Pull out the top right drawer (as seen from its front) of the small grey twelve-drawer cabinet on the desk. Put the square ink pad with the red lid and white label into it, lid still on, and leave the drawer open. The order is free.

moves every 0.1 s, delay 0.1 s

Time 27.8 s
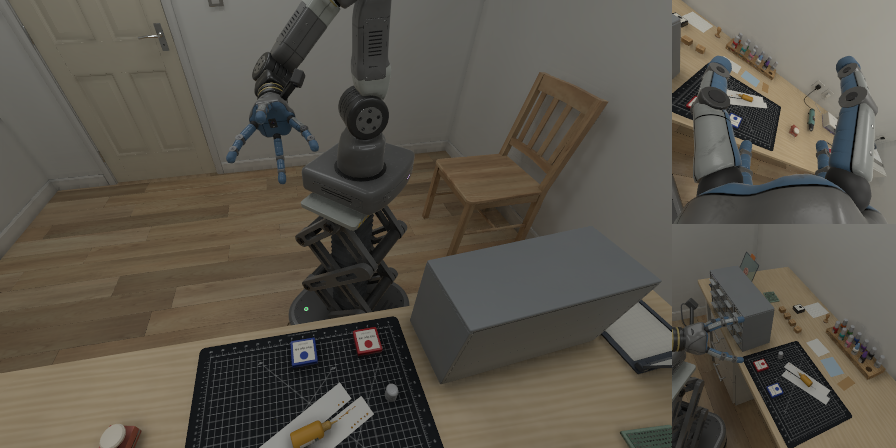C543 R473562372510526404401509492126t500427623i572500623m500572623r428500623e519505438

hold
R500501500
R500505500e500506500
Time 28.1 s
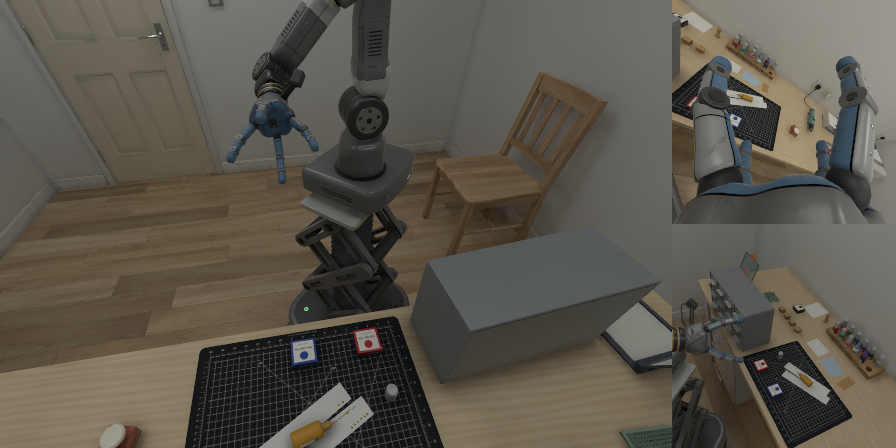C543 R473562372510526404401509492126t500427623i572500623m500572623r428500623e519505438

R500511499e501512500
R500517499e501519500
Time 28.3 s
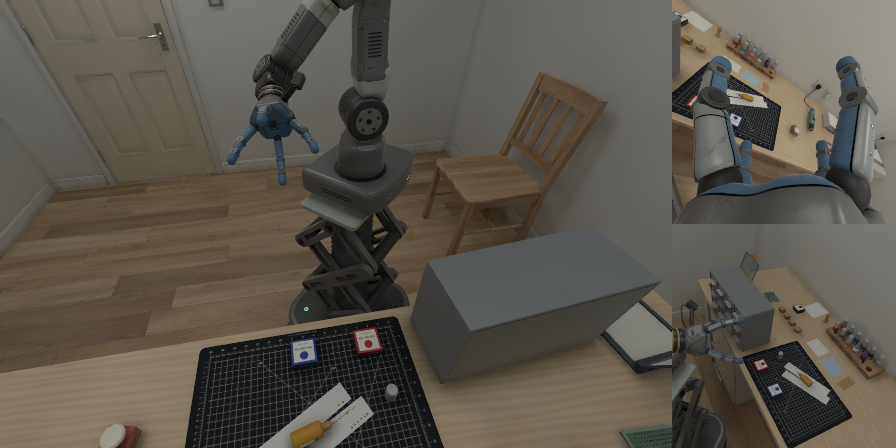C543 R473564372510526404401509492126t500427623i572500623m500572623r428500623e519505438

R500521499e500521500
R499524500e497522499
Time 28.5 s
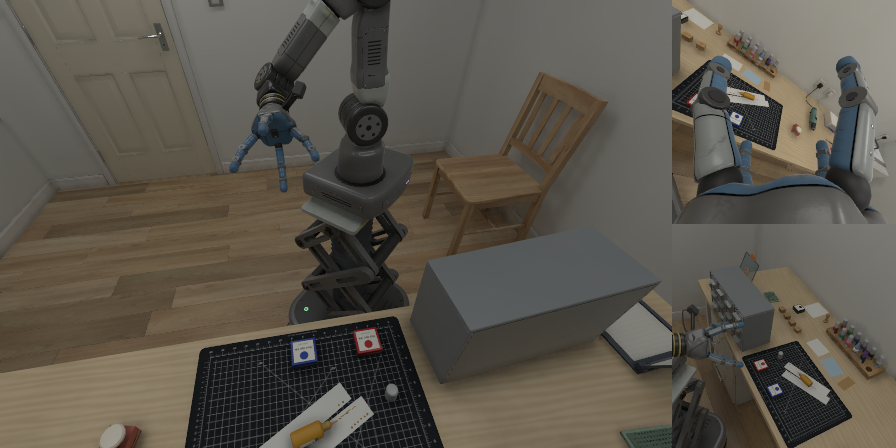C543 R473568372510526404401509492126t500427623i572500623m500572623r428500623e519509438

R499524500e497521499
R500521500e499521500
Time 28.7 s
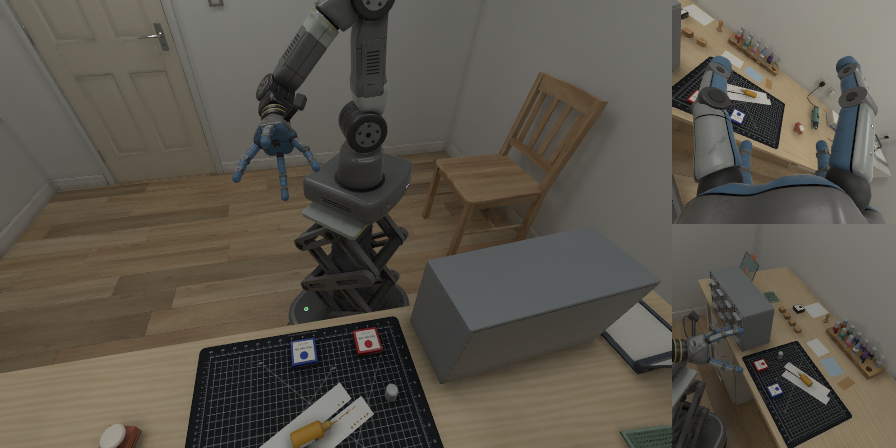C543 R473574372510526404401509492126t500427623i572500623m500572623r428500623e518514438

R500519499e501520500
R500520499e500521500
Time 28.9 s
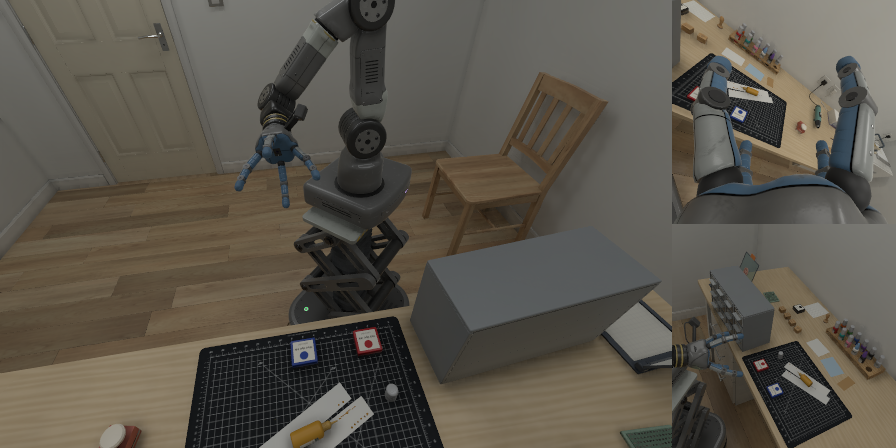C543 R473579372510526404401509492126t500427623i572500623m500572623r428500623e517518438

R500521500e500521500
R500519500e501521500
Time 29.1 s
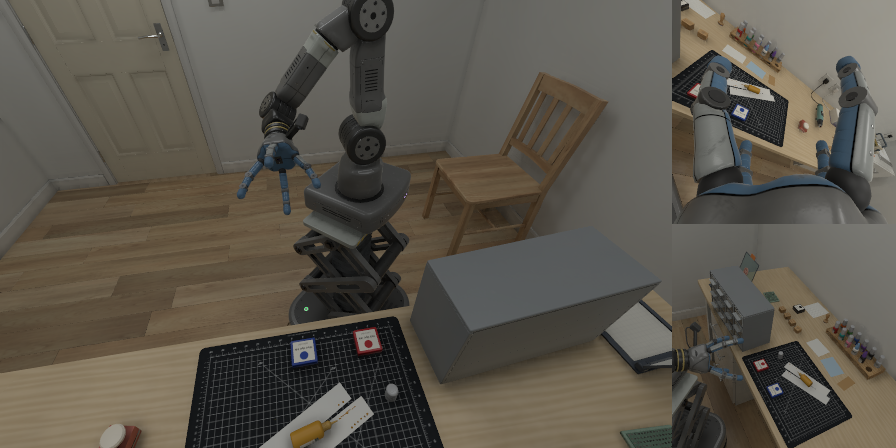C543 R473583372510526404401509492126t500427623i572500623m500572623r428500623e517522438

R500519500e501521500
R500520499e500521500
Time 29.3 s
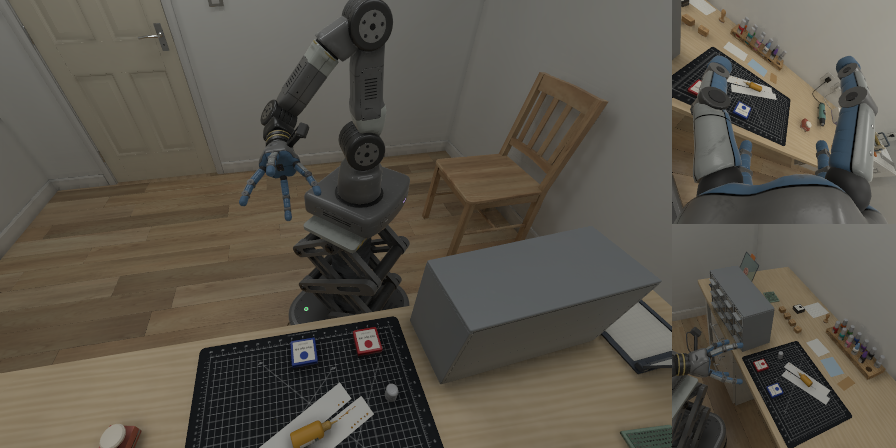C543 R473588372510526404401509492126t500427623i572500623m500572623r428500623e517527438

R500521499e499521500
R500521500e500521500
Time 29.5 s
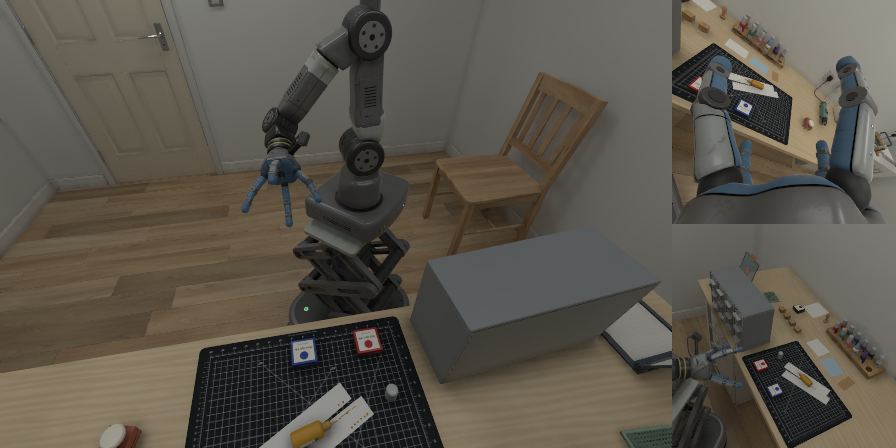C543 R473592372510526404401509492126t500427623i572500623m500572623r428500623e517531438

R500519500e501521500
R499520500e501521500
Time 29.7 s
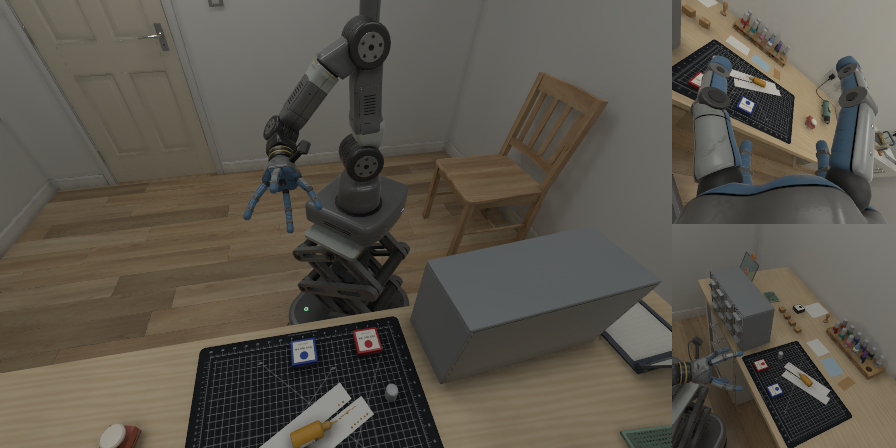C543 R473597372510526404401509492126t500427623i572500623m500572623r428500623e517536438

R499521499e500522500
R500521499e501522500
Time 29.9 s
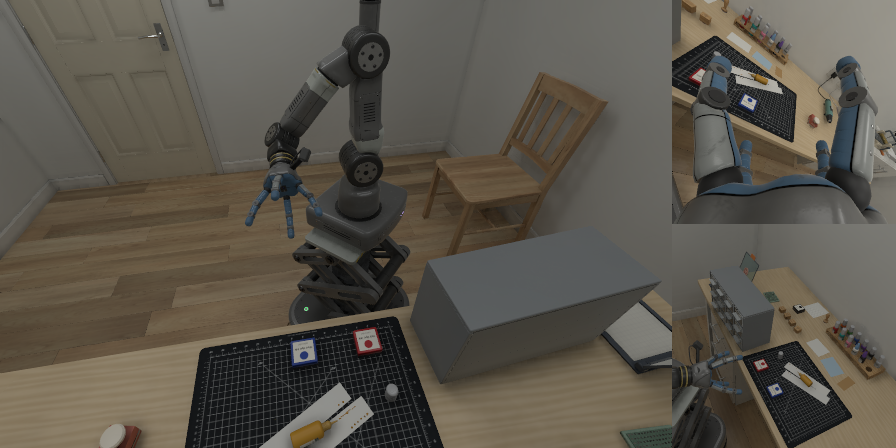C543 R473601372510526404401509492126t500427623i572500623m500572623r428500623e517540438

R500520500e502522500
R500516500e505522501
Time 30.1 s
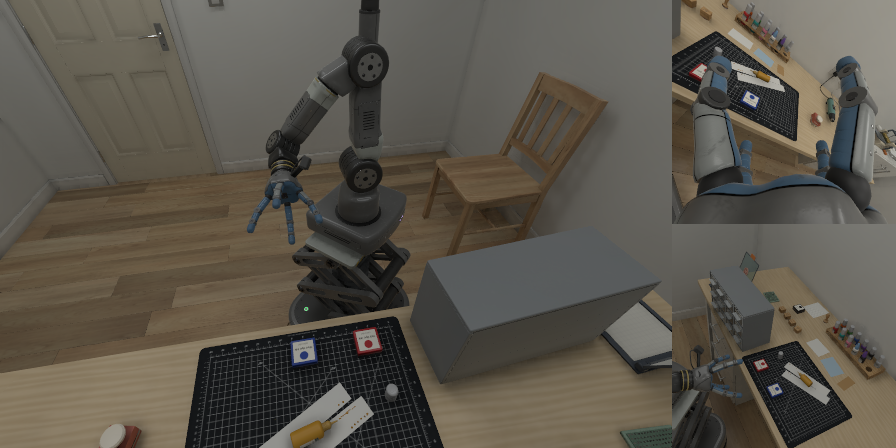C543 R473606372510526404401509492126t500427623i572500623m500572623r428500623e517545438

R500511500e505517501
Re503508501
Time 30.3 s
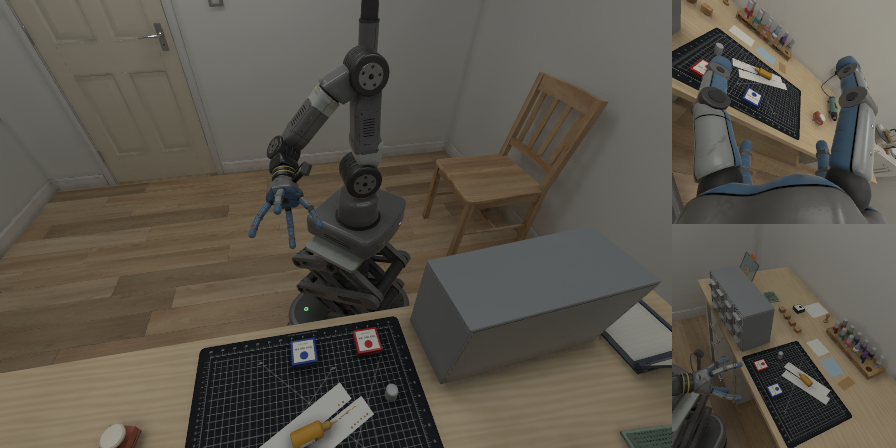C543 R473609372510526404401509492126t500427623i572500623m500572623r428500623e518550438

hold
hold
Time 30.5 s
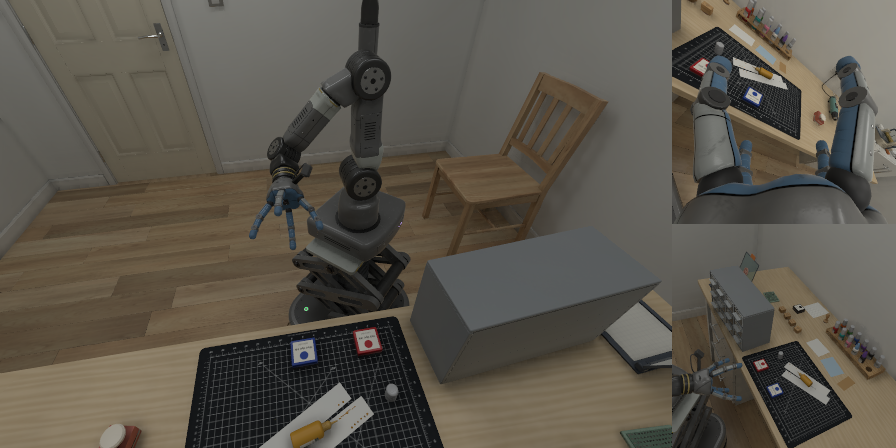C543 R473610372510526404401509492126t500427623i572500623m500572623r428500623e519552438

hold
hold
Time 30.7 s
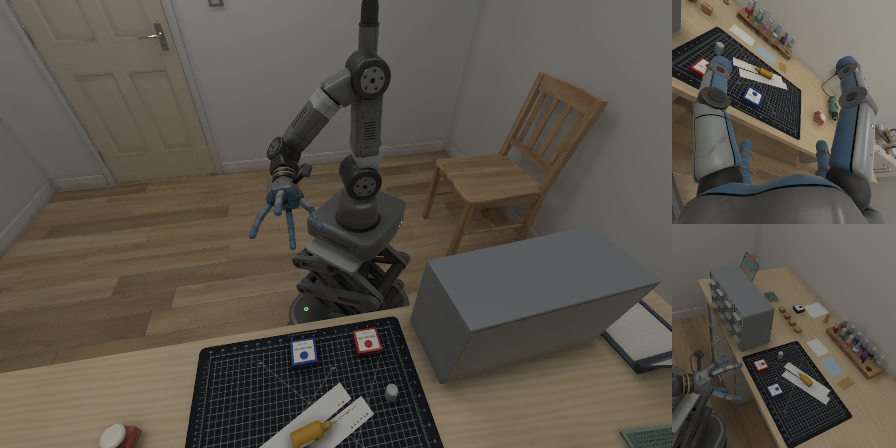C543 R473610372510526404401509492126t500427623i572500623m500572623r428500623e519552438

hold
Ri503500499r497500499
Ri510500495r490500495
Ri512500494r488500494
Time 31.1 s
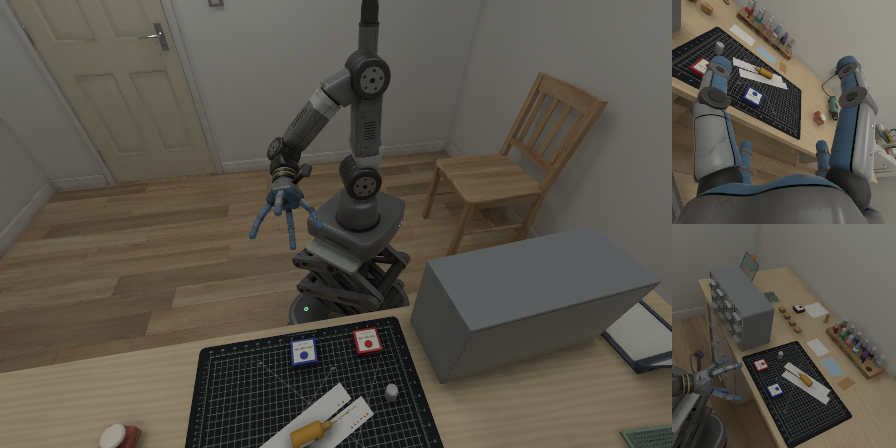C543 R473610372510526404401509492126t500427623i574500623m500572623r426500623e519552438

Ri518500489r482500489
Ri514500490r486500490
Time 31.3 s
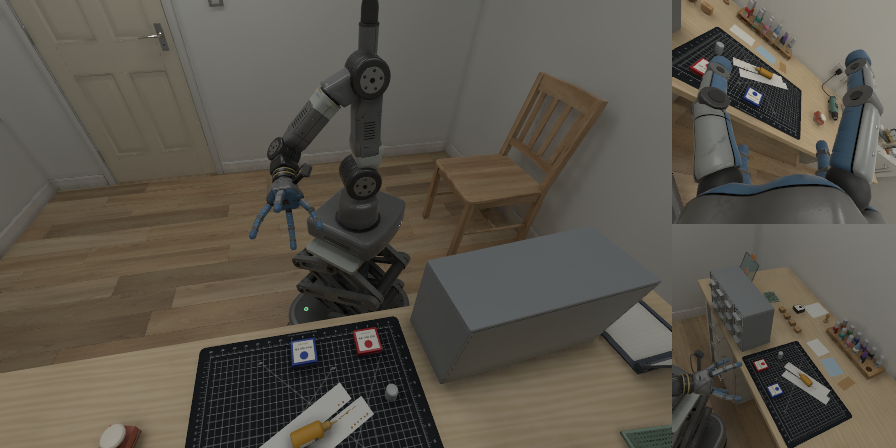C543 R473610372510526404401509492126t500427623i581500619m500572623r419500619e519552438

Ri511500492r489500492
Ri507500494r493500494
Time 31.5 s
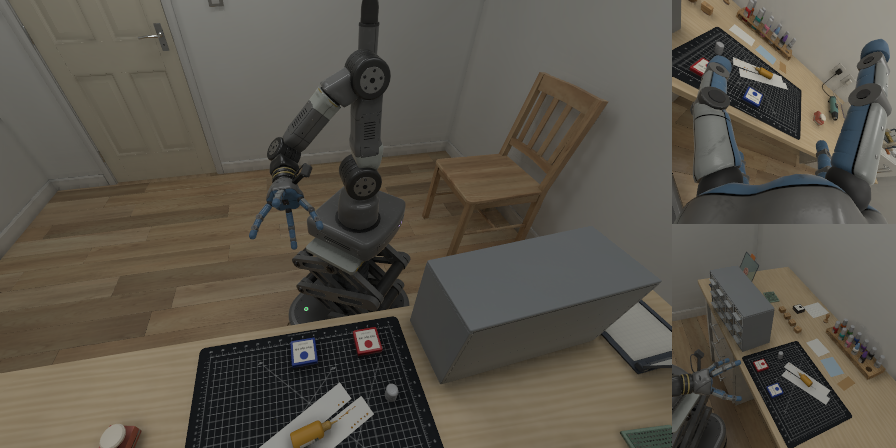C543 R473610372510526404401509492126t500427623i591500613m500572623r409500613e519552438

hold
R500500499t500503500m500497500
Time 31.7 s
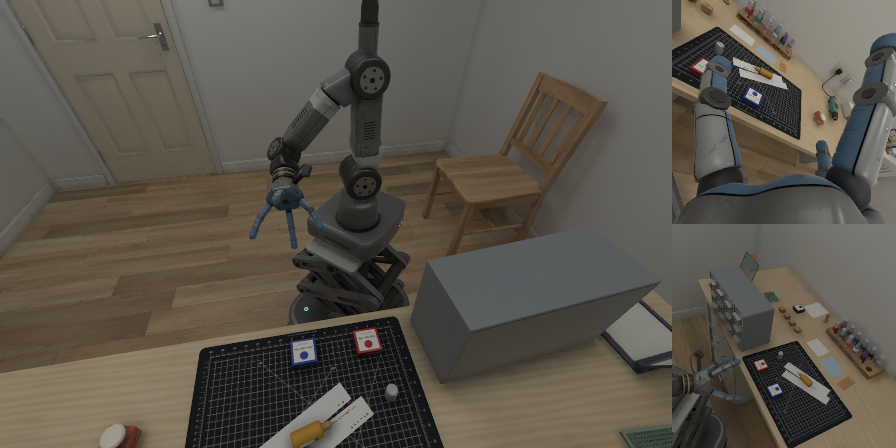C543 R473610372510526404401509492126t500427623i595500610m500572623r405500610e519552438

R506498496504499501500t500512500m500488500
R514496493509497501500t500512500
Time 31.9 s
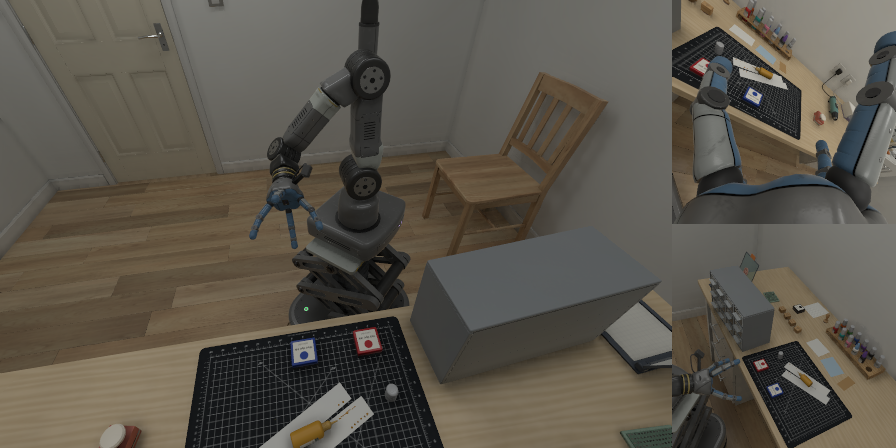C543 R473610371510526404401509492126t500429623i596500608m500571624r404500608e519552438

R522495490514496502500t500511500m500489500
R526496487516495502500t500507499m500490499
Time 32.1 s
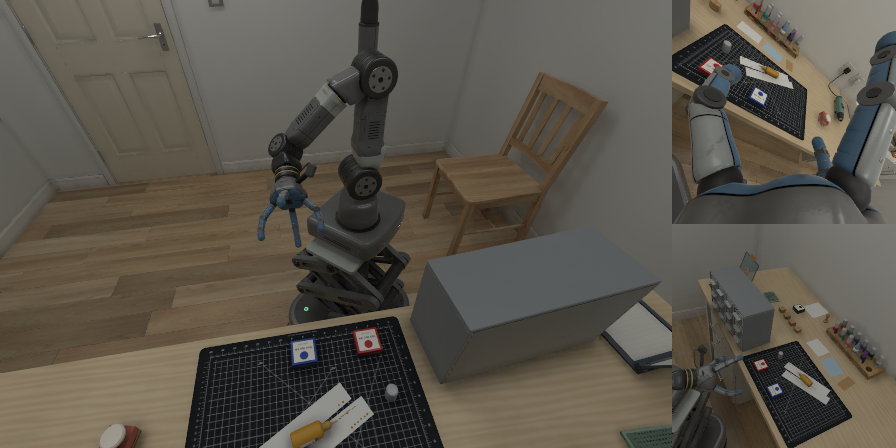C543 R477609370513534407401509490110t500438623i596500608m500561624r404500608e523552440

R527496485516494502500t500506500m500496500
R527497485516494502500t500505500m500496500
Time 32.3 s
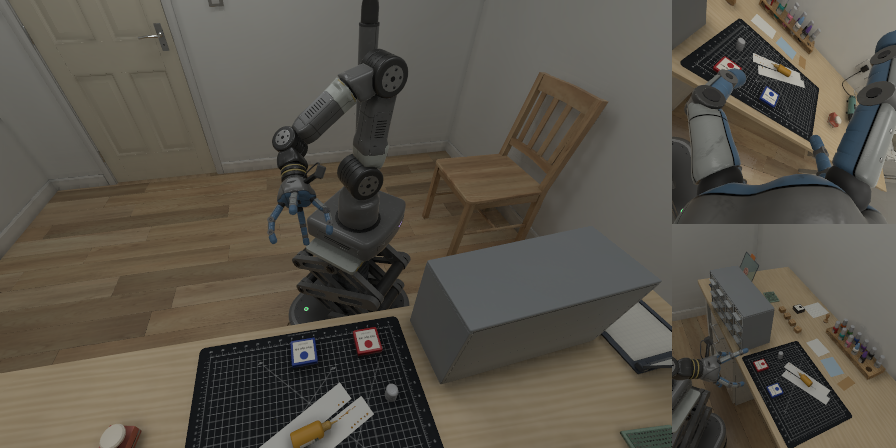C543 R483609367515546412401509487100t500443623i596500608m500556623r404500608e529553443

R528496485515494503500t500501500m500498500
R529496486514494503500t500498501i498500502m500491500r502500502
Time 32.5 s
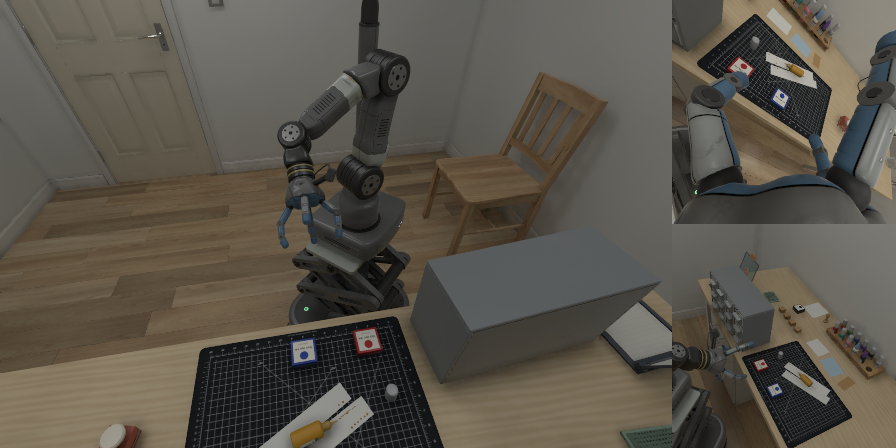C543 R489608363518556419402509484096t500446623i596500608m500555623r404500608e531554447

R530496488513494503500t500501500i500500501m500497500r500500501
R532496490512495503500t500500499m500499500
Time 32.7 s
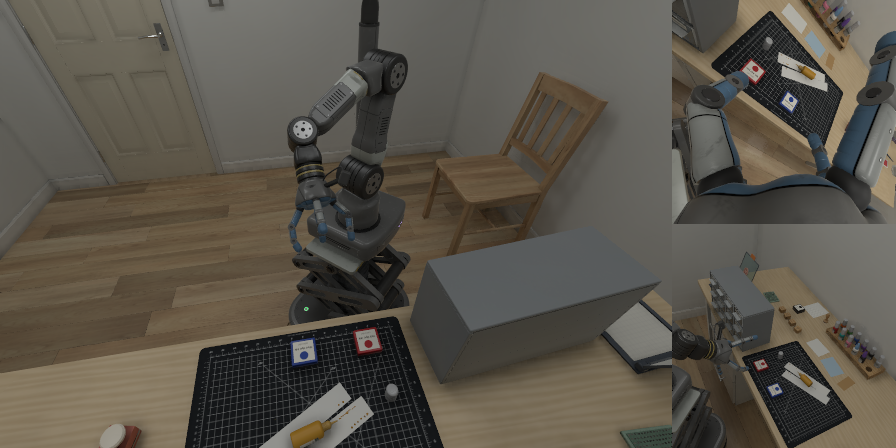C543 R496608360520565426402508480094t500444624i596500609m500551623r404500609e530554450

R534496492511495503500t500506500i499500501m500495500r501500501
R535496495511495503500t500500499i499500500m500499500r501500500
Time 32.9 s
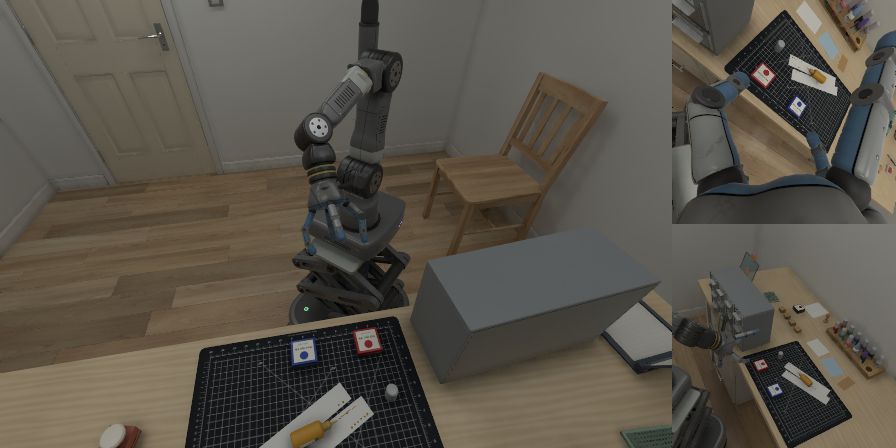C543 R503607358521571433403507478092t500446623i596500609m500551623r404500609e528554453

R535496498510495503500t500504500m500494500
R536497501509496503500t500501500i503500497m500503500r497500497
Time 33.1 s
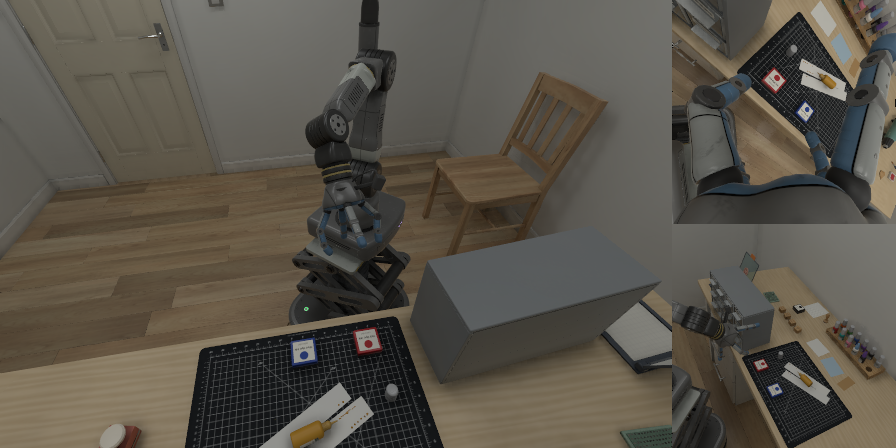C543 R511607358521577440403507475088t500447623i594500611m500549623r406500611e525554454

R537497504509497503500t500501500i503500497r497500497
R536497506508498503500
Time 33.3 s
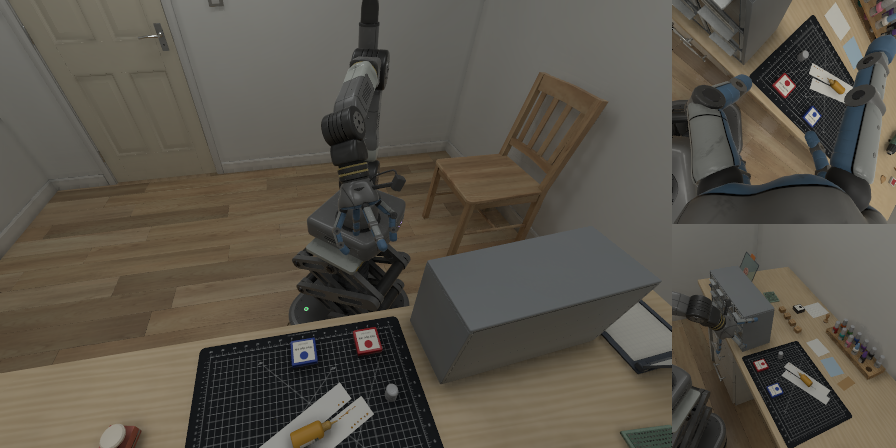C543 R519606358520581446404506473086t500449623i593500611m500548623r407500611e523554455

R536499507506498503500
R537500508505498503500
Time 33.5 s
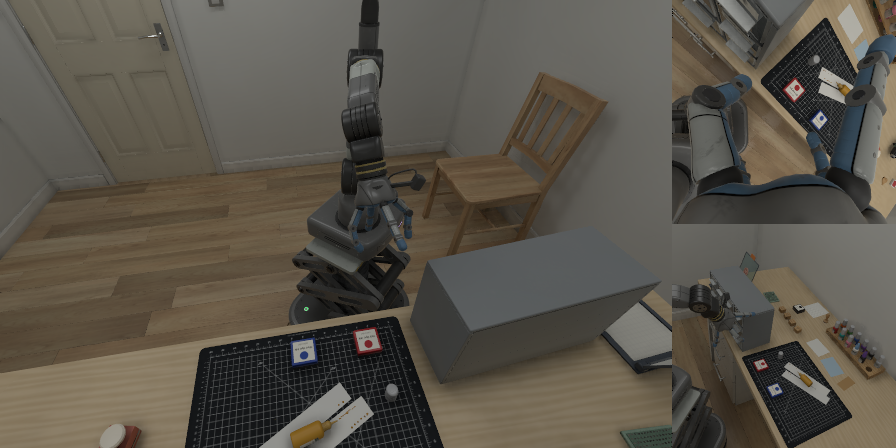C543 R526606360519585451404505472089t500449623i593500611m500551623r407500612e519554456

R536501509503499503500
R535503509501499502500
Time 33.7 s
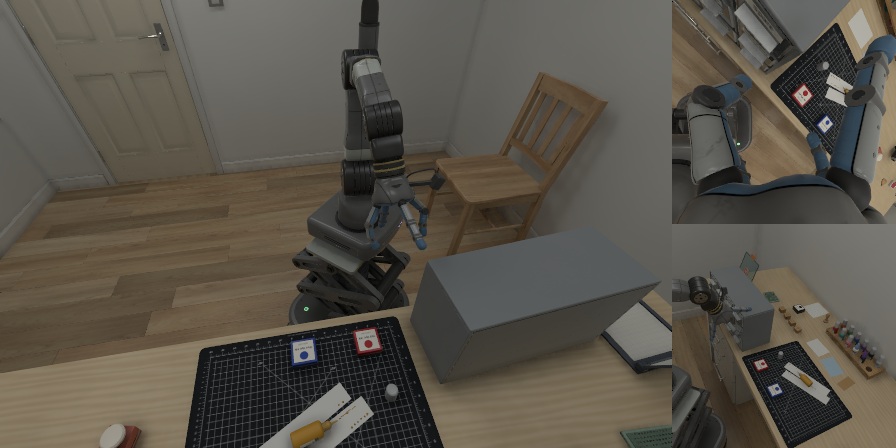C543 R535606361517587454404503471089t500449623i593500612m500551623r407500612e516554456

R534505510497500501500
R531506510494502500500
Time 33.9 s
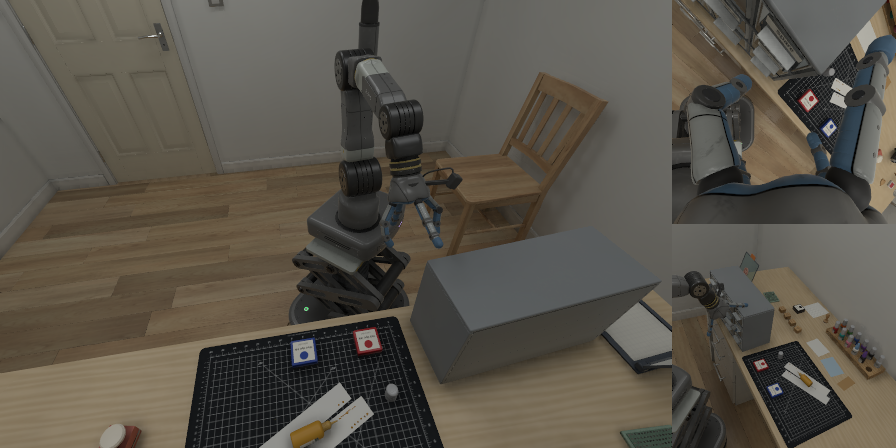C543 R542607363515587453404501470089t500449623i593500612m500551623r407500612e513554455

R523507510492503499500
R514507508490504497500
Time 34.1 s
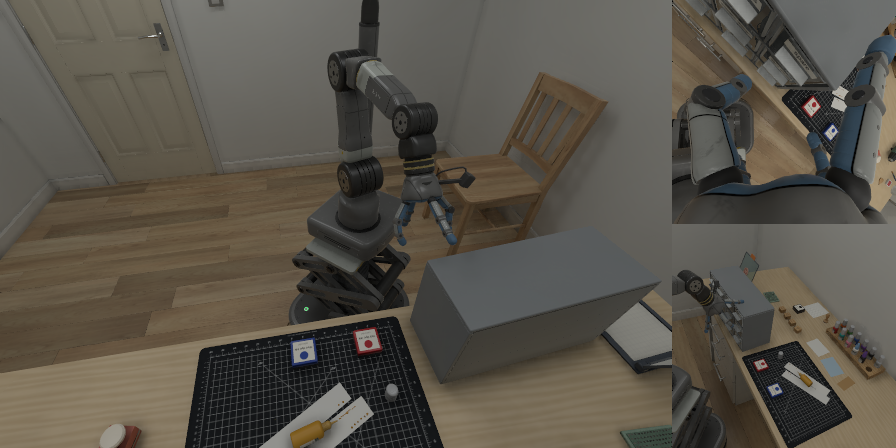C543 R549608365514584448404499472089t500449623i593500612m500551623r407500612e510555455

R507504505492503497500
R502501502496501498500
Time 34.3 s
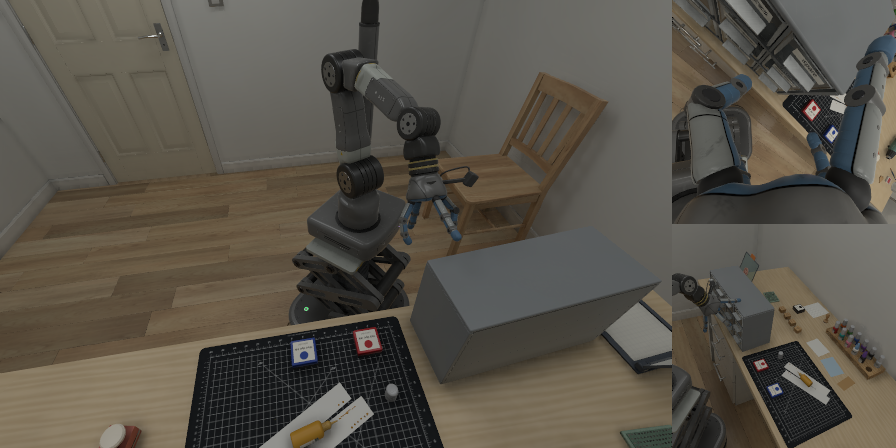C543 R551610367514580442403499475089t500449623i593500612m500551623r407500612e506555456

R500500500
hold
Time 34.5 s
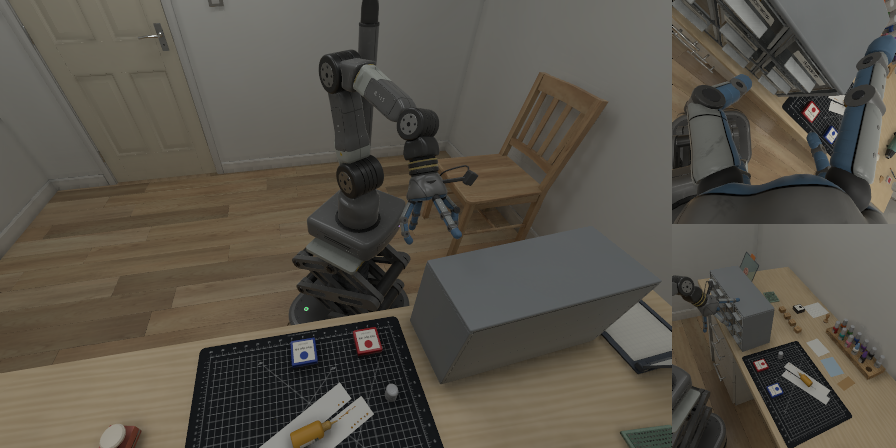C543 R551610367514579440403499476089t500449623i593500612m500551623r407500612e505556457

hold
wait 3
R499499499
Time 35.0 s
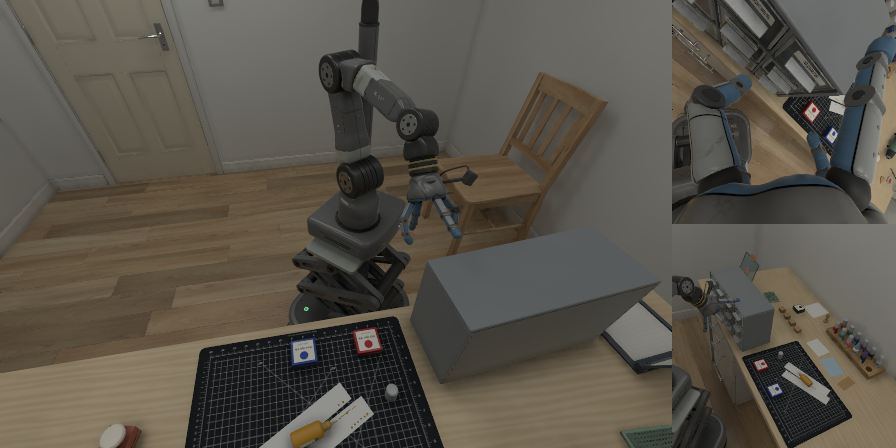C543 R552610367515579440403499475089t500449623i593500612m500551623r407500612e505556457

hold
hold
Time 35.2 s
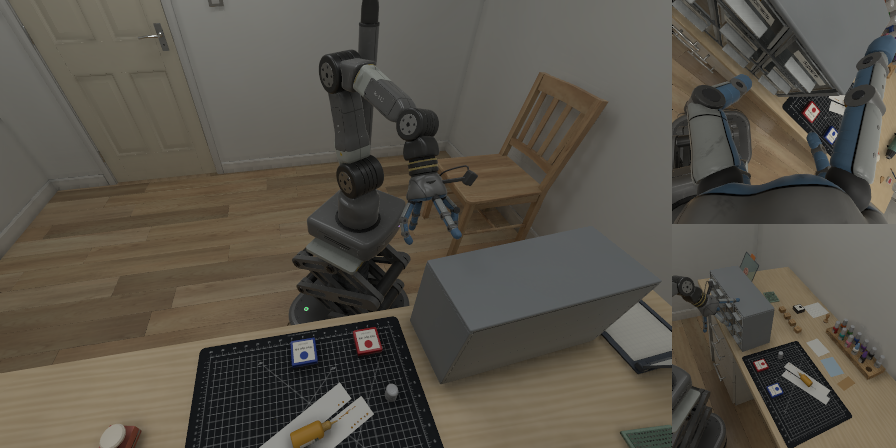C543 R551610367515579440403499475089t500449623i593500612m500551623r407500612e505556457

R503504488t500504500m500497500
R507508477500501499500t500512500m500489500
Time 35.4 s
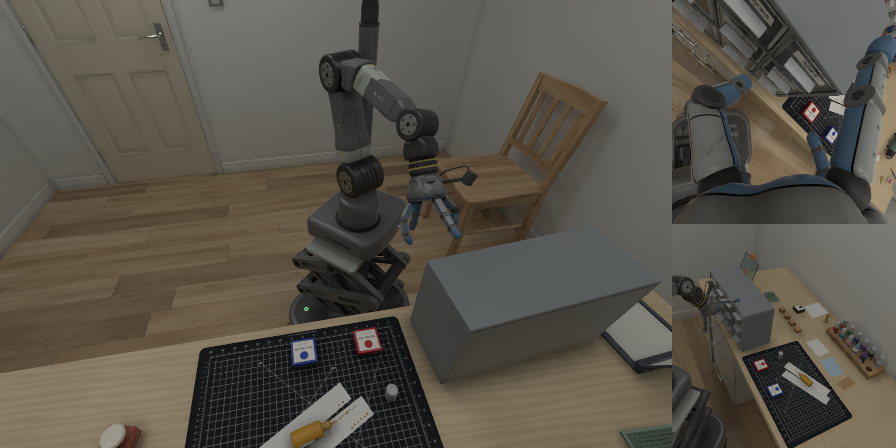C543 R552610366515579440403499475089t500449623i593500612m500551623r407500612e505556457

R508510472m500489500
R507508475t500509500m500489500
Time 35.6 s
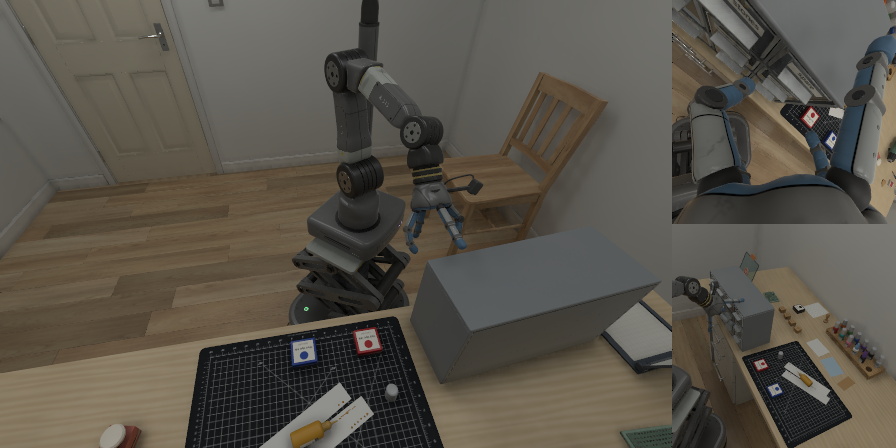C543 R553612361515579440403500476077t500455623i593500612m500546623r407500612e508554453

R505506481t500511500m500488500
R503504487t500511500m500488500
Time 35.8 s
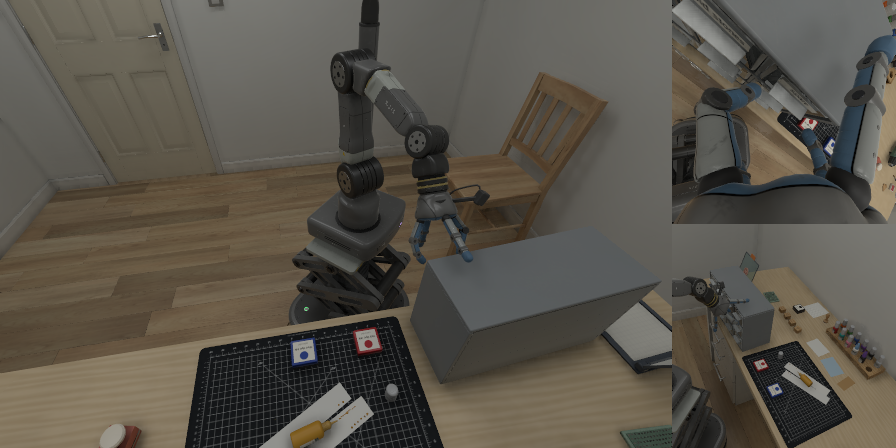C543 R555614355515579440403500476066t500461623i593500612m500540623r407500612e512553448

R501501493t500503500i503500497m500495499r497500497
Rt500507498i501500499m500489497r499500499
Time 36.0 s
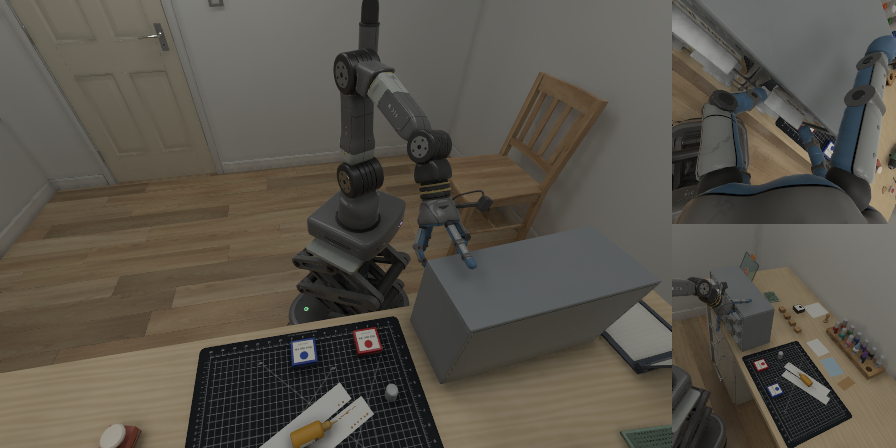C543 R556615353515579440403500476052t500467623i593500612m500533624r407500612e514552445

Rt500509497i498500501m500487496r502500501
Rt500511497i496500503m500486496r504500503
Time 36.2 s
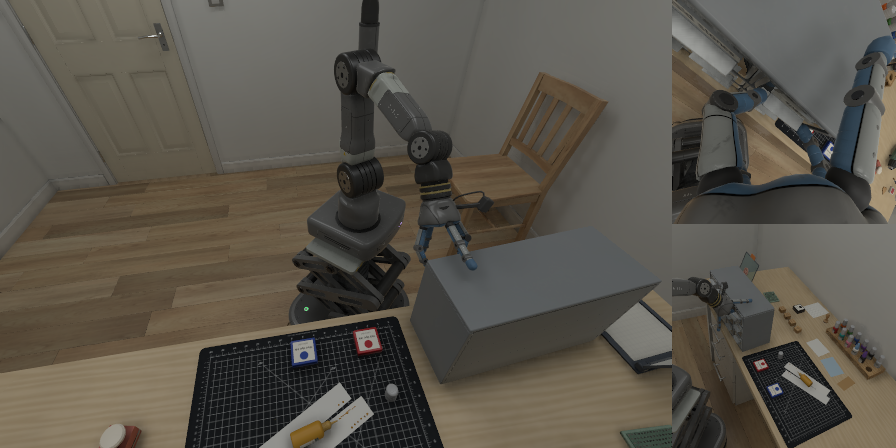C543 R556615353515579440403500476050t500468623i592500612m500531622r408500612e514552444

R499499501i496500503r504500503
R498499507i497500502r503500502
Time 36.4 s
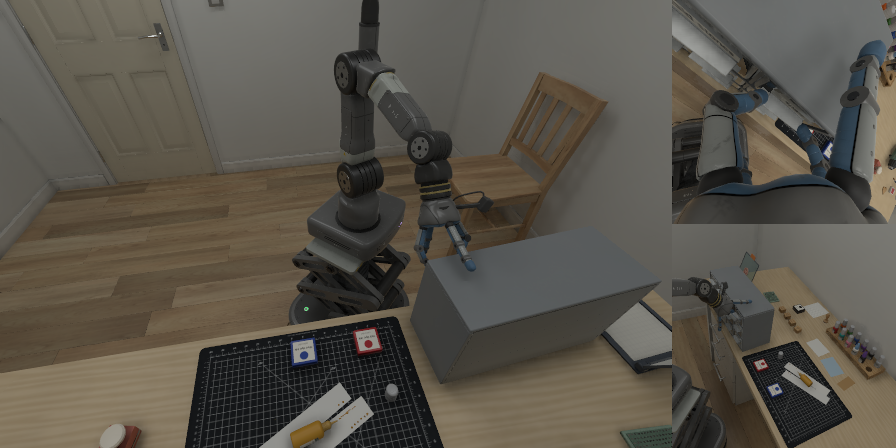C543 R556615353515579440403500476048t500469623i588500616m500530622r413500616e514552444

R496499514
R493499524
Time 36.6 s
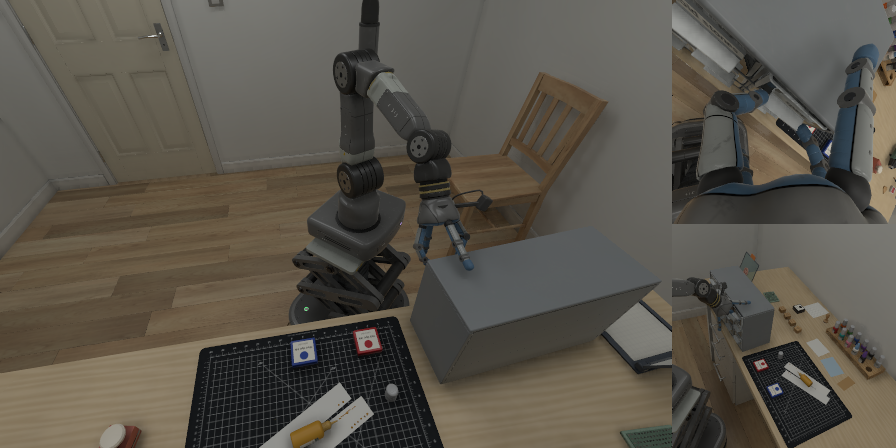C543 R555615355515579440403500476048t500469623i584500618m500530622r416500618e513553445

R491500532
R489500537
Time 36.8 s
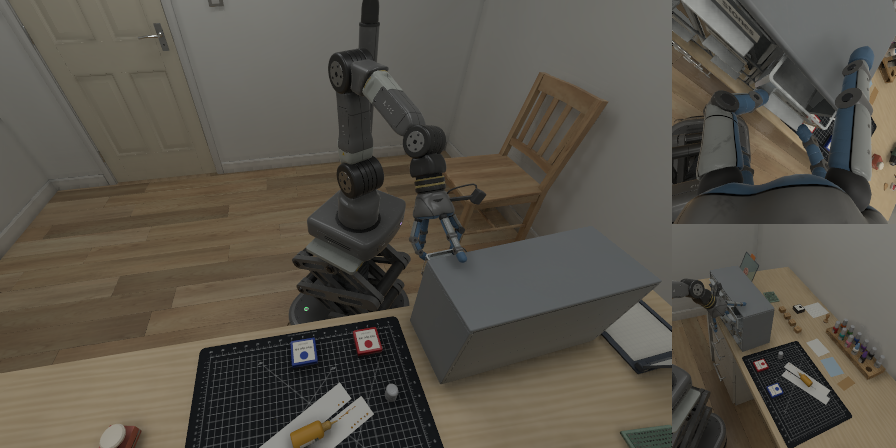C543 R554615360515578440403500476048t500469623i583500619m500530623r417500619e511553449

R489500539
R490500535
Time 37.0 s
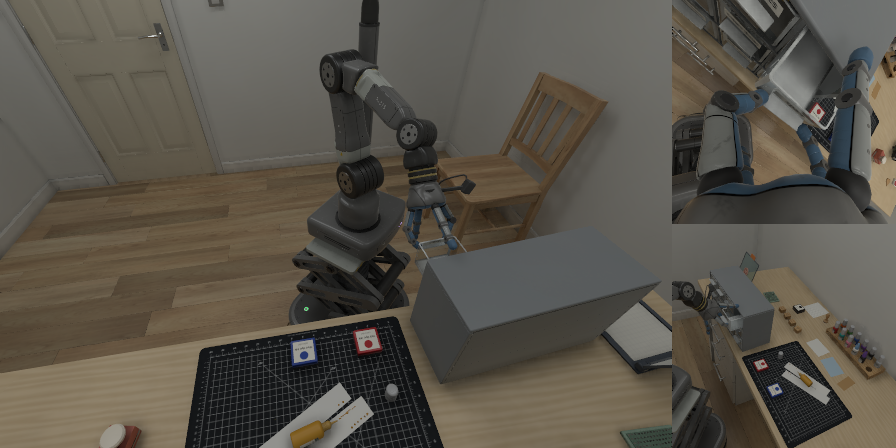C543 R552615369515578439403500476048t500469623i582500619m500530622r418500619e505556456

R491500530
R494500522i502500499r498500499
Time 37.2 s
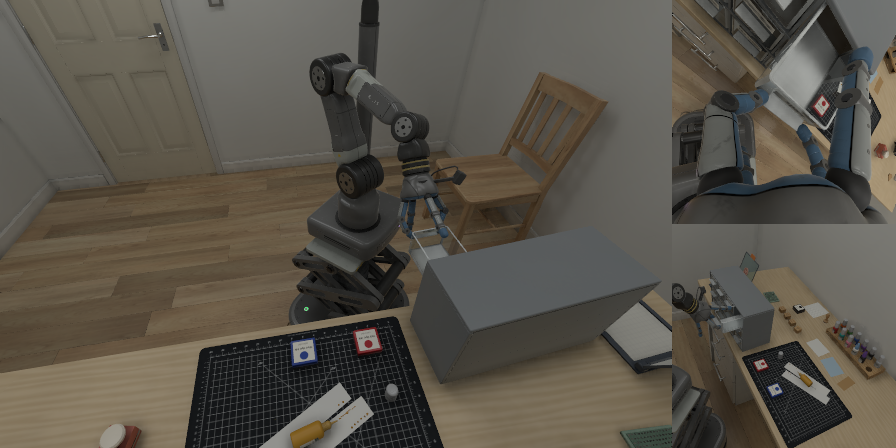C543 R550615376515578439403500476048t500469623i582500619m500530622r418500619e499559461

R496500513
R498500506
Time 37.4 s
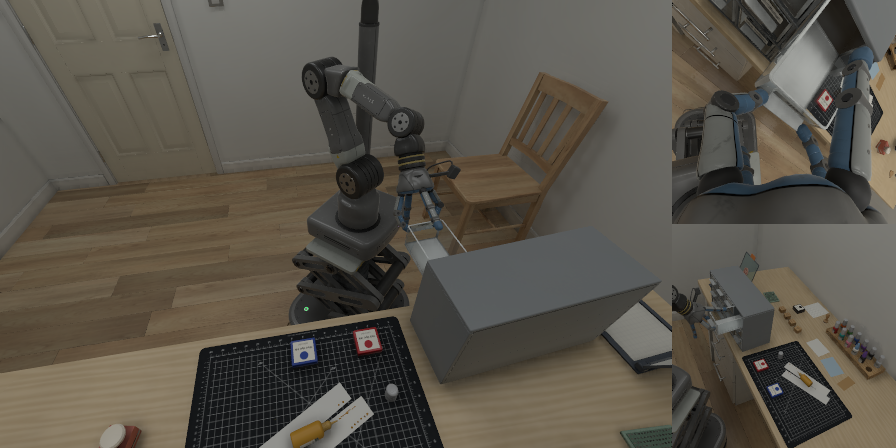C543 R549615381515578439403500476048t500469623i583500619m500530622r417500619e493562463

hold
hold
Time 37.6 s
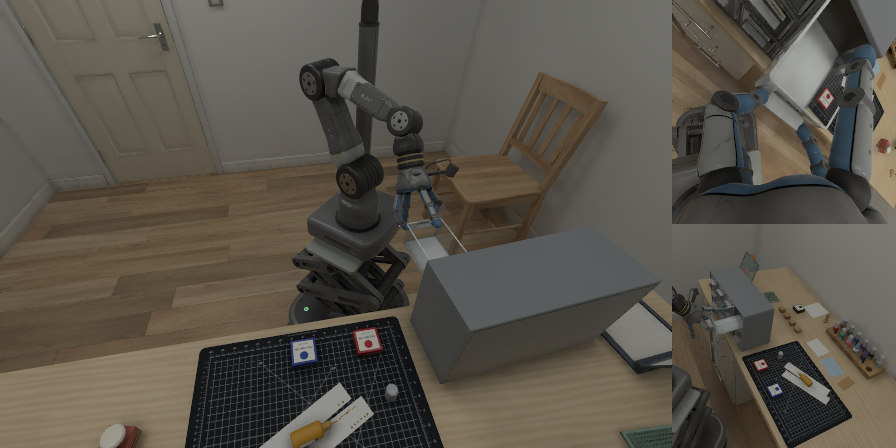C543 R549615382515578440403500476048t500469623i584500618m500530622r416500618e492563464

hold
Rt500502501i499500501m500495500r501500501
Rt500487504i495500502m500509503r505500502
Rt500470504i492500504m500527504r508500504
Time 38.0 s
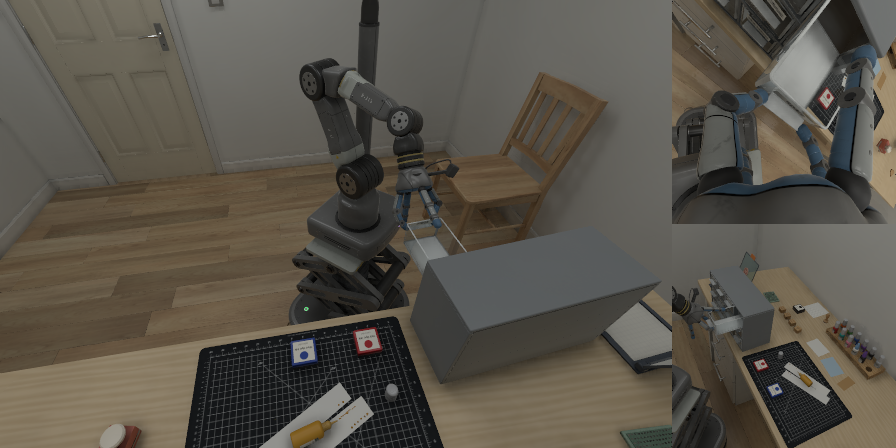C543 R549615382515579440403500476049t500468624i583500619m500531623r417500619e492562464

Rt500463500i490500504m500541500r509500504
Rt500472497r507500503
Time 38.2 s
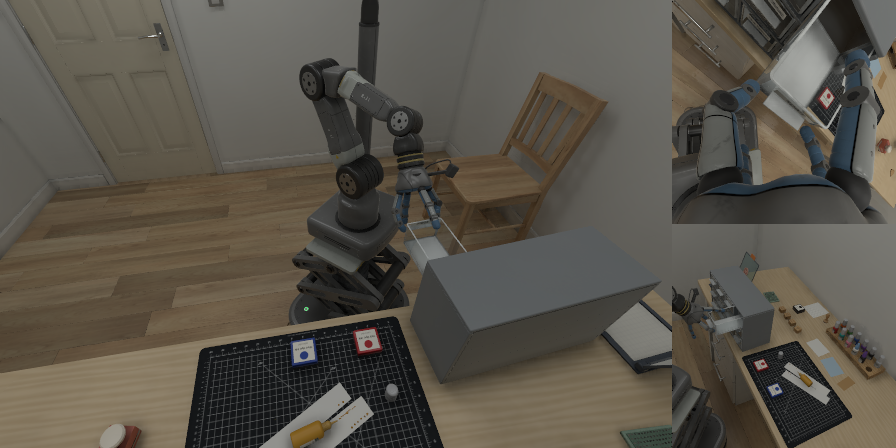C543 R549615382515579440403500476081t500450628i578500621m500544627r422500621e492562464

Rt500484496m500521496
hold
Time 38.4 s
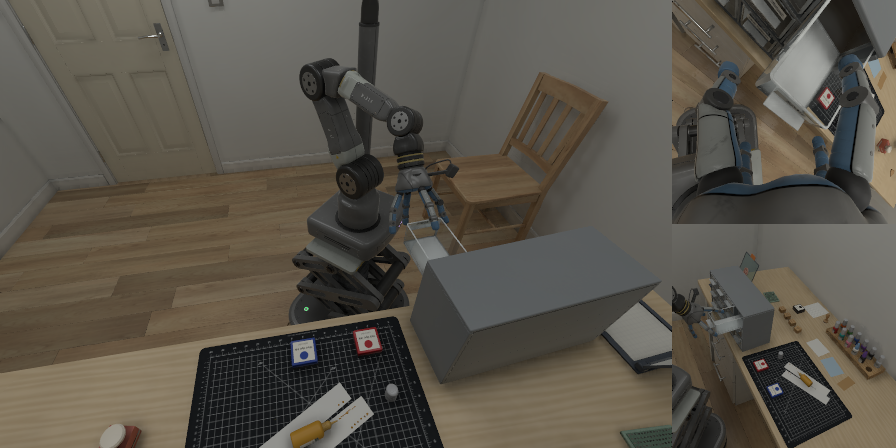C543 R549615382515579440403500476123t500432625i574500623m500568625r426500623e492562464

hold
R493492507502502502500t500504499i495500500m500496499r505500500
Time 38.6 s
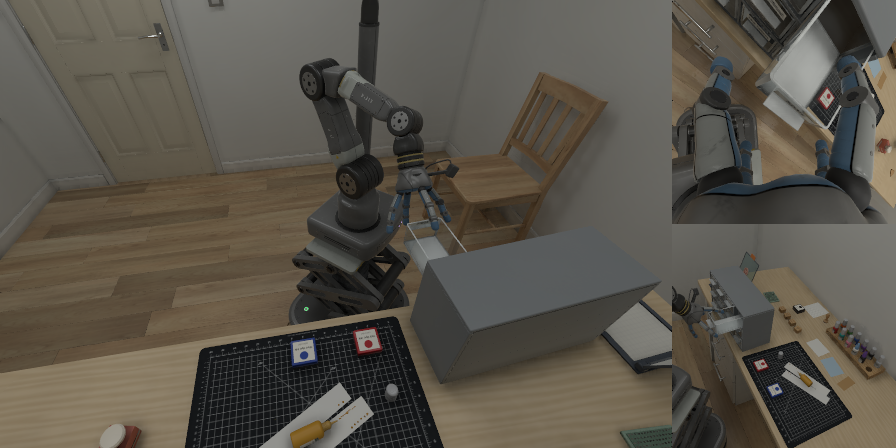C543 R549615382515579440403500476126t500428624i573500623m500572624r427500623e492562464

R485485515504504504500
R474483517506506508500i495500500
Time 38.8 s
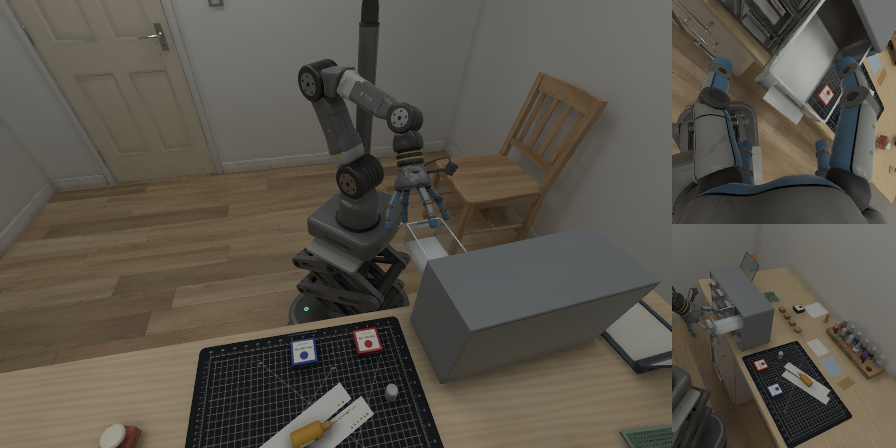C543 R547613384512580441402499478126t500430624i570500623m500570624r430500624e491563464

R466485514507509512500t500504500i496500500m500497500r504500500
R463488510508512514500t500502501i496500501m500496501r504500501
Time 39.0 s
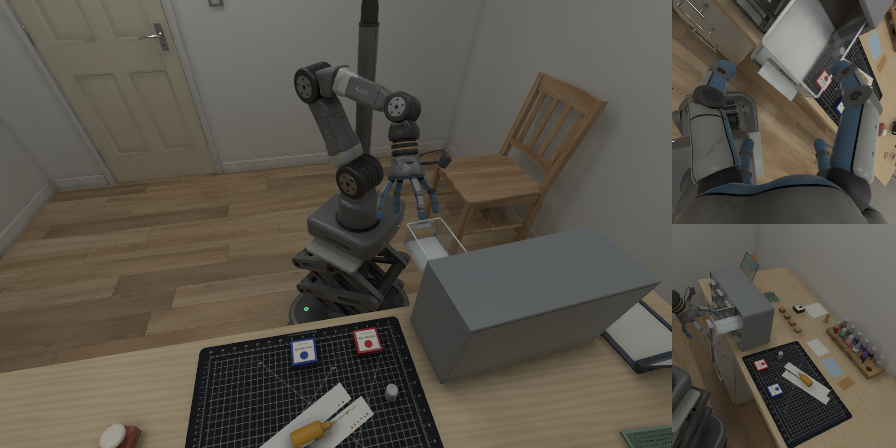C543 R540610388504583445402493483122t500432623i567500623m500567623r432500623e488565465

R463492504507513514500t500509502i486500503m500485503r514500503
R465495499507514514500t500501501i496500501m500496501r503500501
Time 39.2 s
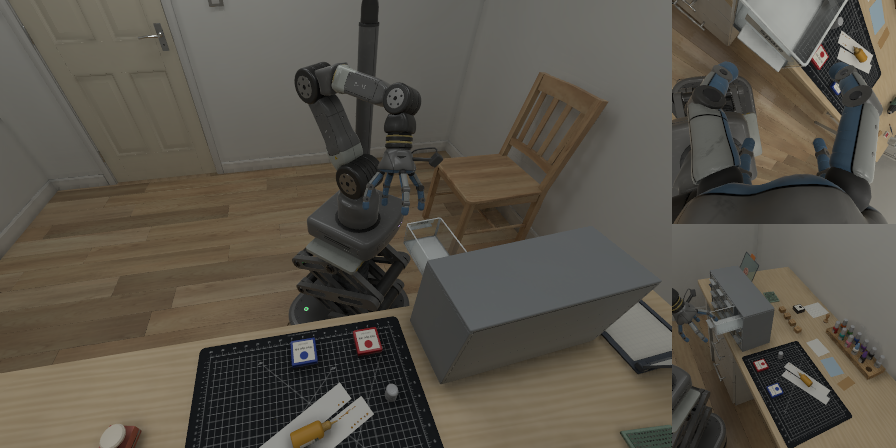C543 R532608390491586450402485491118t500434624i565500624m500565624r435500624e488565466

R468497495506515513500t500509502i486500502m500486502r514500502
R471499488505516512500t500499499i501500499m500500499r499500499
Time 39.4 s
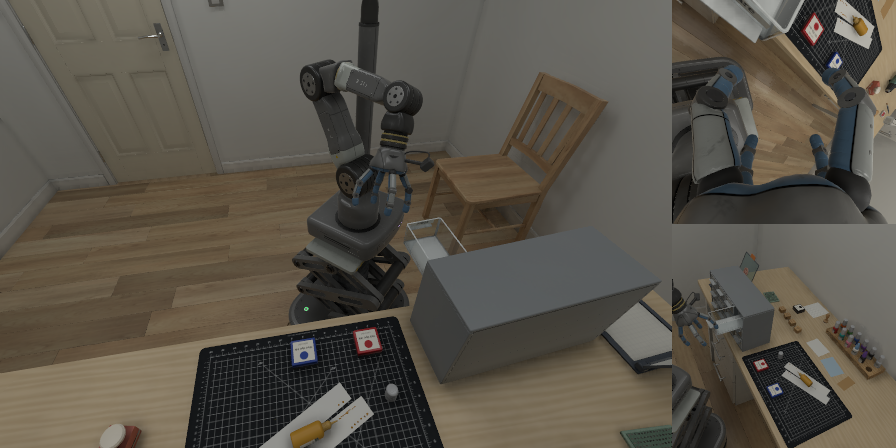C543 R525607390478587455403476500108t500437625i559500625m500559625r440500625e492564467

R475501481505516510500t500508500i489500500m500489500r511500500
R480508470503517506500t500495498i510500498m500510498r491500498
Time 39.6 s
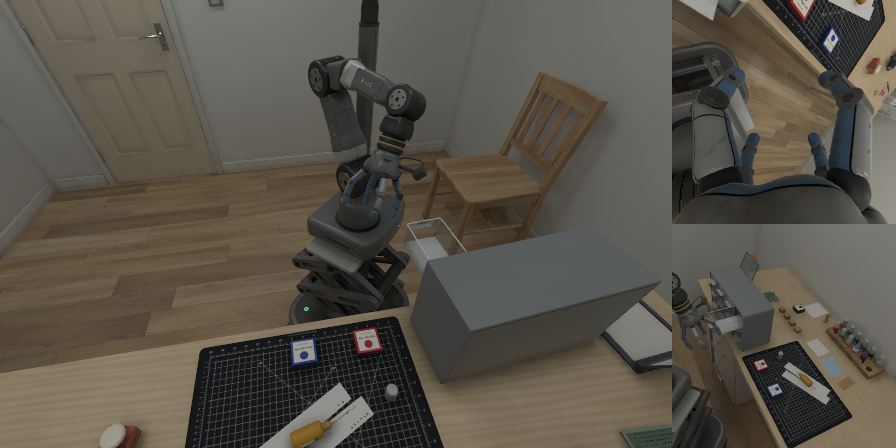C543 R519607387466586462406468510102t500440625i555500625m500555625r444500626e497561466

R486516460501517502500r491500498
R493523454498514496500
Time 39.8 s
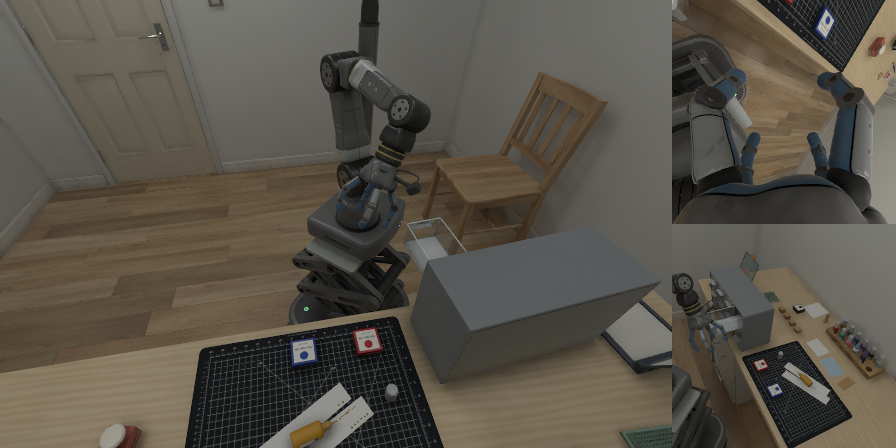C543 R515610381459586469409465521103t500440624i556500625m500556625r443500625e505557461

R499527452496511491500
R503528454494508486500i502500499
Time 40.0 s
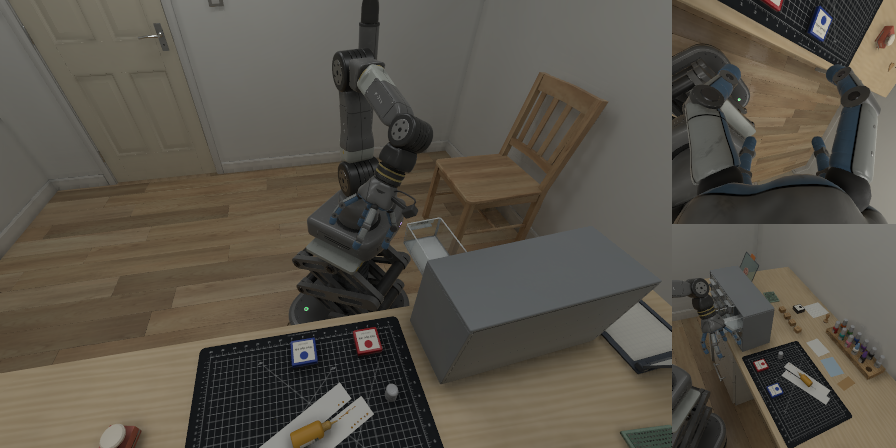C543 R514615371460587472410468530114t500436623i563500624m500563624r437500624e512554452

R505527457493507483500
R506524461492506482500
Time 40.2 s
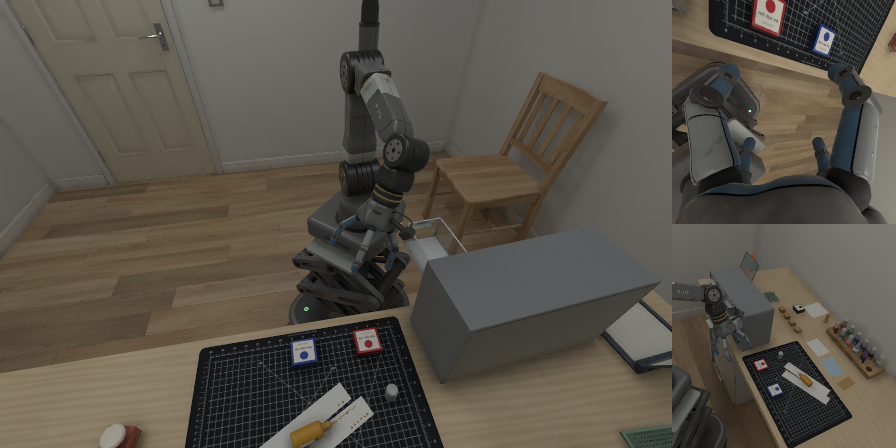C543 R514621361467590470409479537115t500436623i564500624m500564624r436500624e516552443

R506522464491505482500
R505519466491504482500
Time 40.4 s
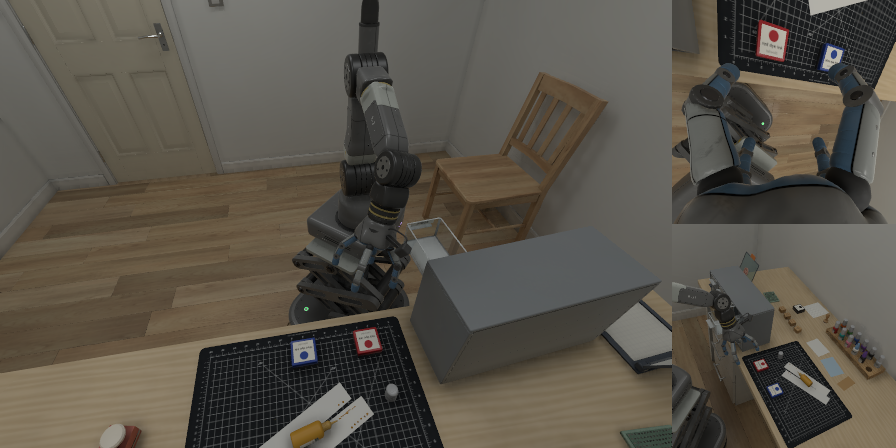C543 R516627353478592467410493542115t500435623i565500623m500564624r436500624e518552437

R503516468491504482500
R502515469490504482500
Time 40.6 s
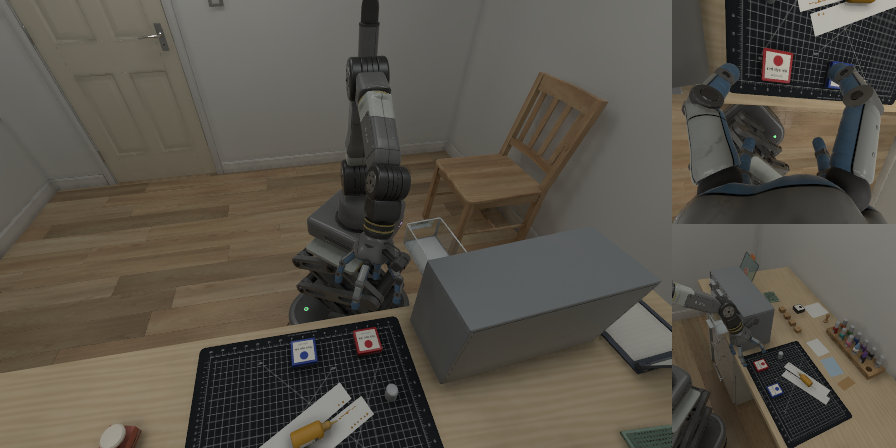C543 R517631345488592462411507545116t500435623i565500623m500564624r436500624e519552431

R501514469490505483500
R500512474492505486500
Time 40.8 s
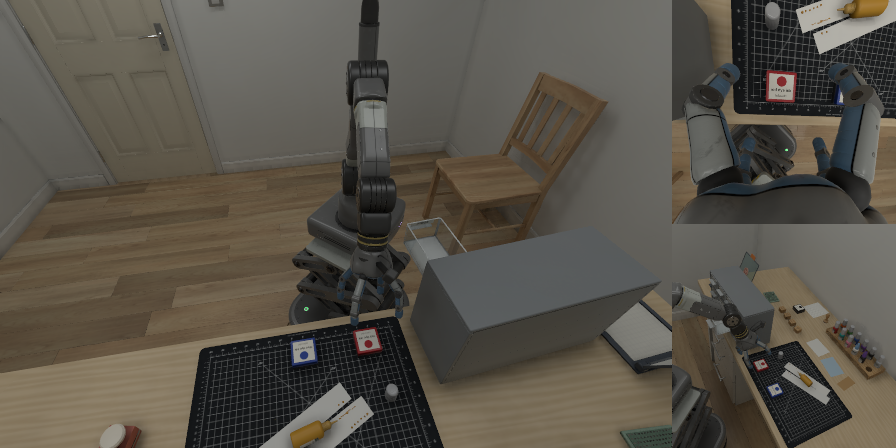C543 R517635339499590456414522547116t500435623i565500623m500564624r436500624e518553426

R500511480494504489500
R500507489496502494500
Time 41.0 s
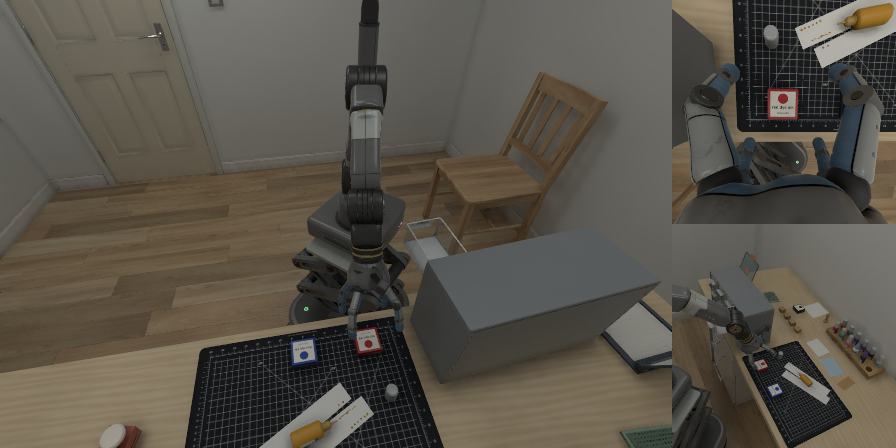C543 R517637333505587452419532549116t500435623i565500623m500564624r436500624e517554422

R500503496498501497500
hold
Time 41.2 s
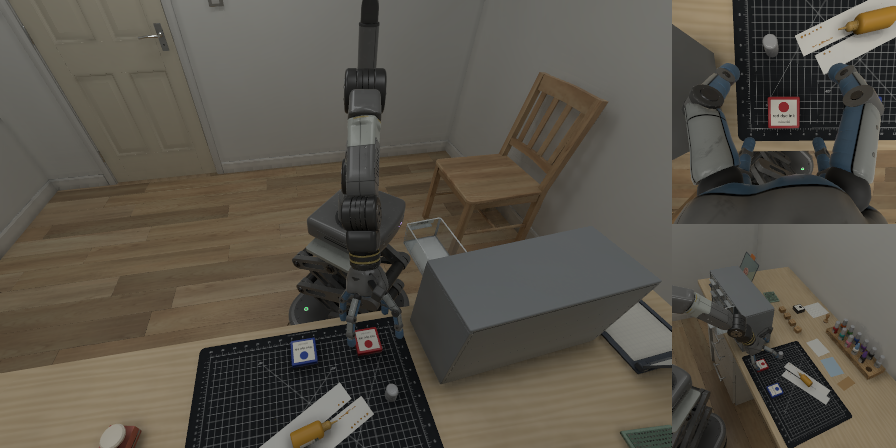C543 R517639331508586450420536549116t500435623i565500623m500564624r436500624e517555419

R500499500
hold
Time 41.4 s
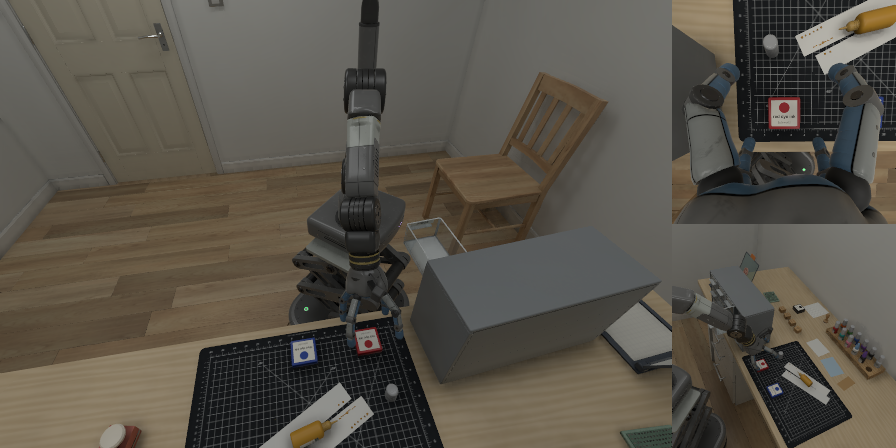C543 R517639331508586449421537549116t500435623i565500623m500564624r436500624e517555419

hold
hold
hold
R500499501
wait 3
R501511493t500513500i488500500m500489500r511500500
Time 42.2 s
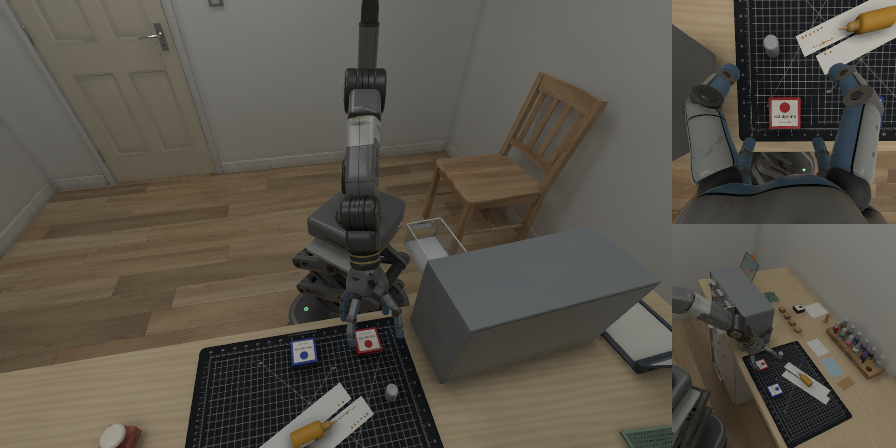C543 R517639331508586449421537549116t500435623i565500623m500564624r436500624e517555419

R501522487500499500500
R501526488i488500500m500489500r511500500
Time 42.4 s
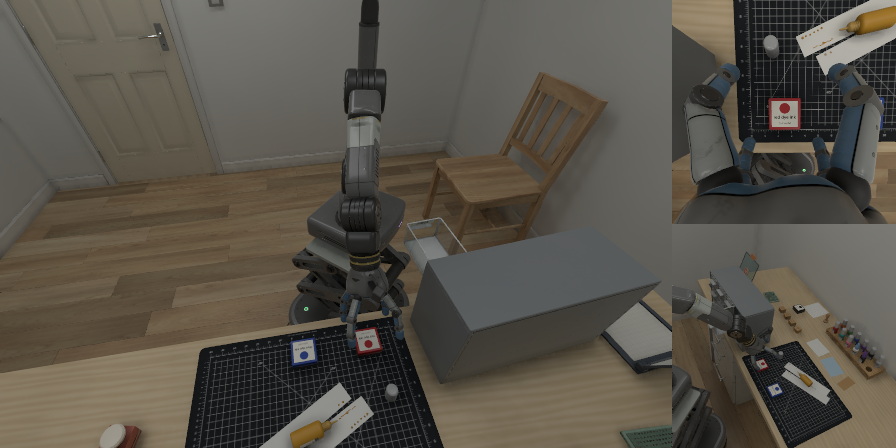C543 R517640330508586449421537549112t500438623i563500623m500563624r437500624e517555417

R501522492t500505500i489500500m500489500r510500500
R501518495499500501500t500503500i488500500m500489500r511500500
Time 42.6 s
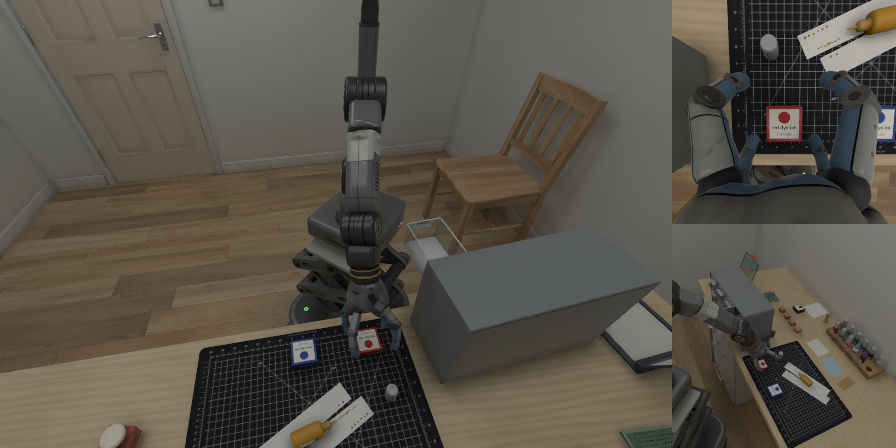C543 R518646327509586450420536548094t500447623i554500623m500554624r445500624e516557412

R500513496t500503500i490500500m500489500r511500500
R500507498t500505500i495500500m500496500r504500500
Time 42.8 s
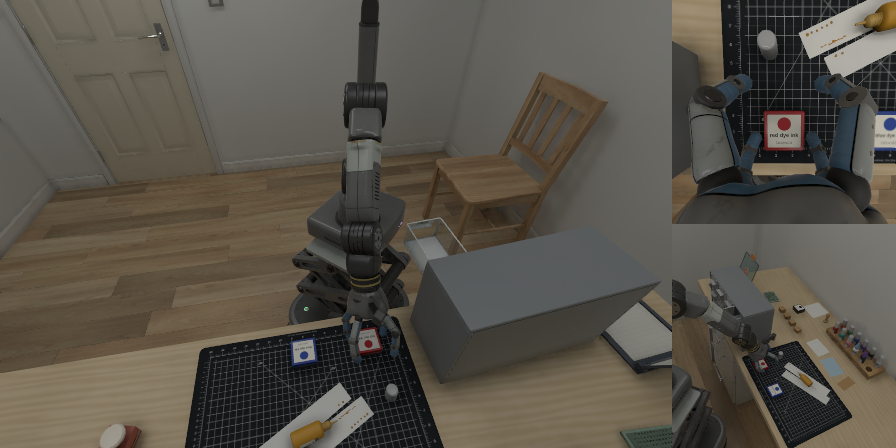C543 R518651326508586449420536548086t500449623i548500623m500548624r451500624e516559408

Rt500508500i497500500m500501500r499500500
Rt500498500i497500500m500497500r503500500
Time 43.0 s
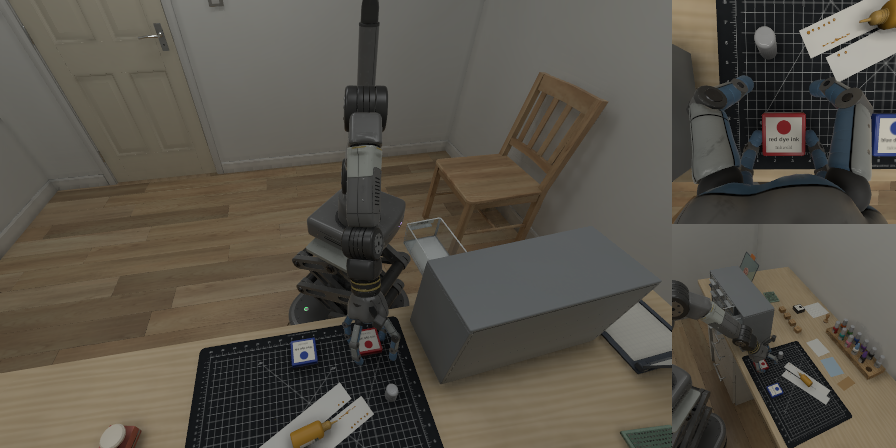C543 R518652325508586449420536548081t500451623i543500623m500545624r454500624e516559407

Rt500502499i488500498m500488498r512500498
Rt500508498i479500495m500477495r523500495
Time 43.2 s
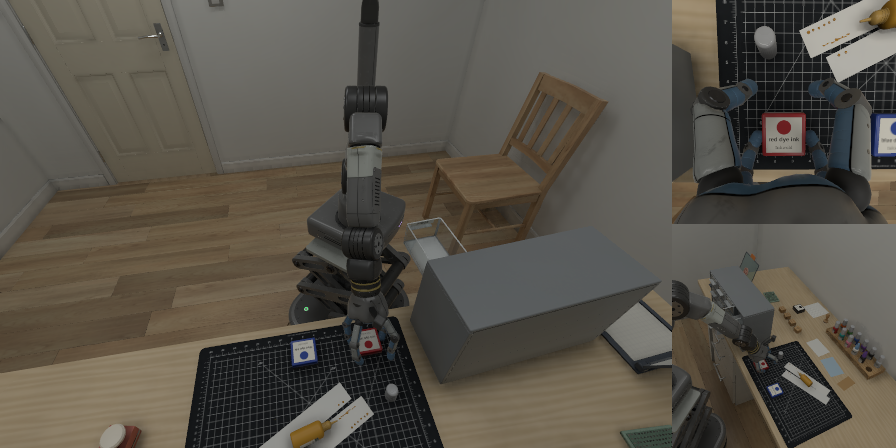C543 R518652325508586449420536548078t500455623i542500623m500546624r454500624e516559407

Rt500517497i474500492m500470492r530500492
Rt500514498i481500494
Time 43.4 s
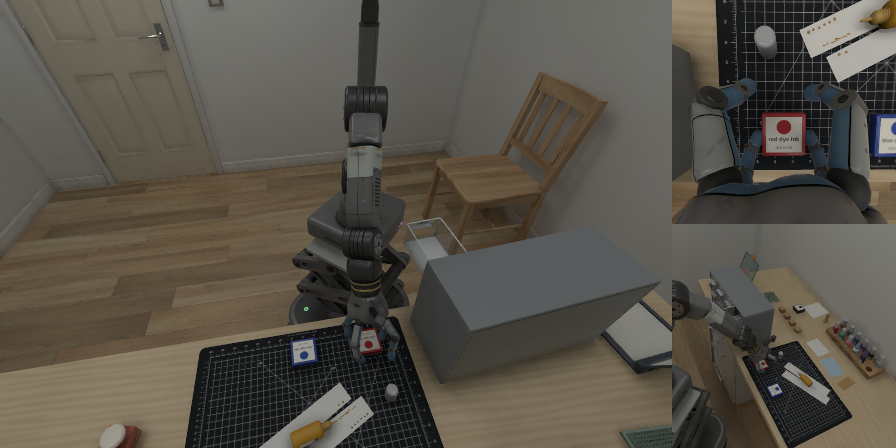C543 R518653325508586449420536548075t500456623i533500622m500544623r456500623e516559407

R500497500t500497501i516500503m500498500r503500500
R500487502500496500500t500492502i523500506
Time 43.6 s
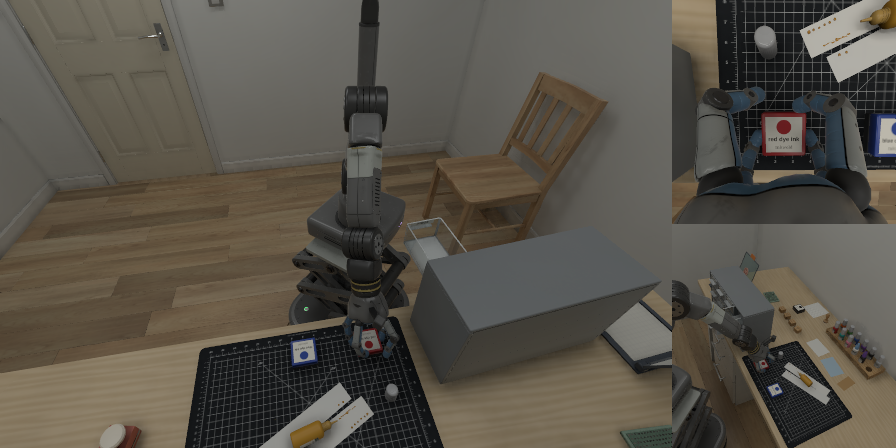C543 R518653325508586449420536548063t500467621i518500617m500543623r457500623e516559407

R500475504500493500500m500497501
R500461507500490500500r505500501
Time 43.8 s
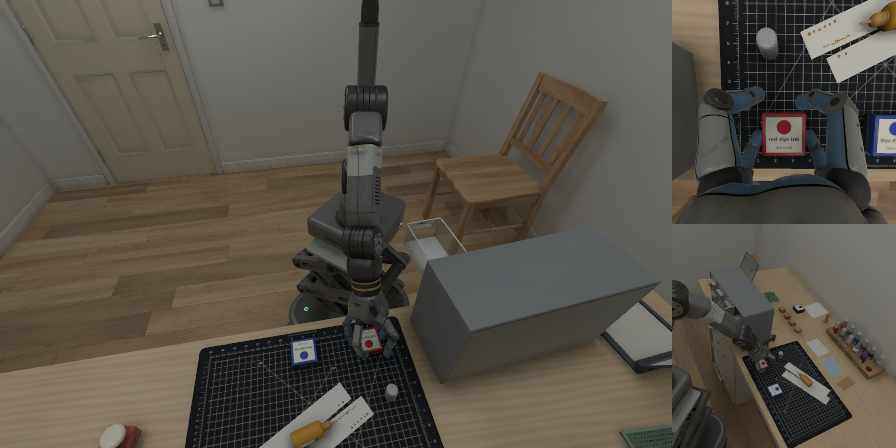C543 R518651326509586449419536546070t500462622i531500622m500545623r455500623e516559408

R501451511501487500500m500494500r506500500
R502447516501486500500m500493499r507500500
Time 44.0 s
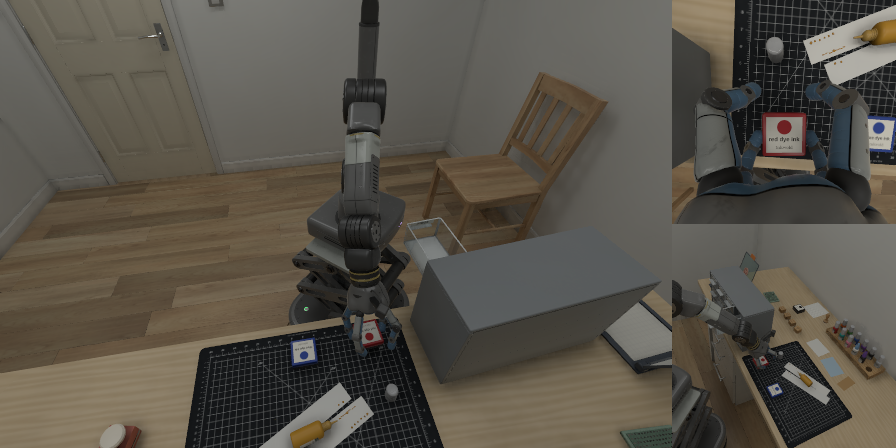C543 R518643327513586450416536540073t500459623i540500623m500545624r455500623e516557413

R504447519501486500500m500492499
R506449522501486500500m500492499r508500499
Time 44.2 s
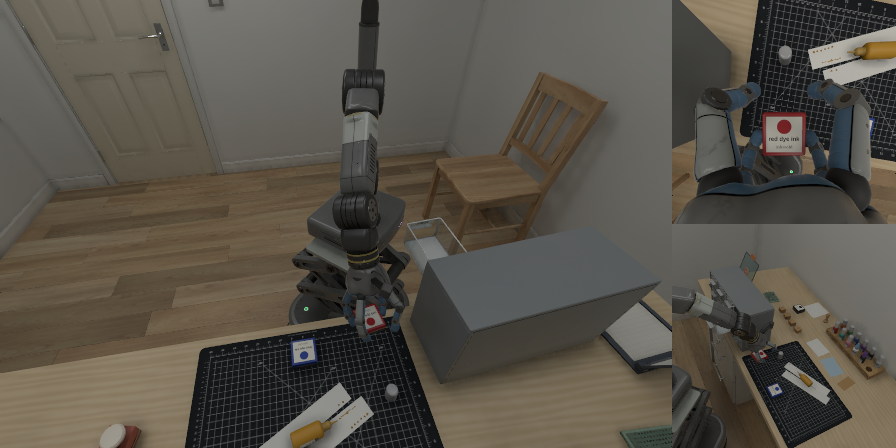C543 R519631330518586452412536531073t500459623i541500623m500545624r455500624e516554420

R508451524500485501500m500491499r509500499
R511454525500483501500
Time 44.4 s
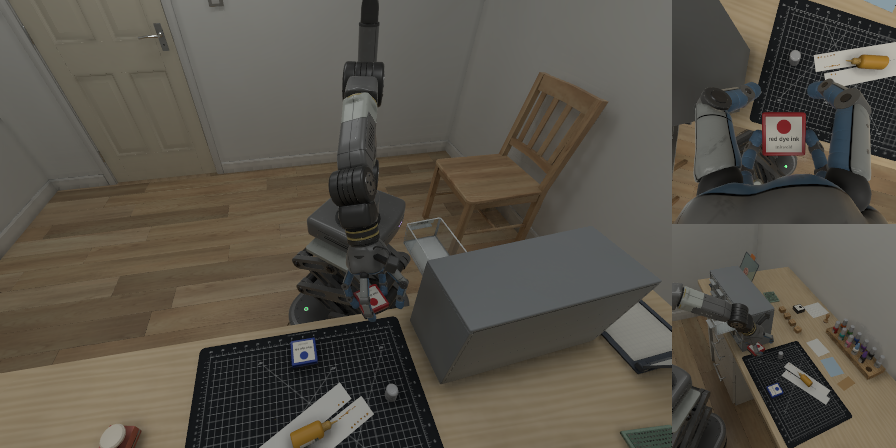C543 R521620335522586454409535522072t500459623i541500623m500544623r455500624e516553427

R514457526500481501500m500490499r510500499
R517463524500480502500
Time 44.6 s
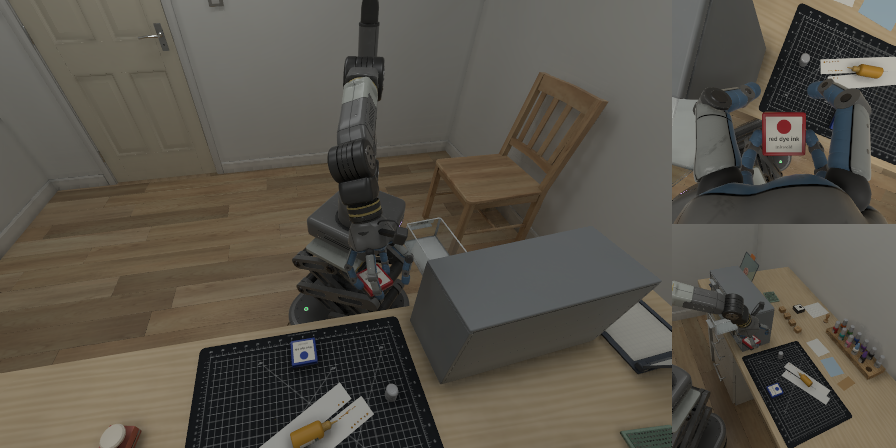C543 R523611341526586457407534511072t500459623i541500623m500544623r455500623e517552432

R518470520499480502500m500489499r511500499
R520476516499480502500r512500499
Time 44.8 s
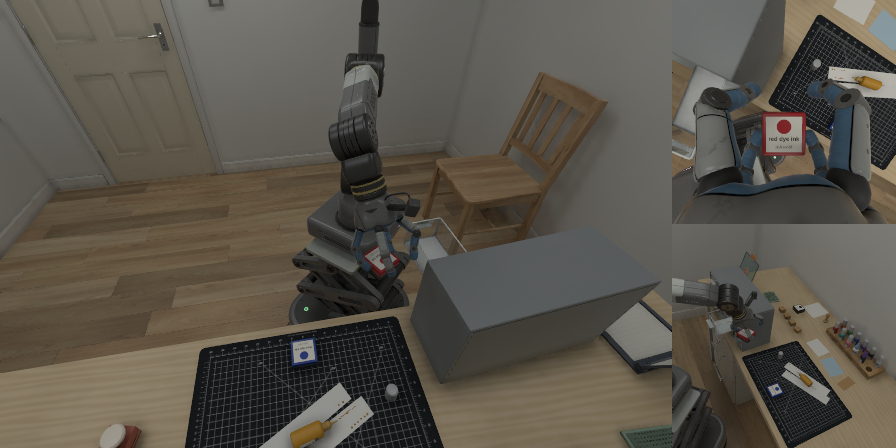C543 R527603346531586460405533497072t500459623i541500623m500544623r456500623e518552436

R520481512499481501500m500488498
R521484510499481501500r513500498
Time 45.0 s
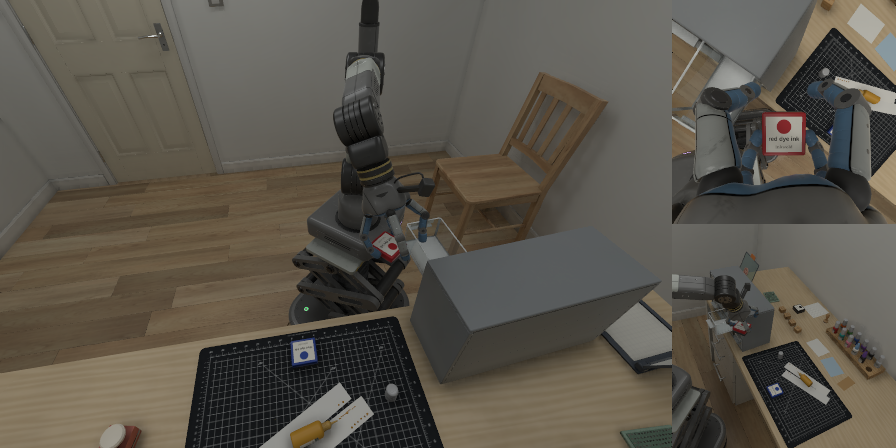C543 R531597350535587464406531483072t500459623i541500623m500544623r456500623e518552438

R522487508499480501500m500487498
R522489507499480501500m500487498r514500498
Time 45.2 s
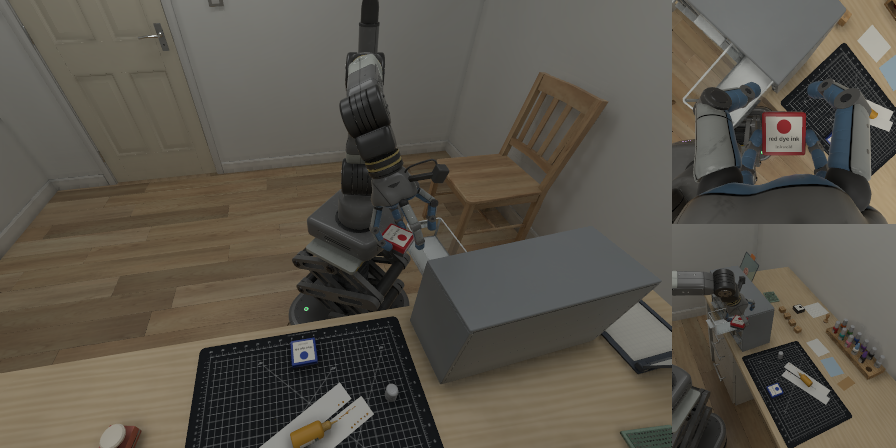C543 R536594352539587469409529470072t500459623i541500623m500544623r456500624e518552438

R522491506500481501500
R522493507500481501500m500486498r515500498
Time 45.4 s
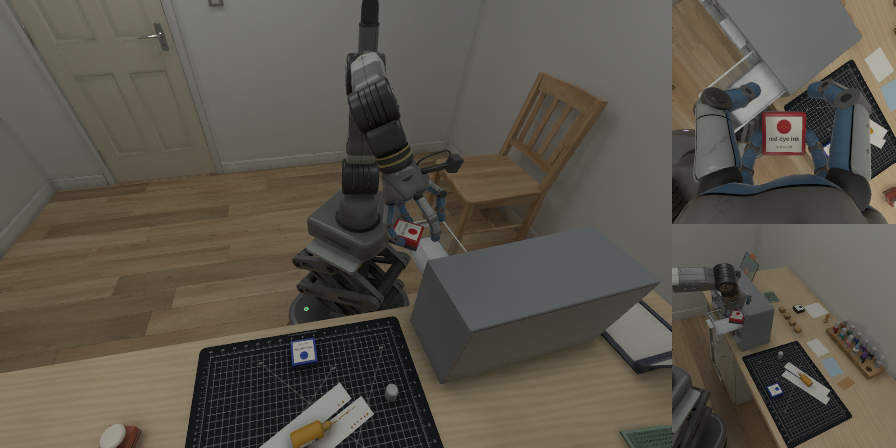C543 R541592354542587474415528456072t500459623i541500623m500544623r456500623e518552436

R522495508501480500500
R521496510502481500500m500485498r515500497
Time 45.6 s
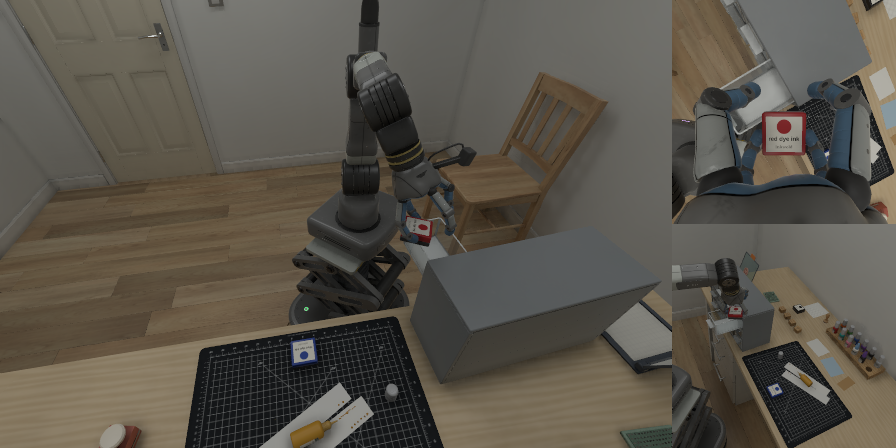C543 R546590355544588480421527445072t500459623i541500623m500544623r456500623e518552434

R520499511502481500500r516500497
R520503513503481501500m500484497
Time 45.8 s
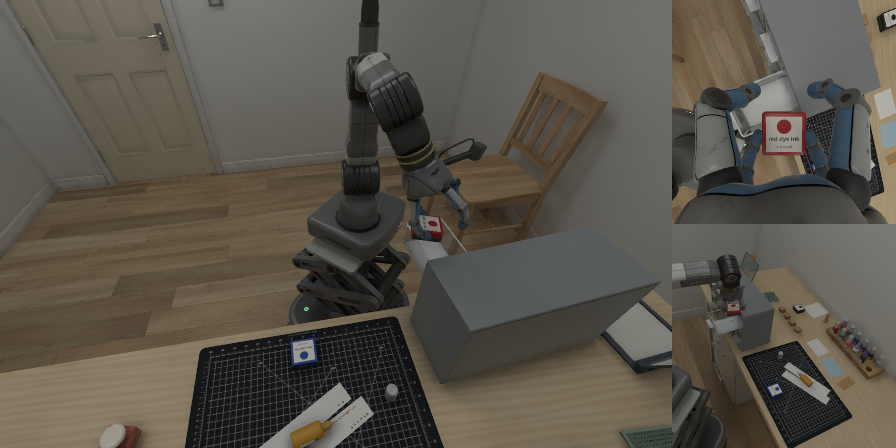C543 R550590358546588488430528435072t500459623i541500623m500544623r456500623e518552431

R518507515504481501500r516500497
R515510515504483501500m500483497r517500497
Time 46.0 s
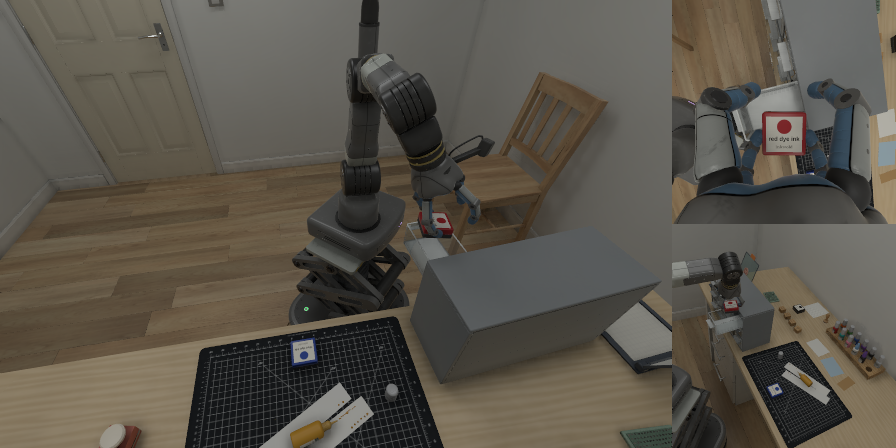C543 R555590360546588496439528426072t500459623i541500623m500544623r457500623e519553429

R511512513503487501500
R506509508502492501500m500482497r518500497
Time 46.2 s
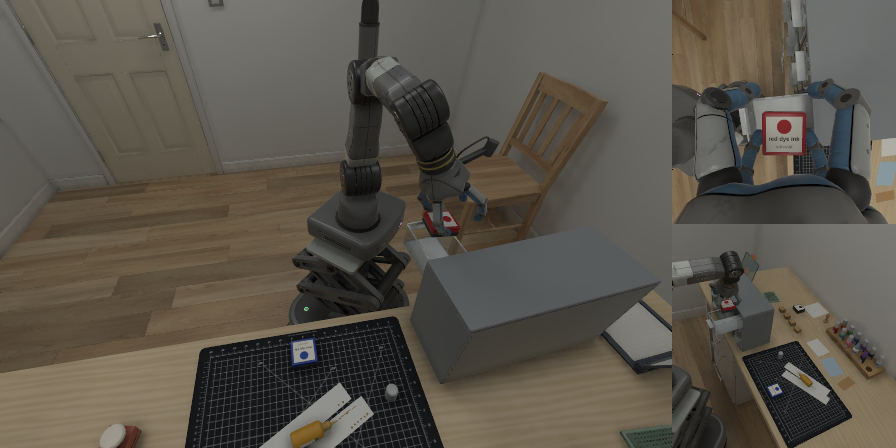C543 R559593364546589505449530419072t500459623i541500623m500544623r456500623e520553428

R503504504501496500500
Rm500481497
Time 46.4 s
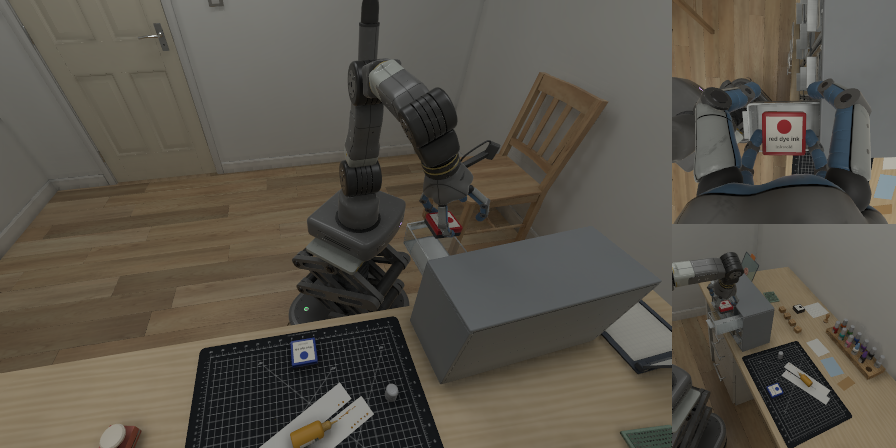C543 R560595366544589509455531416071t500459623i541500623m500544623r457500623e520553427

Rr519500496
hold
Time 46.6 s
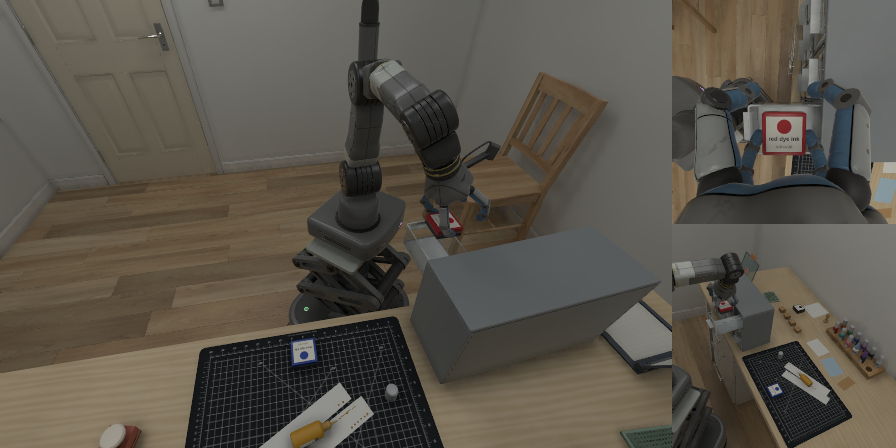C543 R561595366544589510456531416071t500459623i541500623m500544623r457500623e520553427

Rm500480496r520500496
R499501500
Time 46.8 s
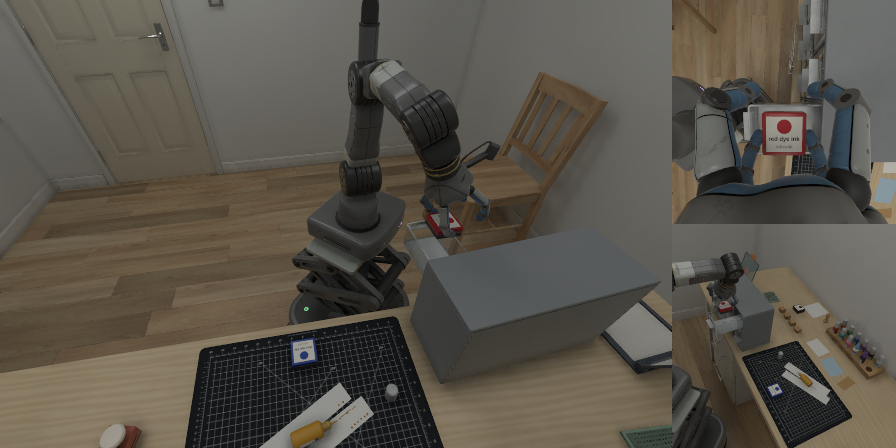C543 R561595366544589510456531416071t500459623i541500623m500544623r457500623e520553427

R499508499501500501500m500479496r520500496
R498516498502500501500
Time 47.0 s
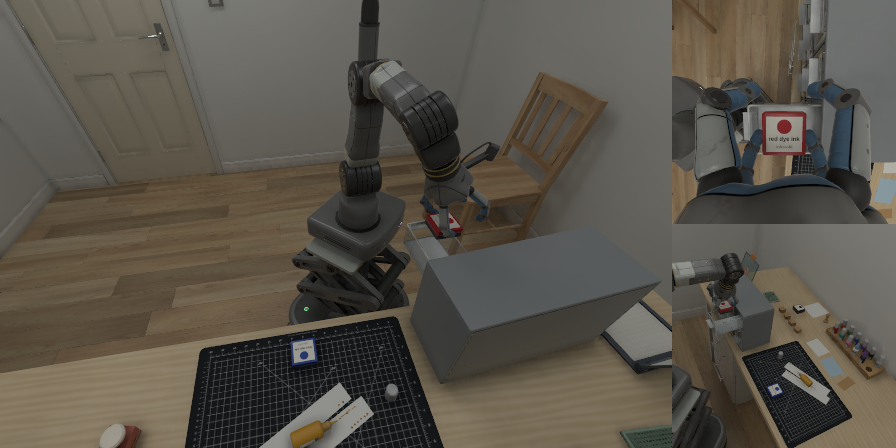C543 R561596366544589510456531416071t500459623i541500623m500544623r457500623e520553427

R498525498m500478496r521500496
R499531500
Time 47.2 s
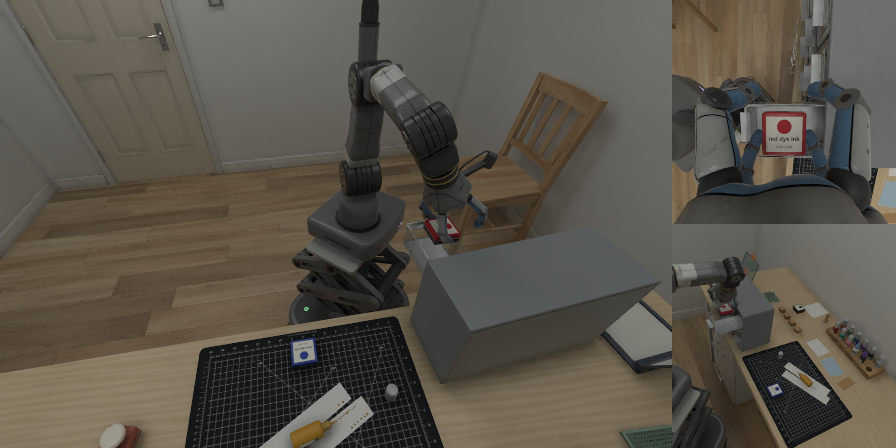C543 R560601366544589511456533417071t500459623i541500623m500544623r457500623e521553426

R499531501
R499527501m500477495r522500495
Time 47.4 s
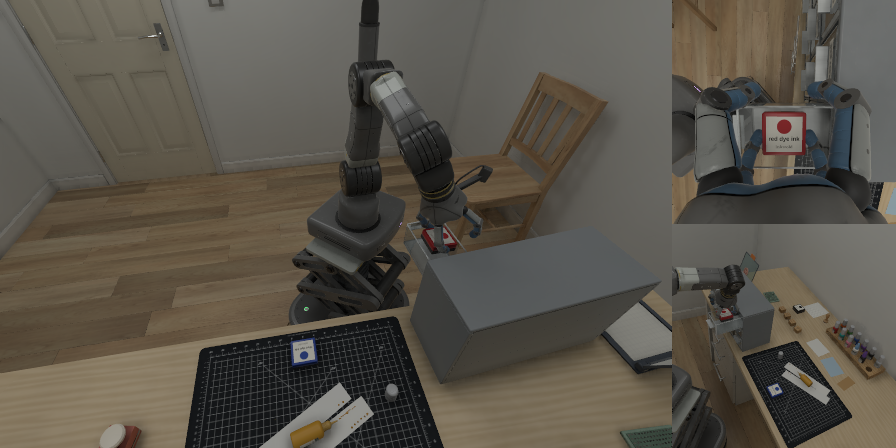C543 R560608366544589512456533417071t500459623i541500623m500544623r457500623e521553426

R499519500
R499512500m500476495
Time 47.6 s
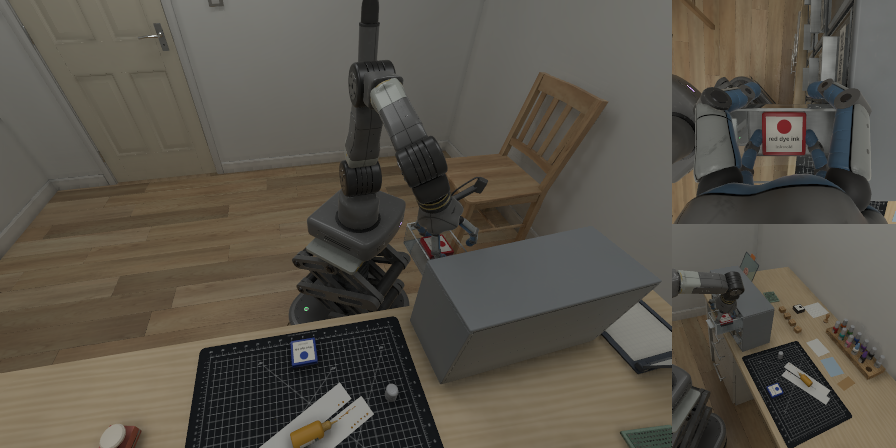C543 R560613366544589512456533417071t500459623i541500623m500544623r457500623e521553426

R499506500r523500495
hold
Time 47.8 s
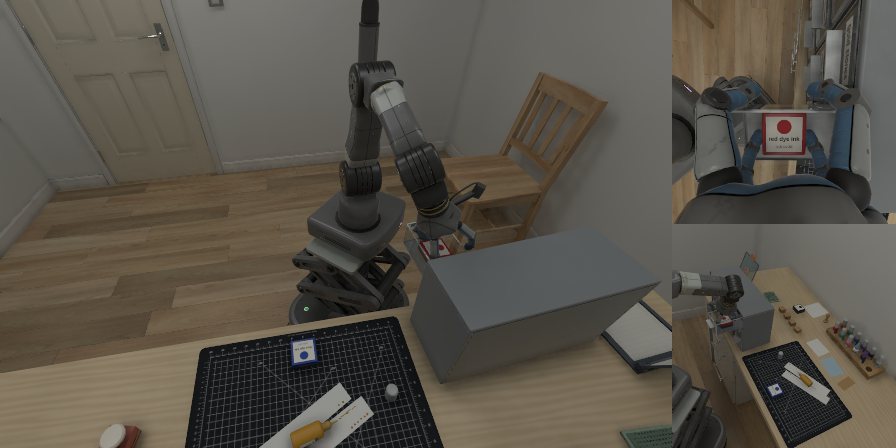C543 R560616366544589512456533417071t500459623i541500623m500543623r457500623e521553425

Rm500476495
Rm500475495r524500495
Rt500489500i510500500m500498500r501500500
Rt500488500i511500500m500511500r489500500
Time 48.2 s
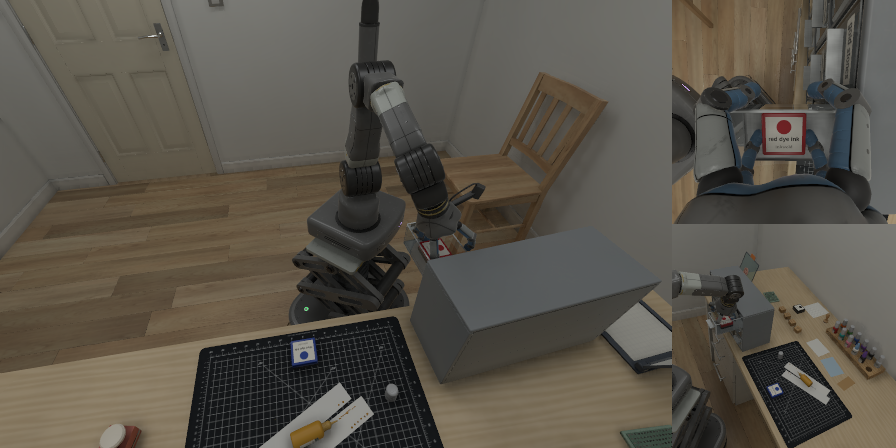C543 R560616366544589511455532417071t500459623i541500623m500543623r457500623e521553425

Ri510500500
Rm500511500r489500500
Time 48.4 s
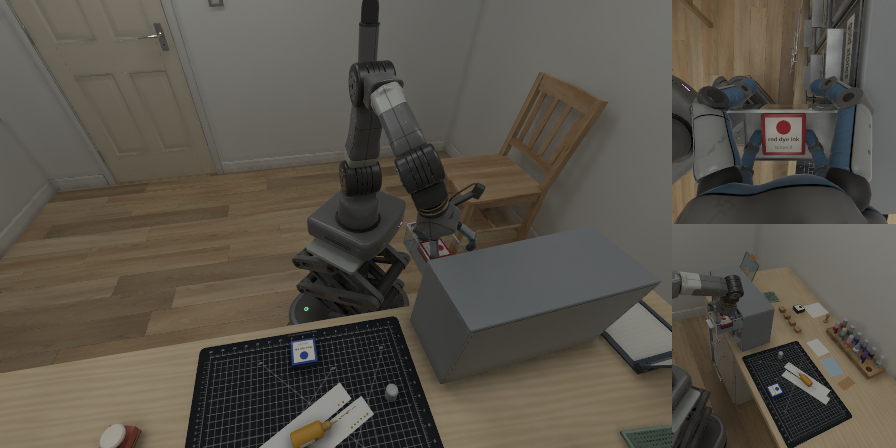C543 R560616366544589511455532417080t500451623i547500623m500545623r454500623e521553425

Ri503500500r494500499
Rm500501500r499500500
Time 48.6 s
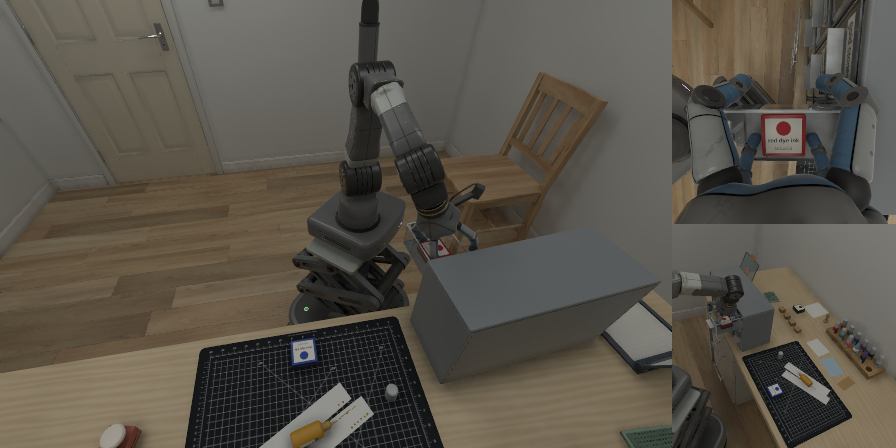C543 R560616366544589511455532417092t500448623i551500623m500553623r447500623e521553425

Rm500499500r502500500
Rm500498500
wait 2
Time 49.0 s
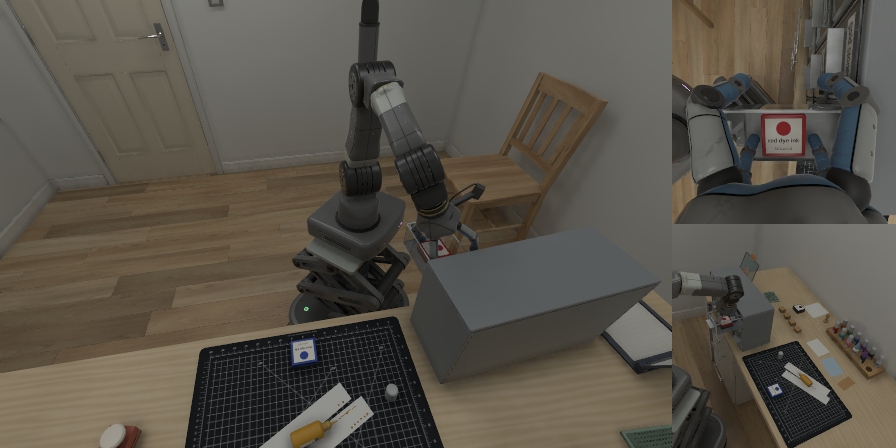C543 R560616366544589511455533417093t500447623i553500623m500554623r446500623e521553425

R499491500r501500500
R499481500
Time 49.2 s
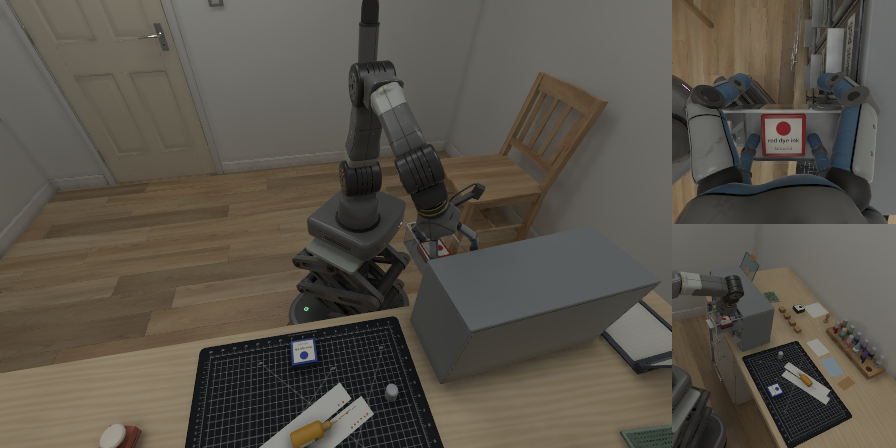C543 R560615366544589512455533417093t500447623i553500623m500553623r446500623e521553425

R500469500
R500459500
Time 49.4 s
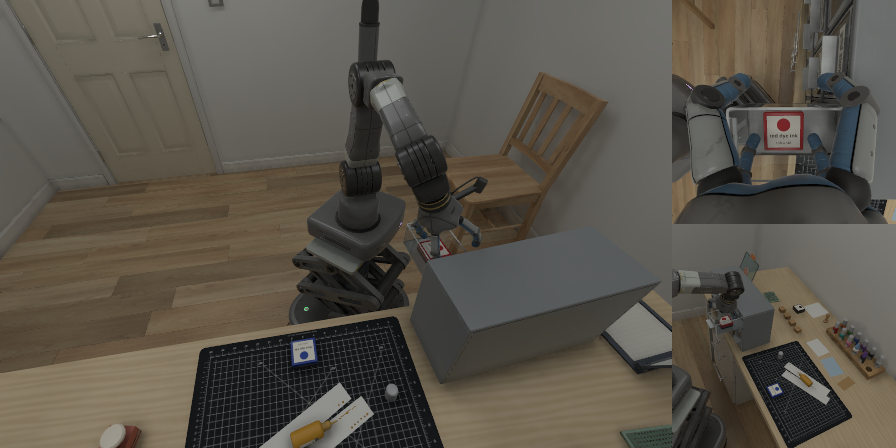C543 R560611366544589511455532417093t500447623i553500623m500553623r447500623e521553426

R499452501498500499500
R499452504496500499500
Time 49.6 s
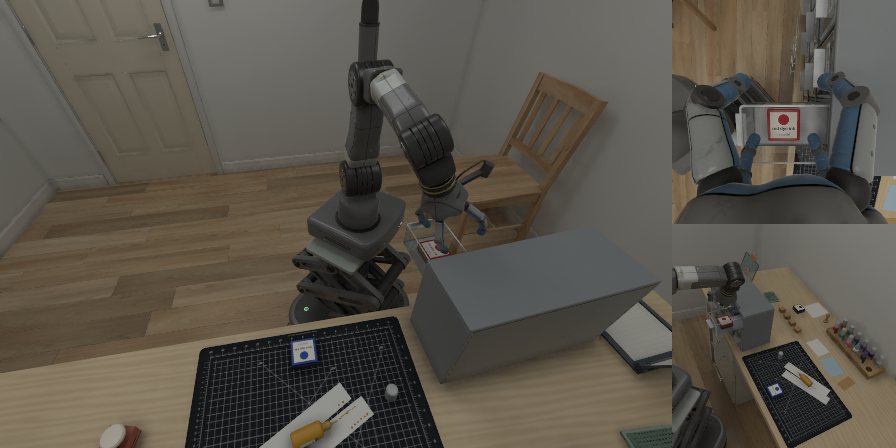C543 R560601366544589511455532416093t500447623i553500623m500553623r447500623e521553426

R497458511494500498500
R495467517493500498500
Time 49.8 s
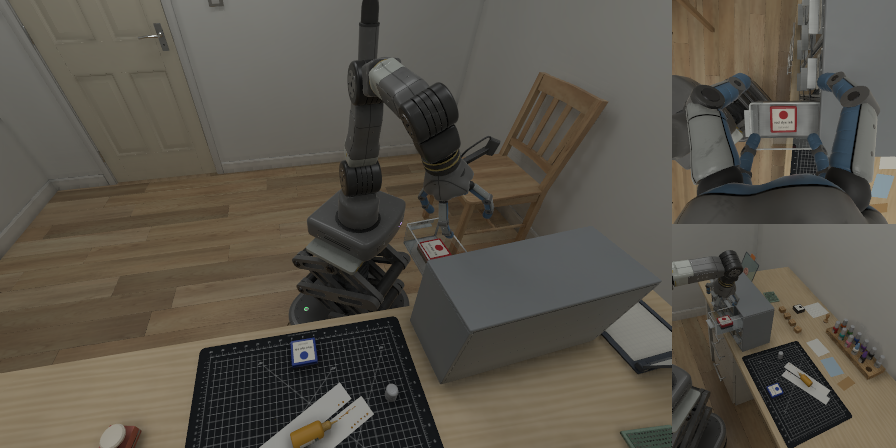C543 R560591367544589507456529415093t500447623i553500623m500553623r447500623e520553428

R495478515494500498500
R497488509
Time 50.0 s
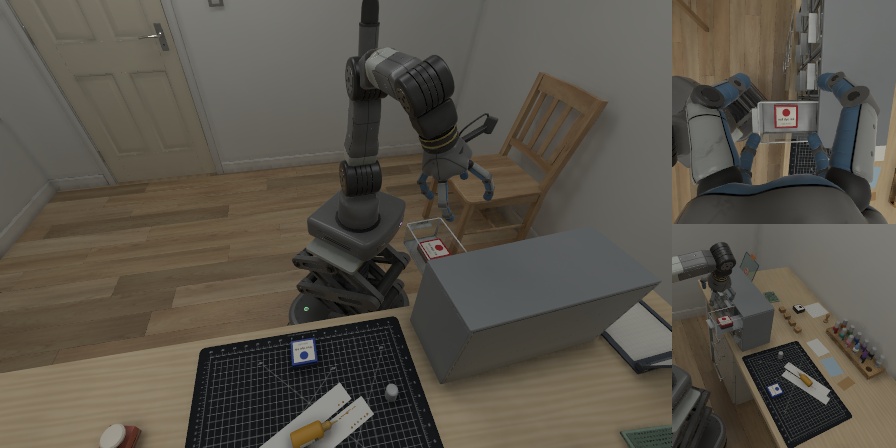C543 R559585371546589502456525414093t500447623i553500623m500553623r447500623e519552433

R499495504499500499500
hold
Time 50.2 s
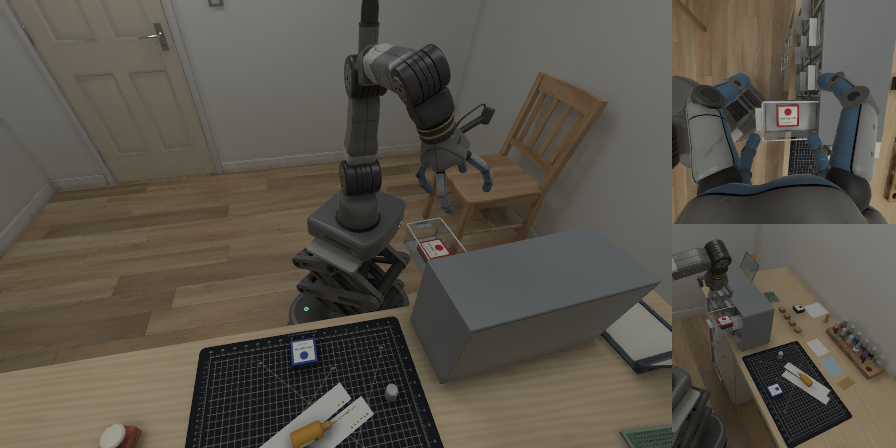C543 R559583372546589501456524413093t500447623i553500623m500553623r447500623e518552435

hold
hold
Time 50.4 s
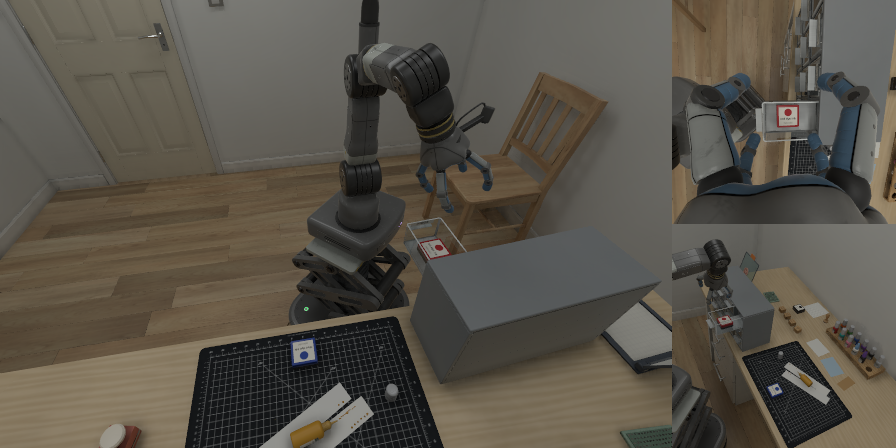C543 R559583372547589501456524413093t500447623i553500623m500553623r447500623e518552436

hold
hold
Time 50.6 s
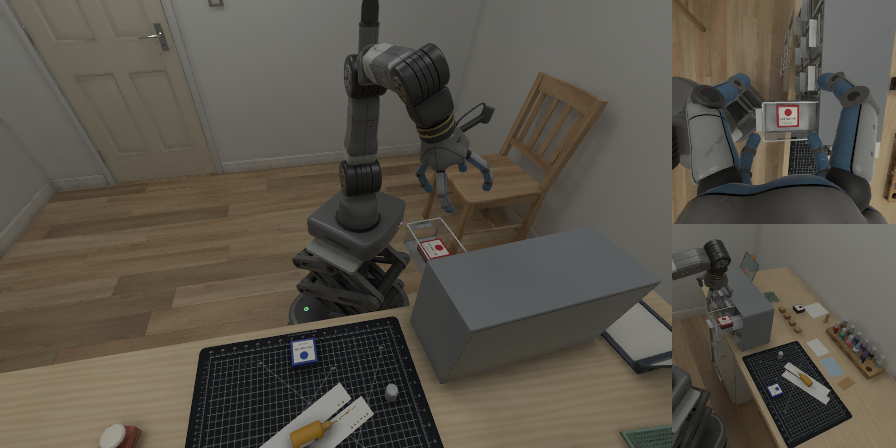C543 R559583372547589501456524413093t500447623i553500623m500553623r447500623e518552436

hold
hold
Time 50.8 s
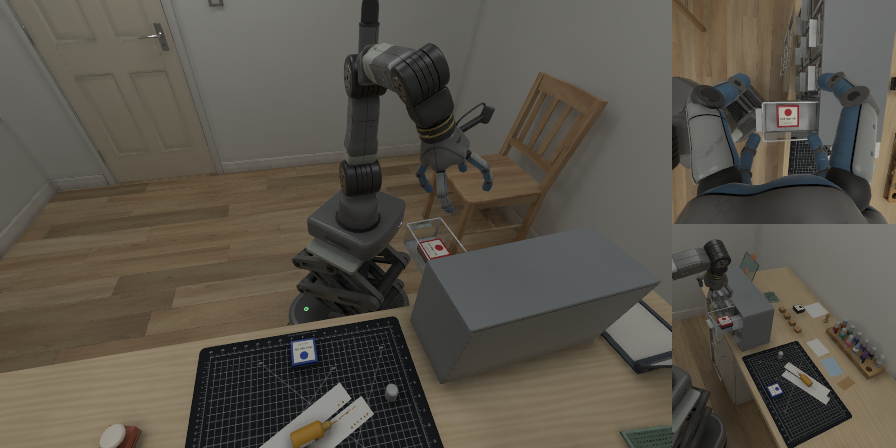C543 R559583372547589501456524413093t500447623i553500623m500553623r447500623e518552436

hold
hold
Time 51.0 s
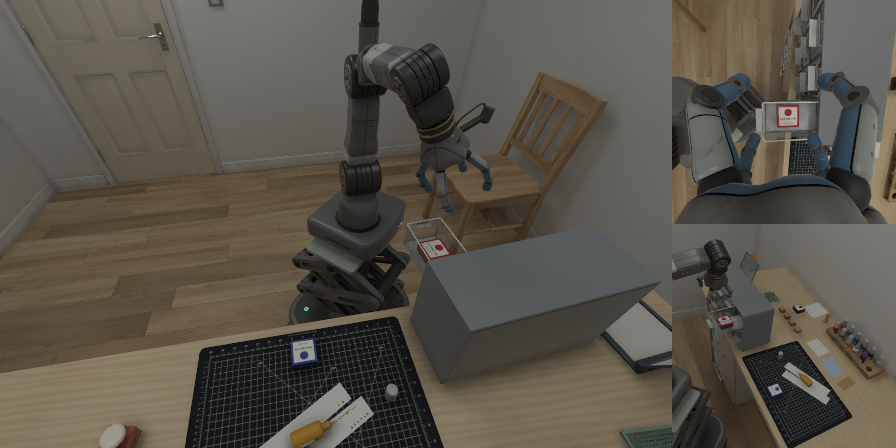C543 R559583372547589501456524413093t500447623i553500623m500553623r447500623e518552436

done
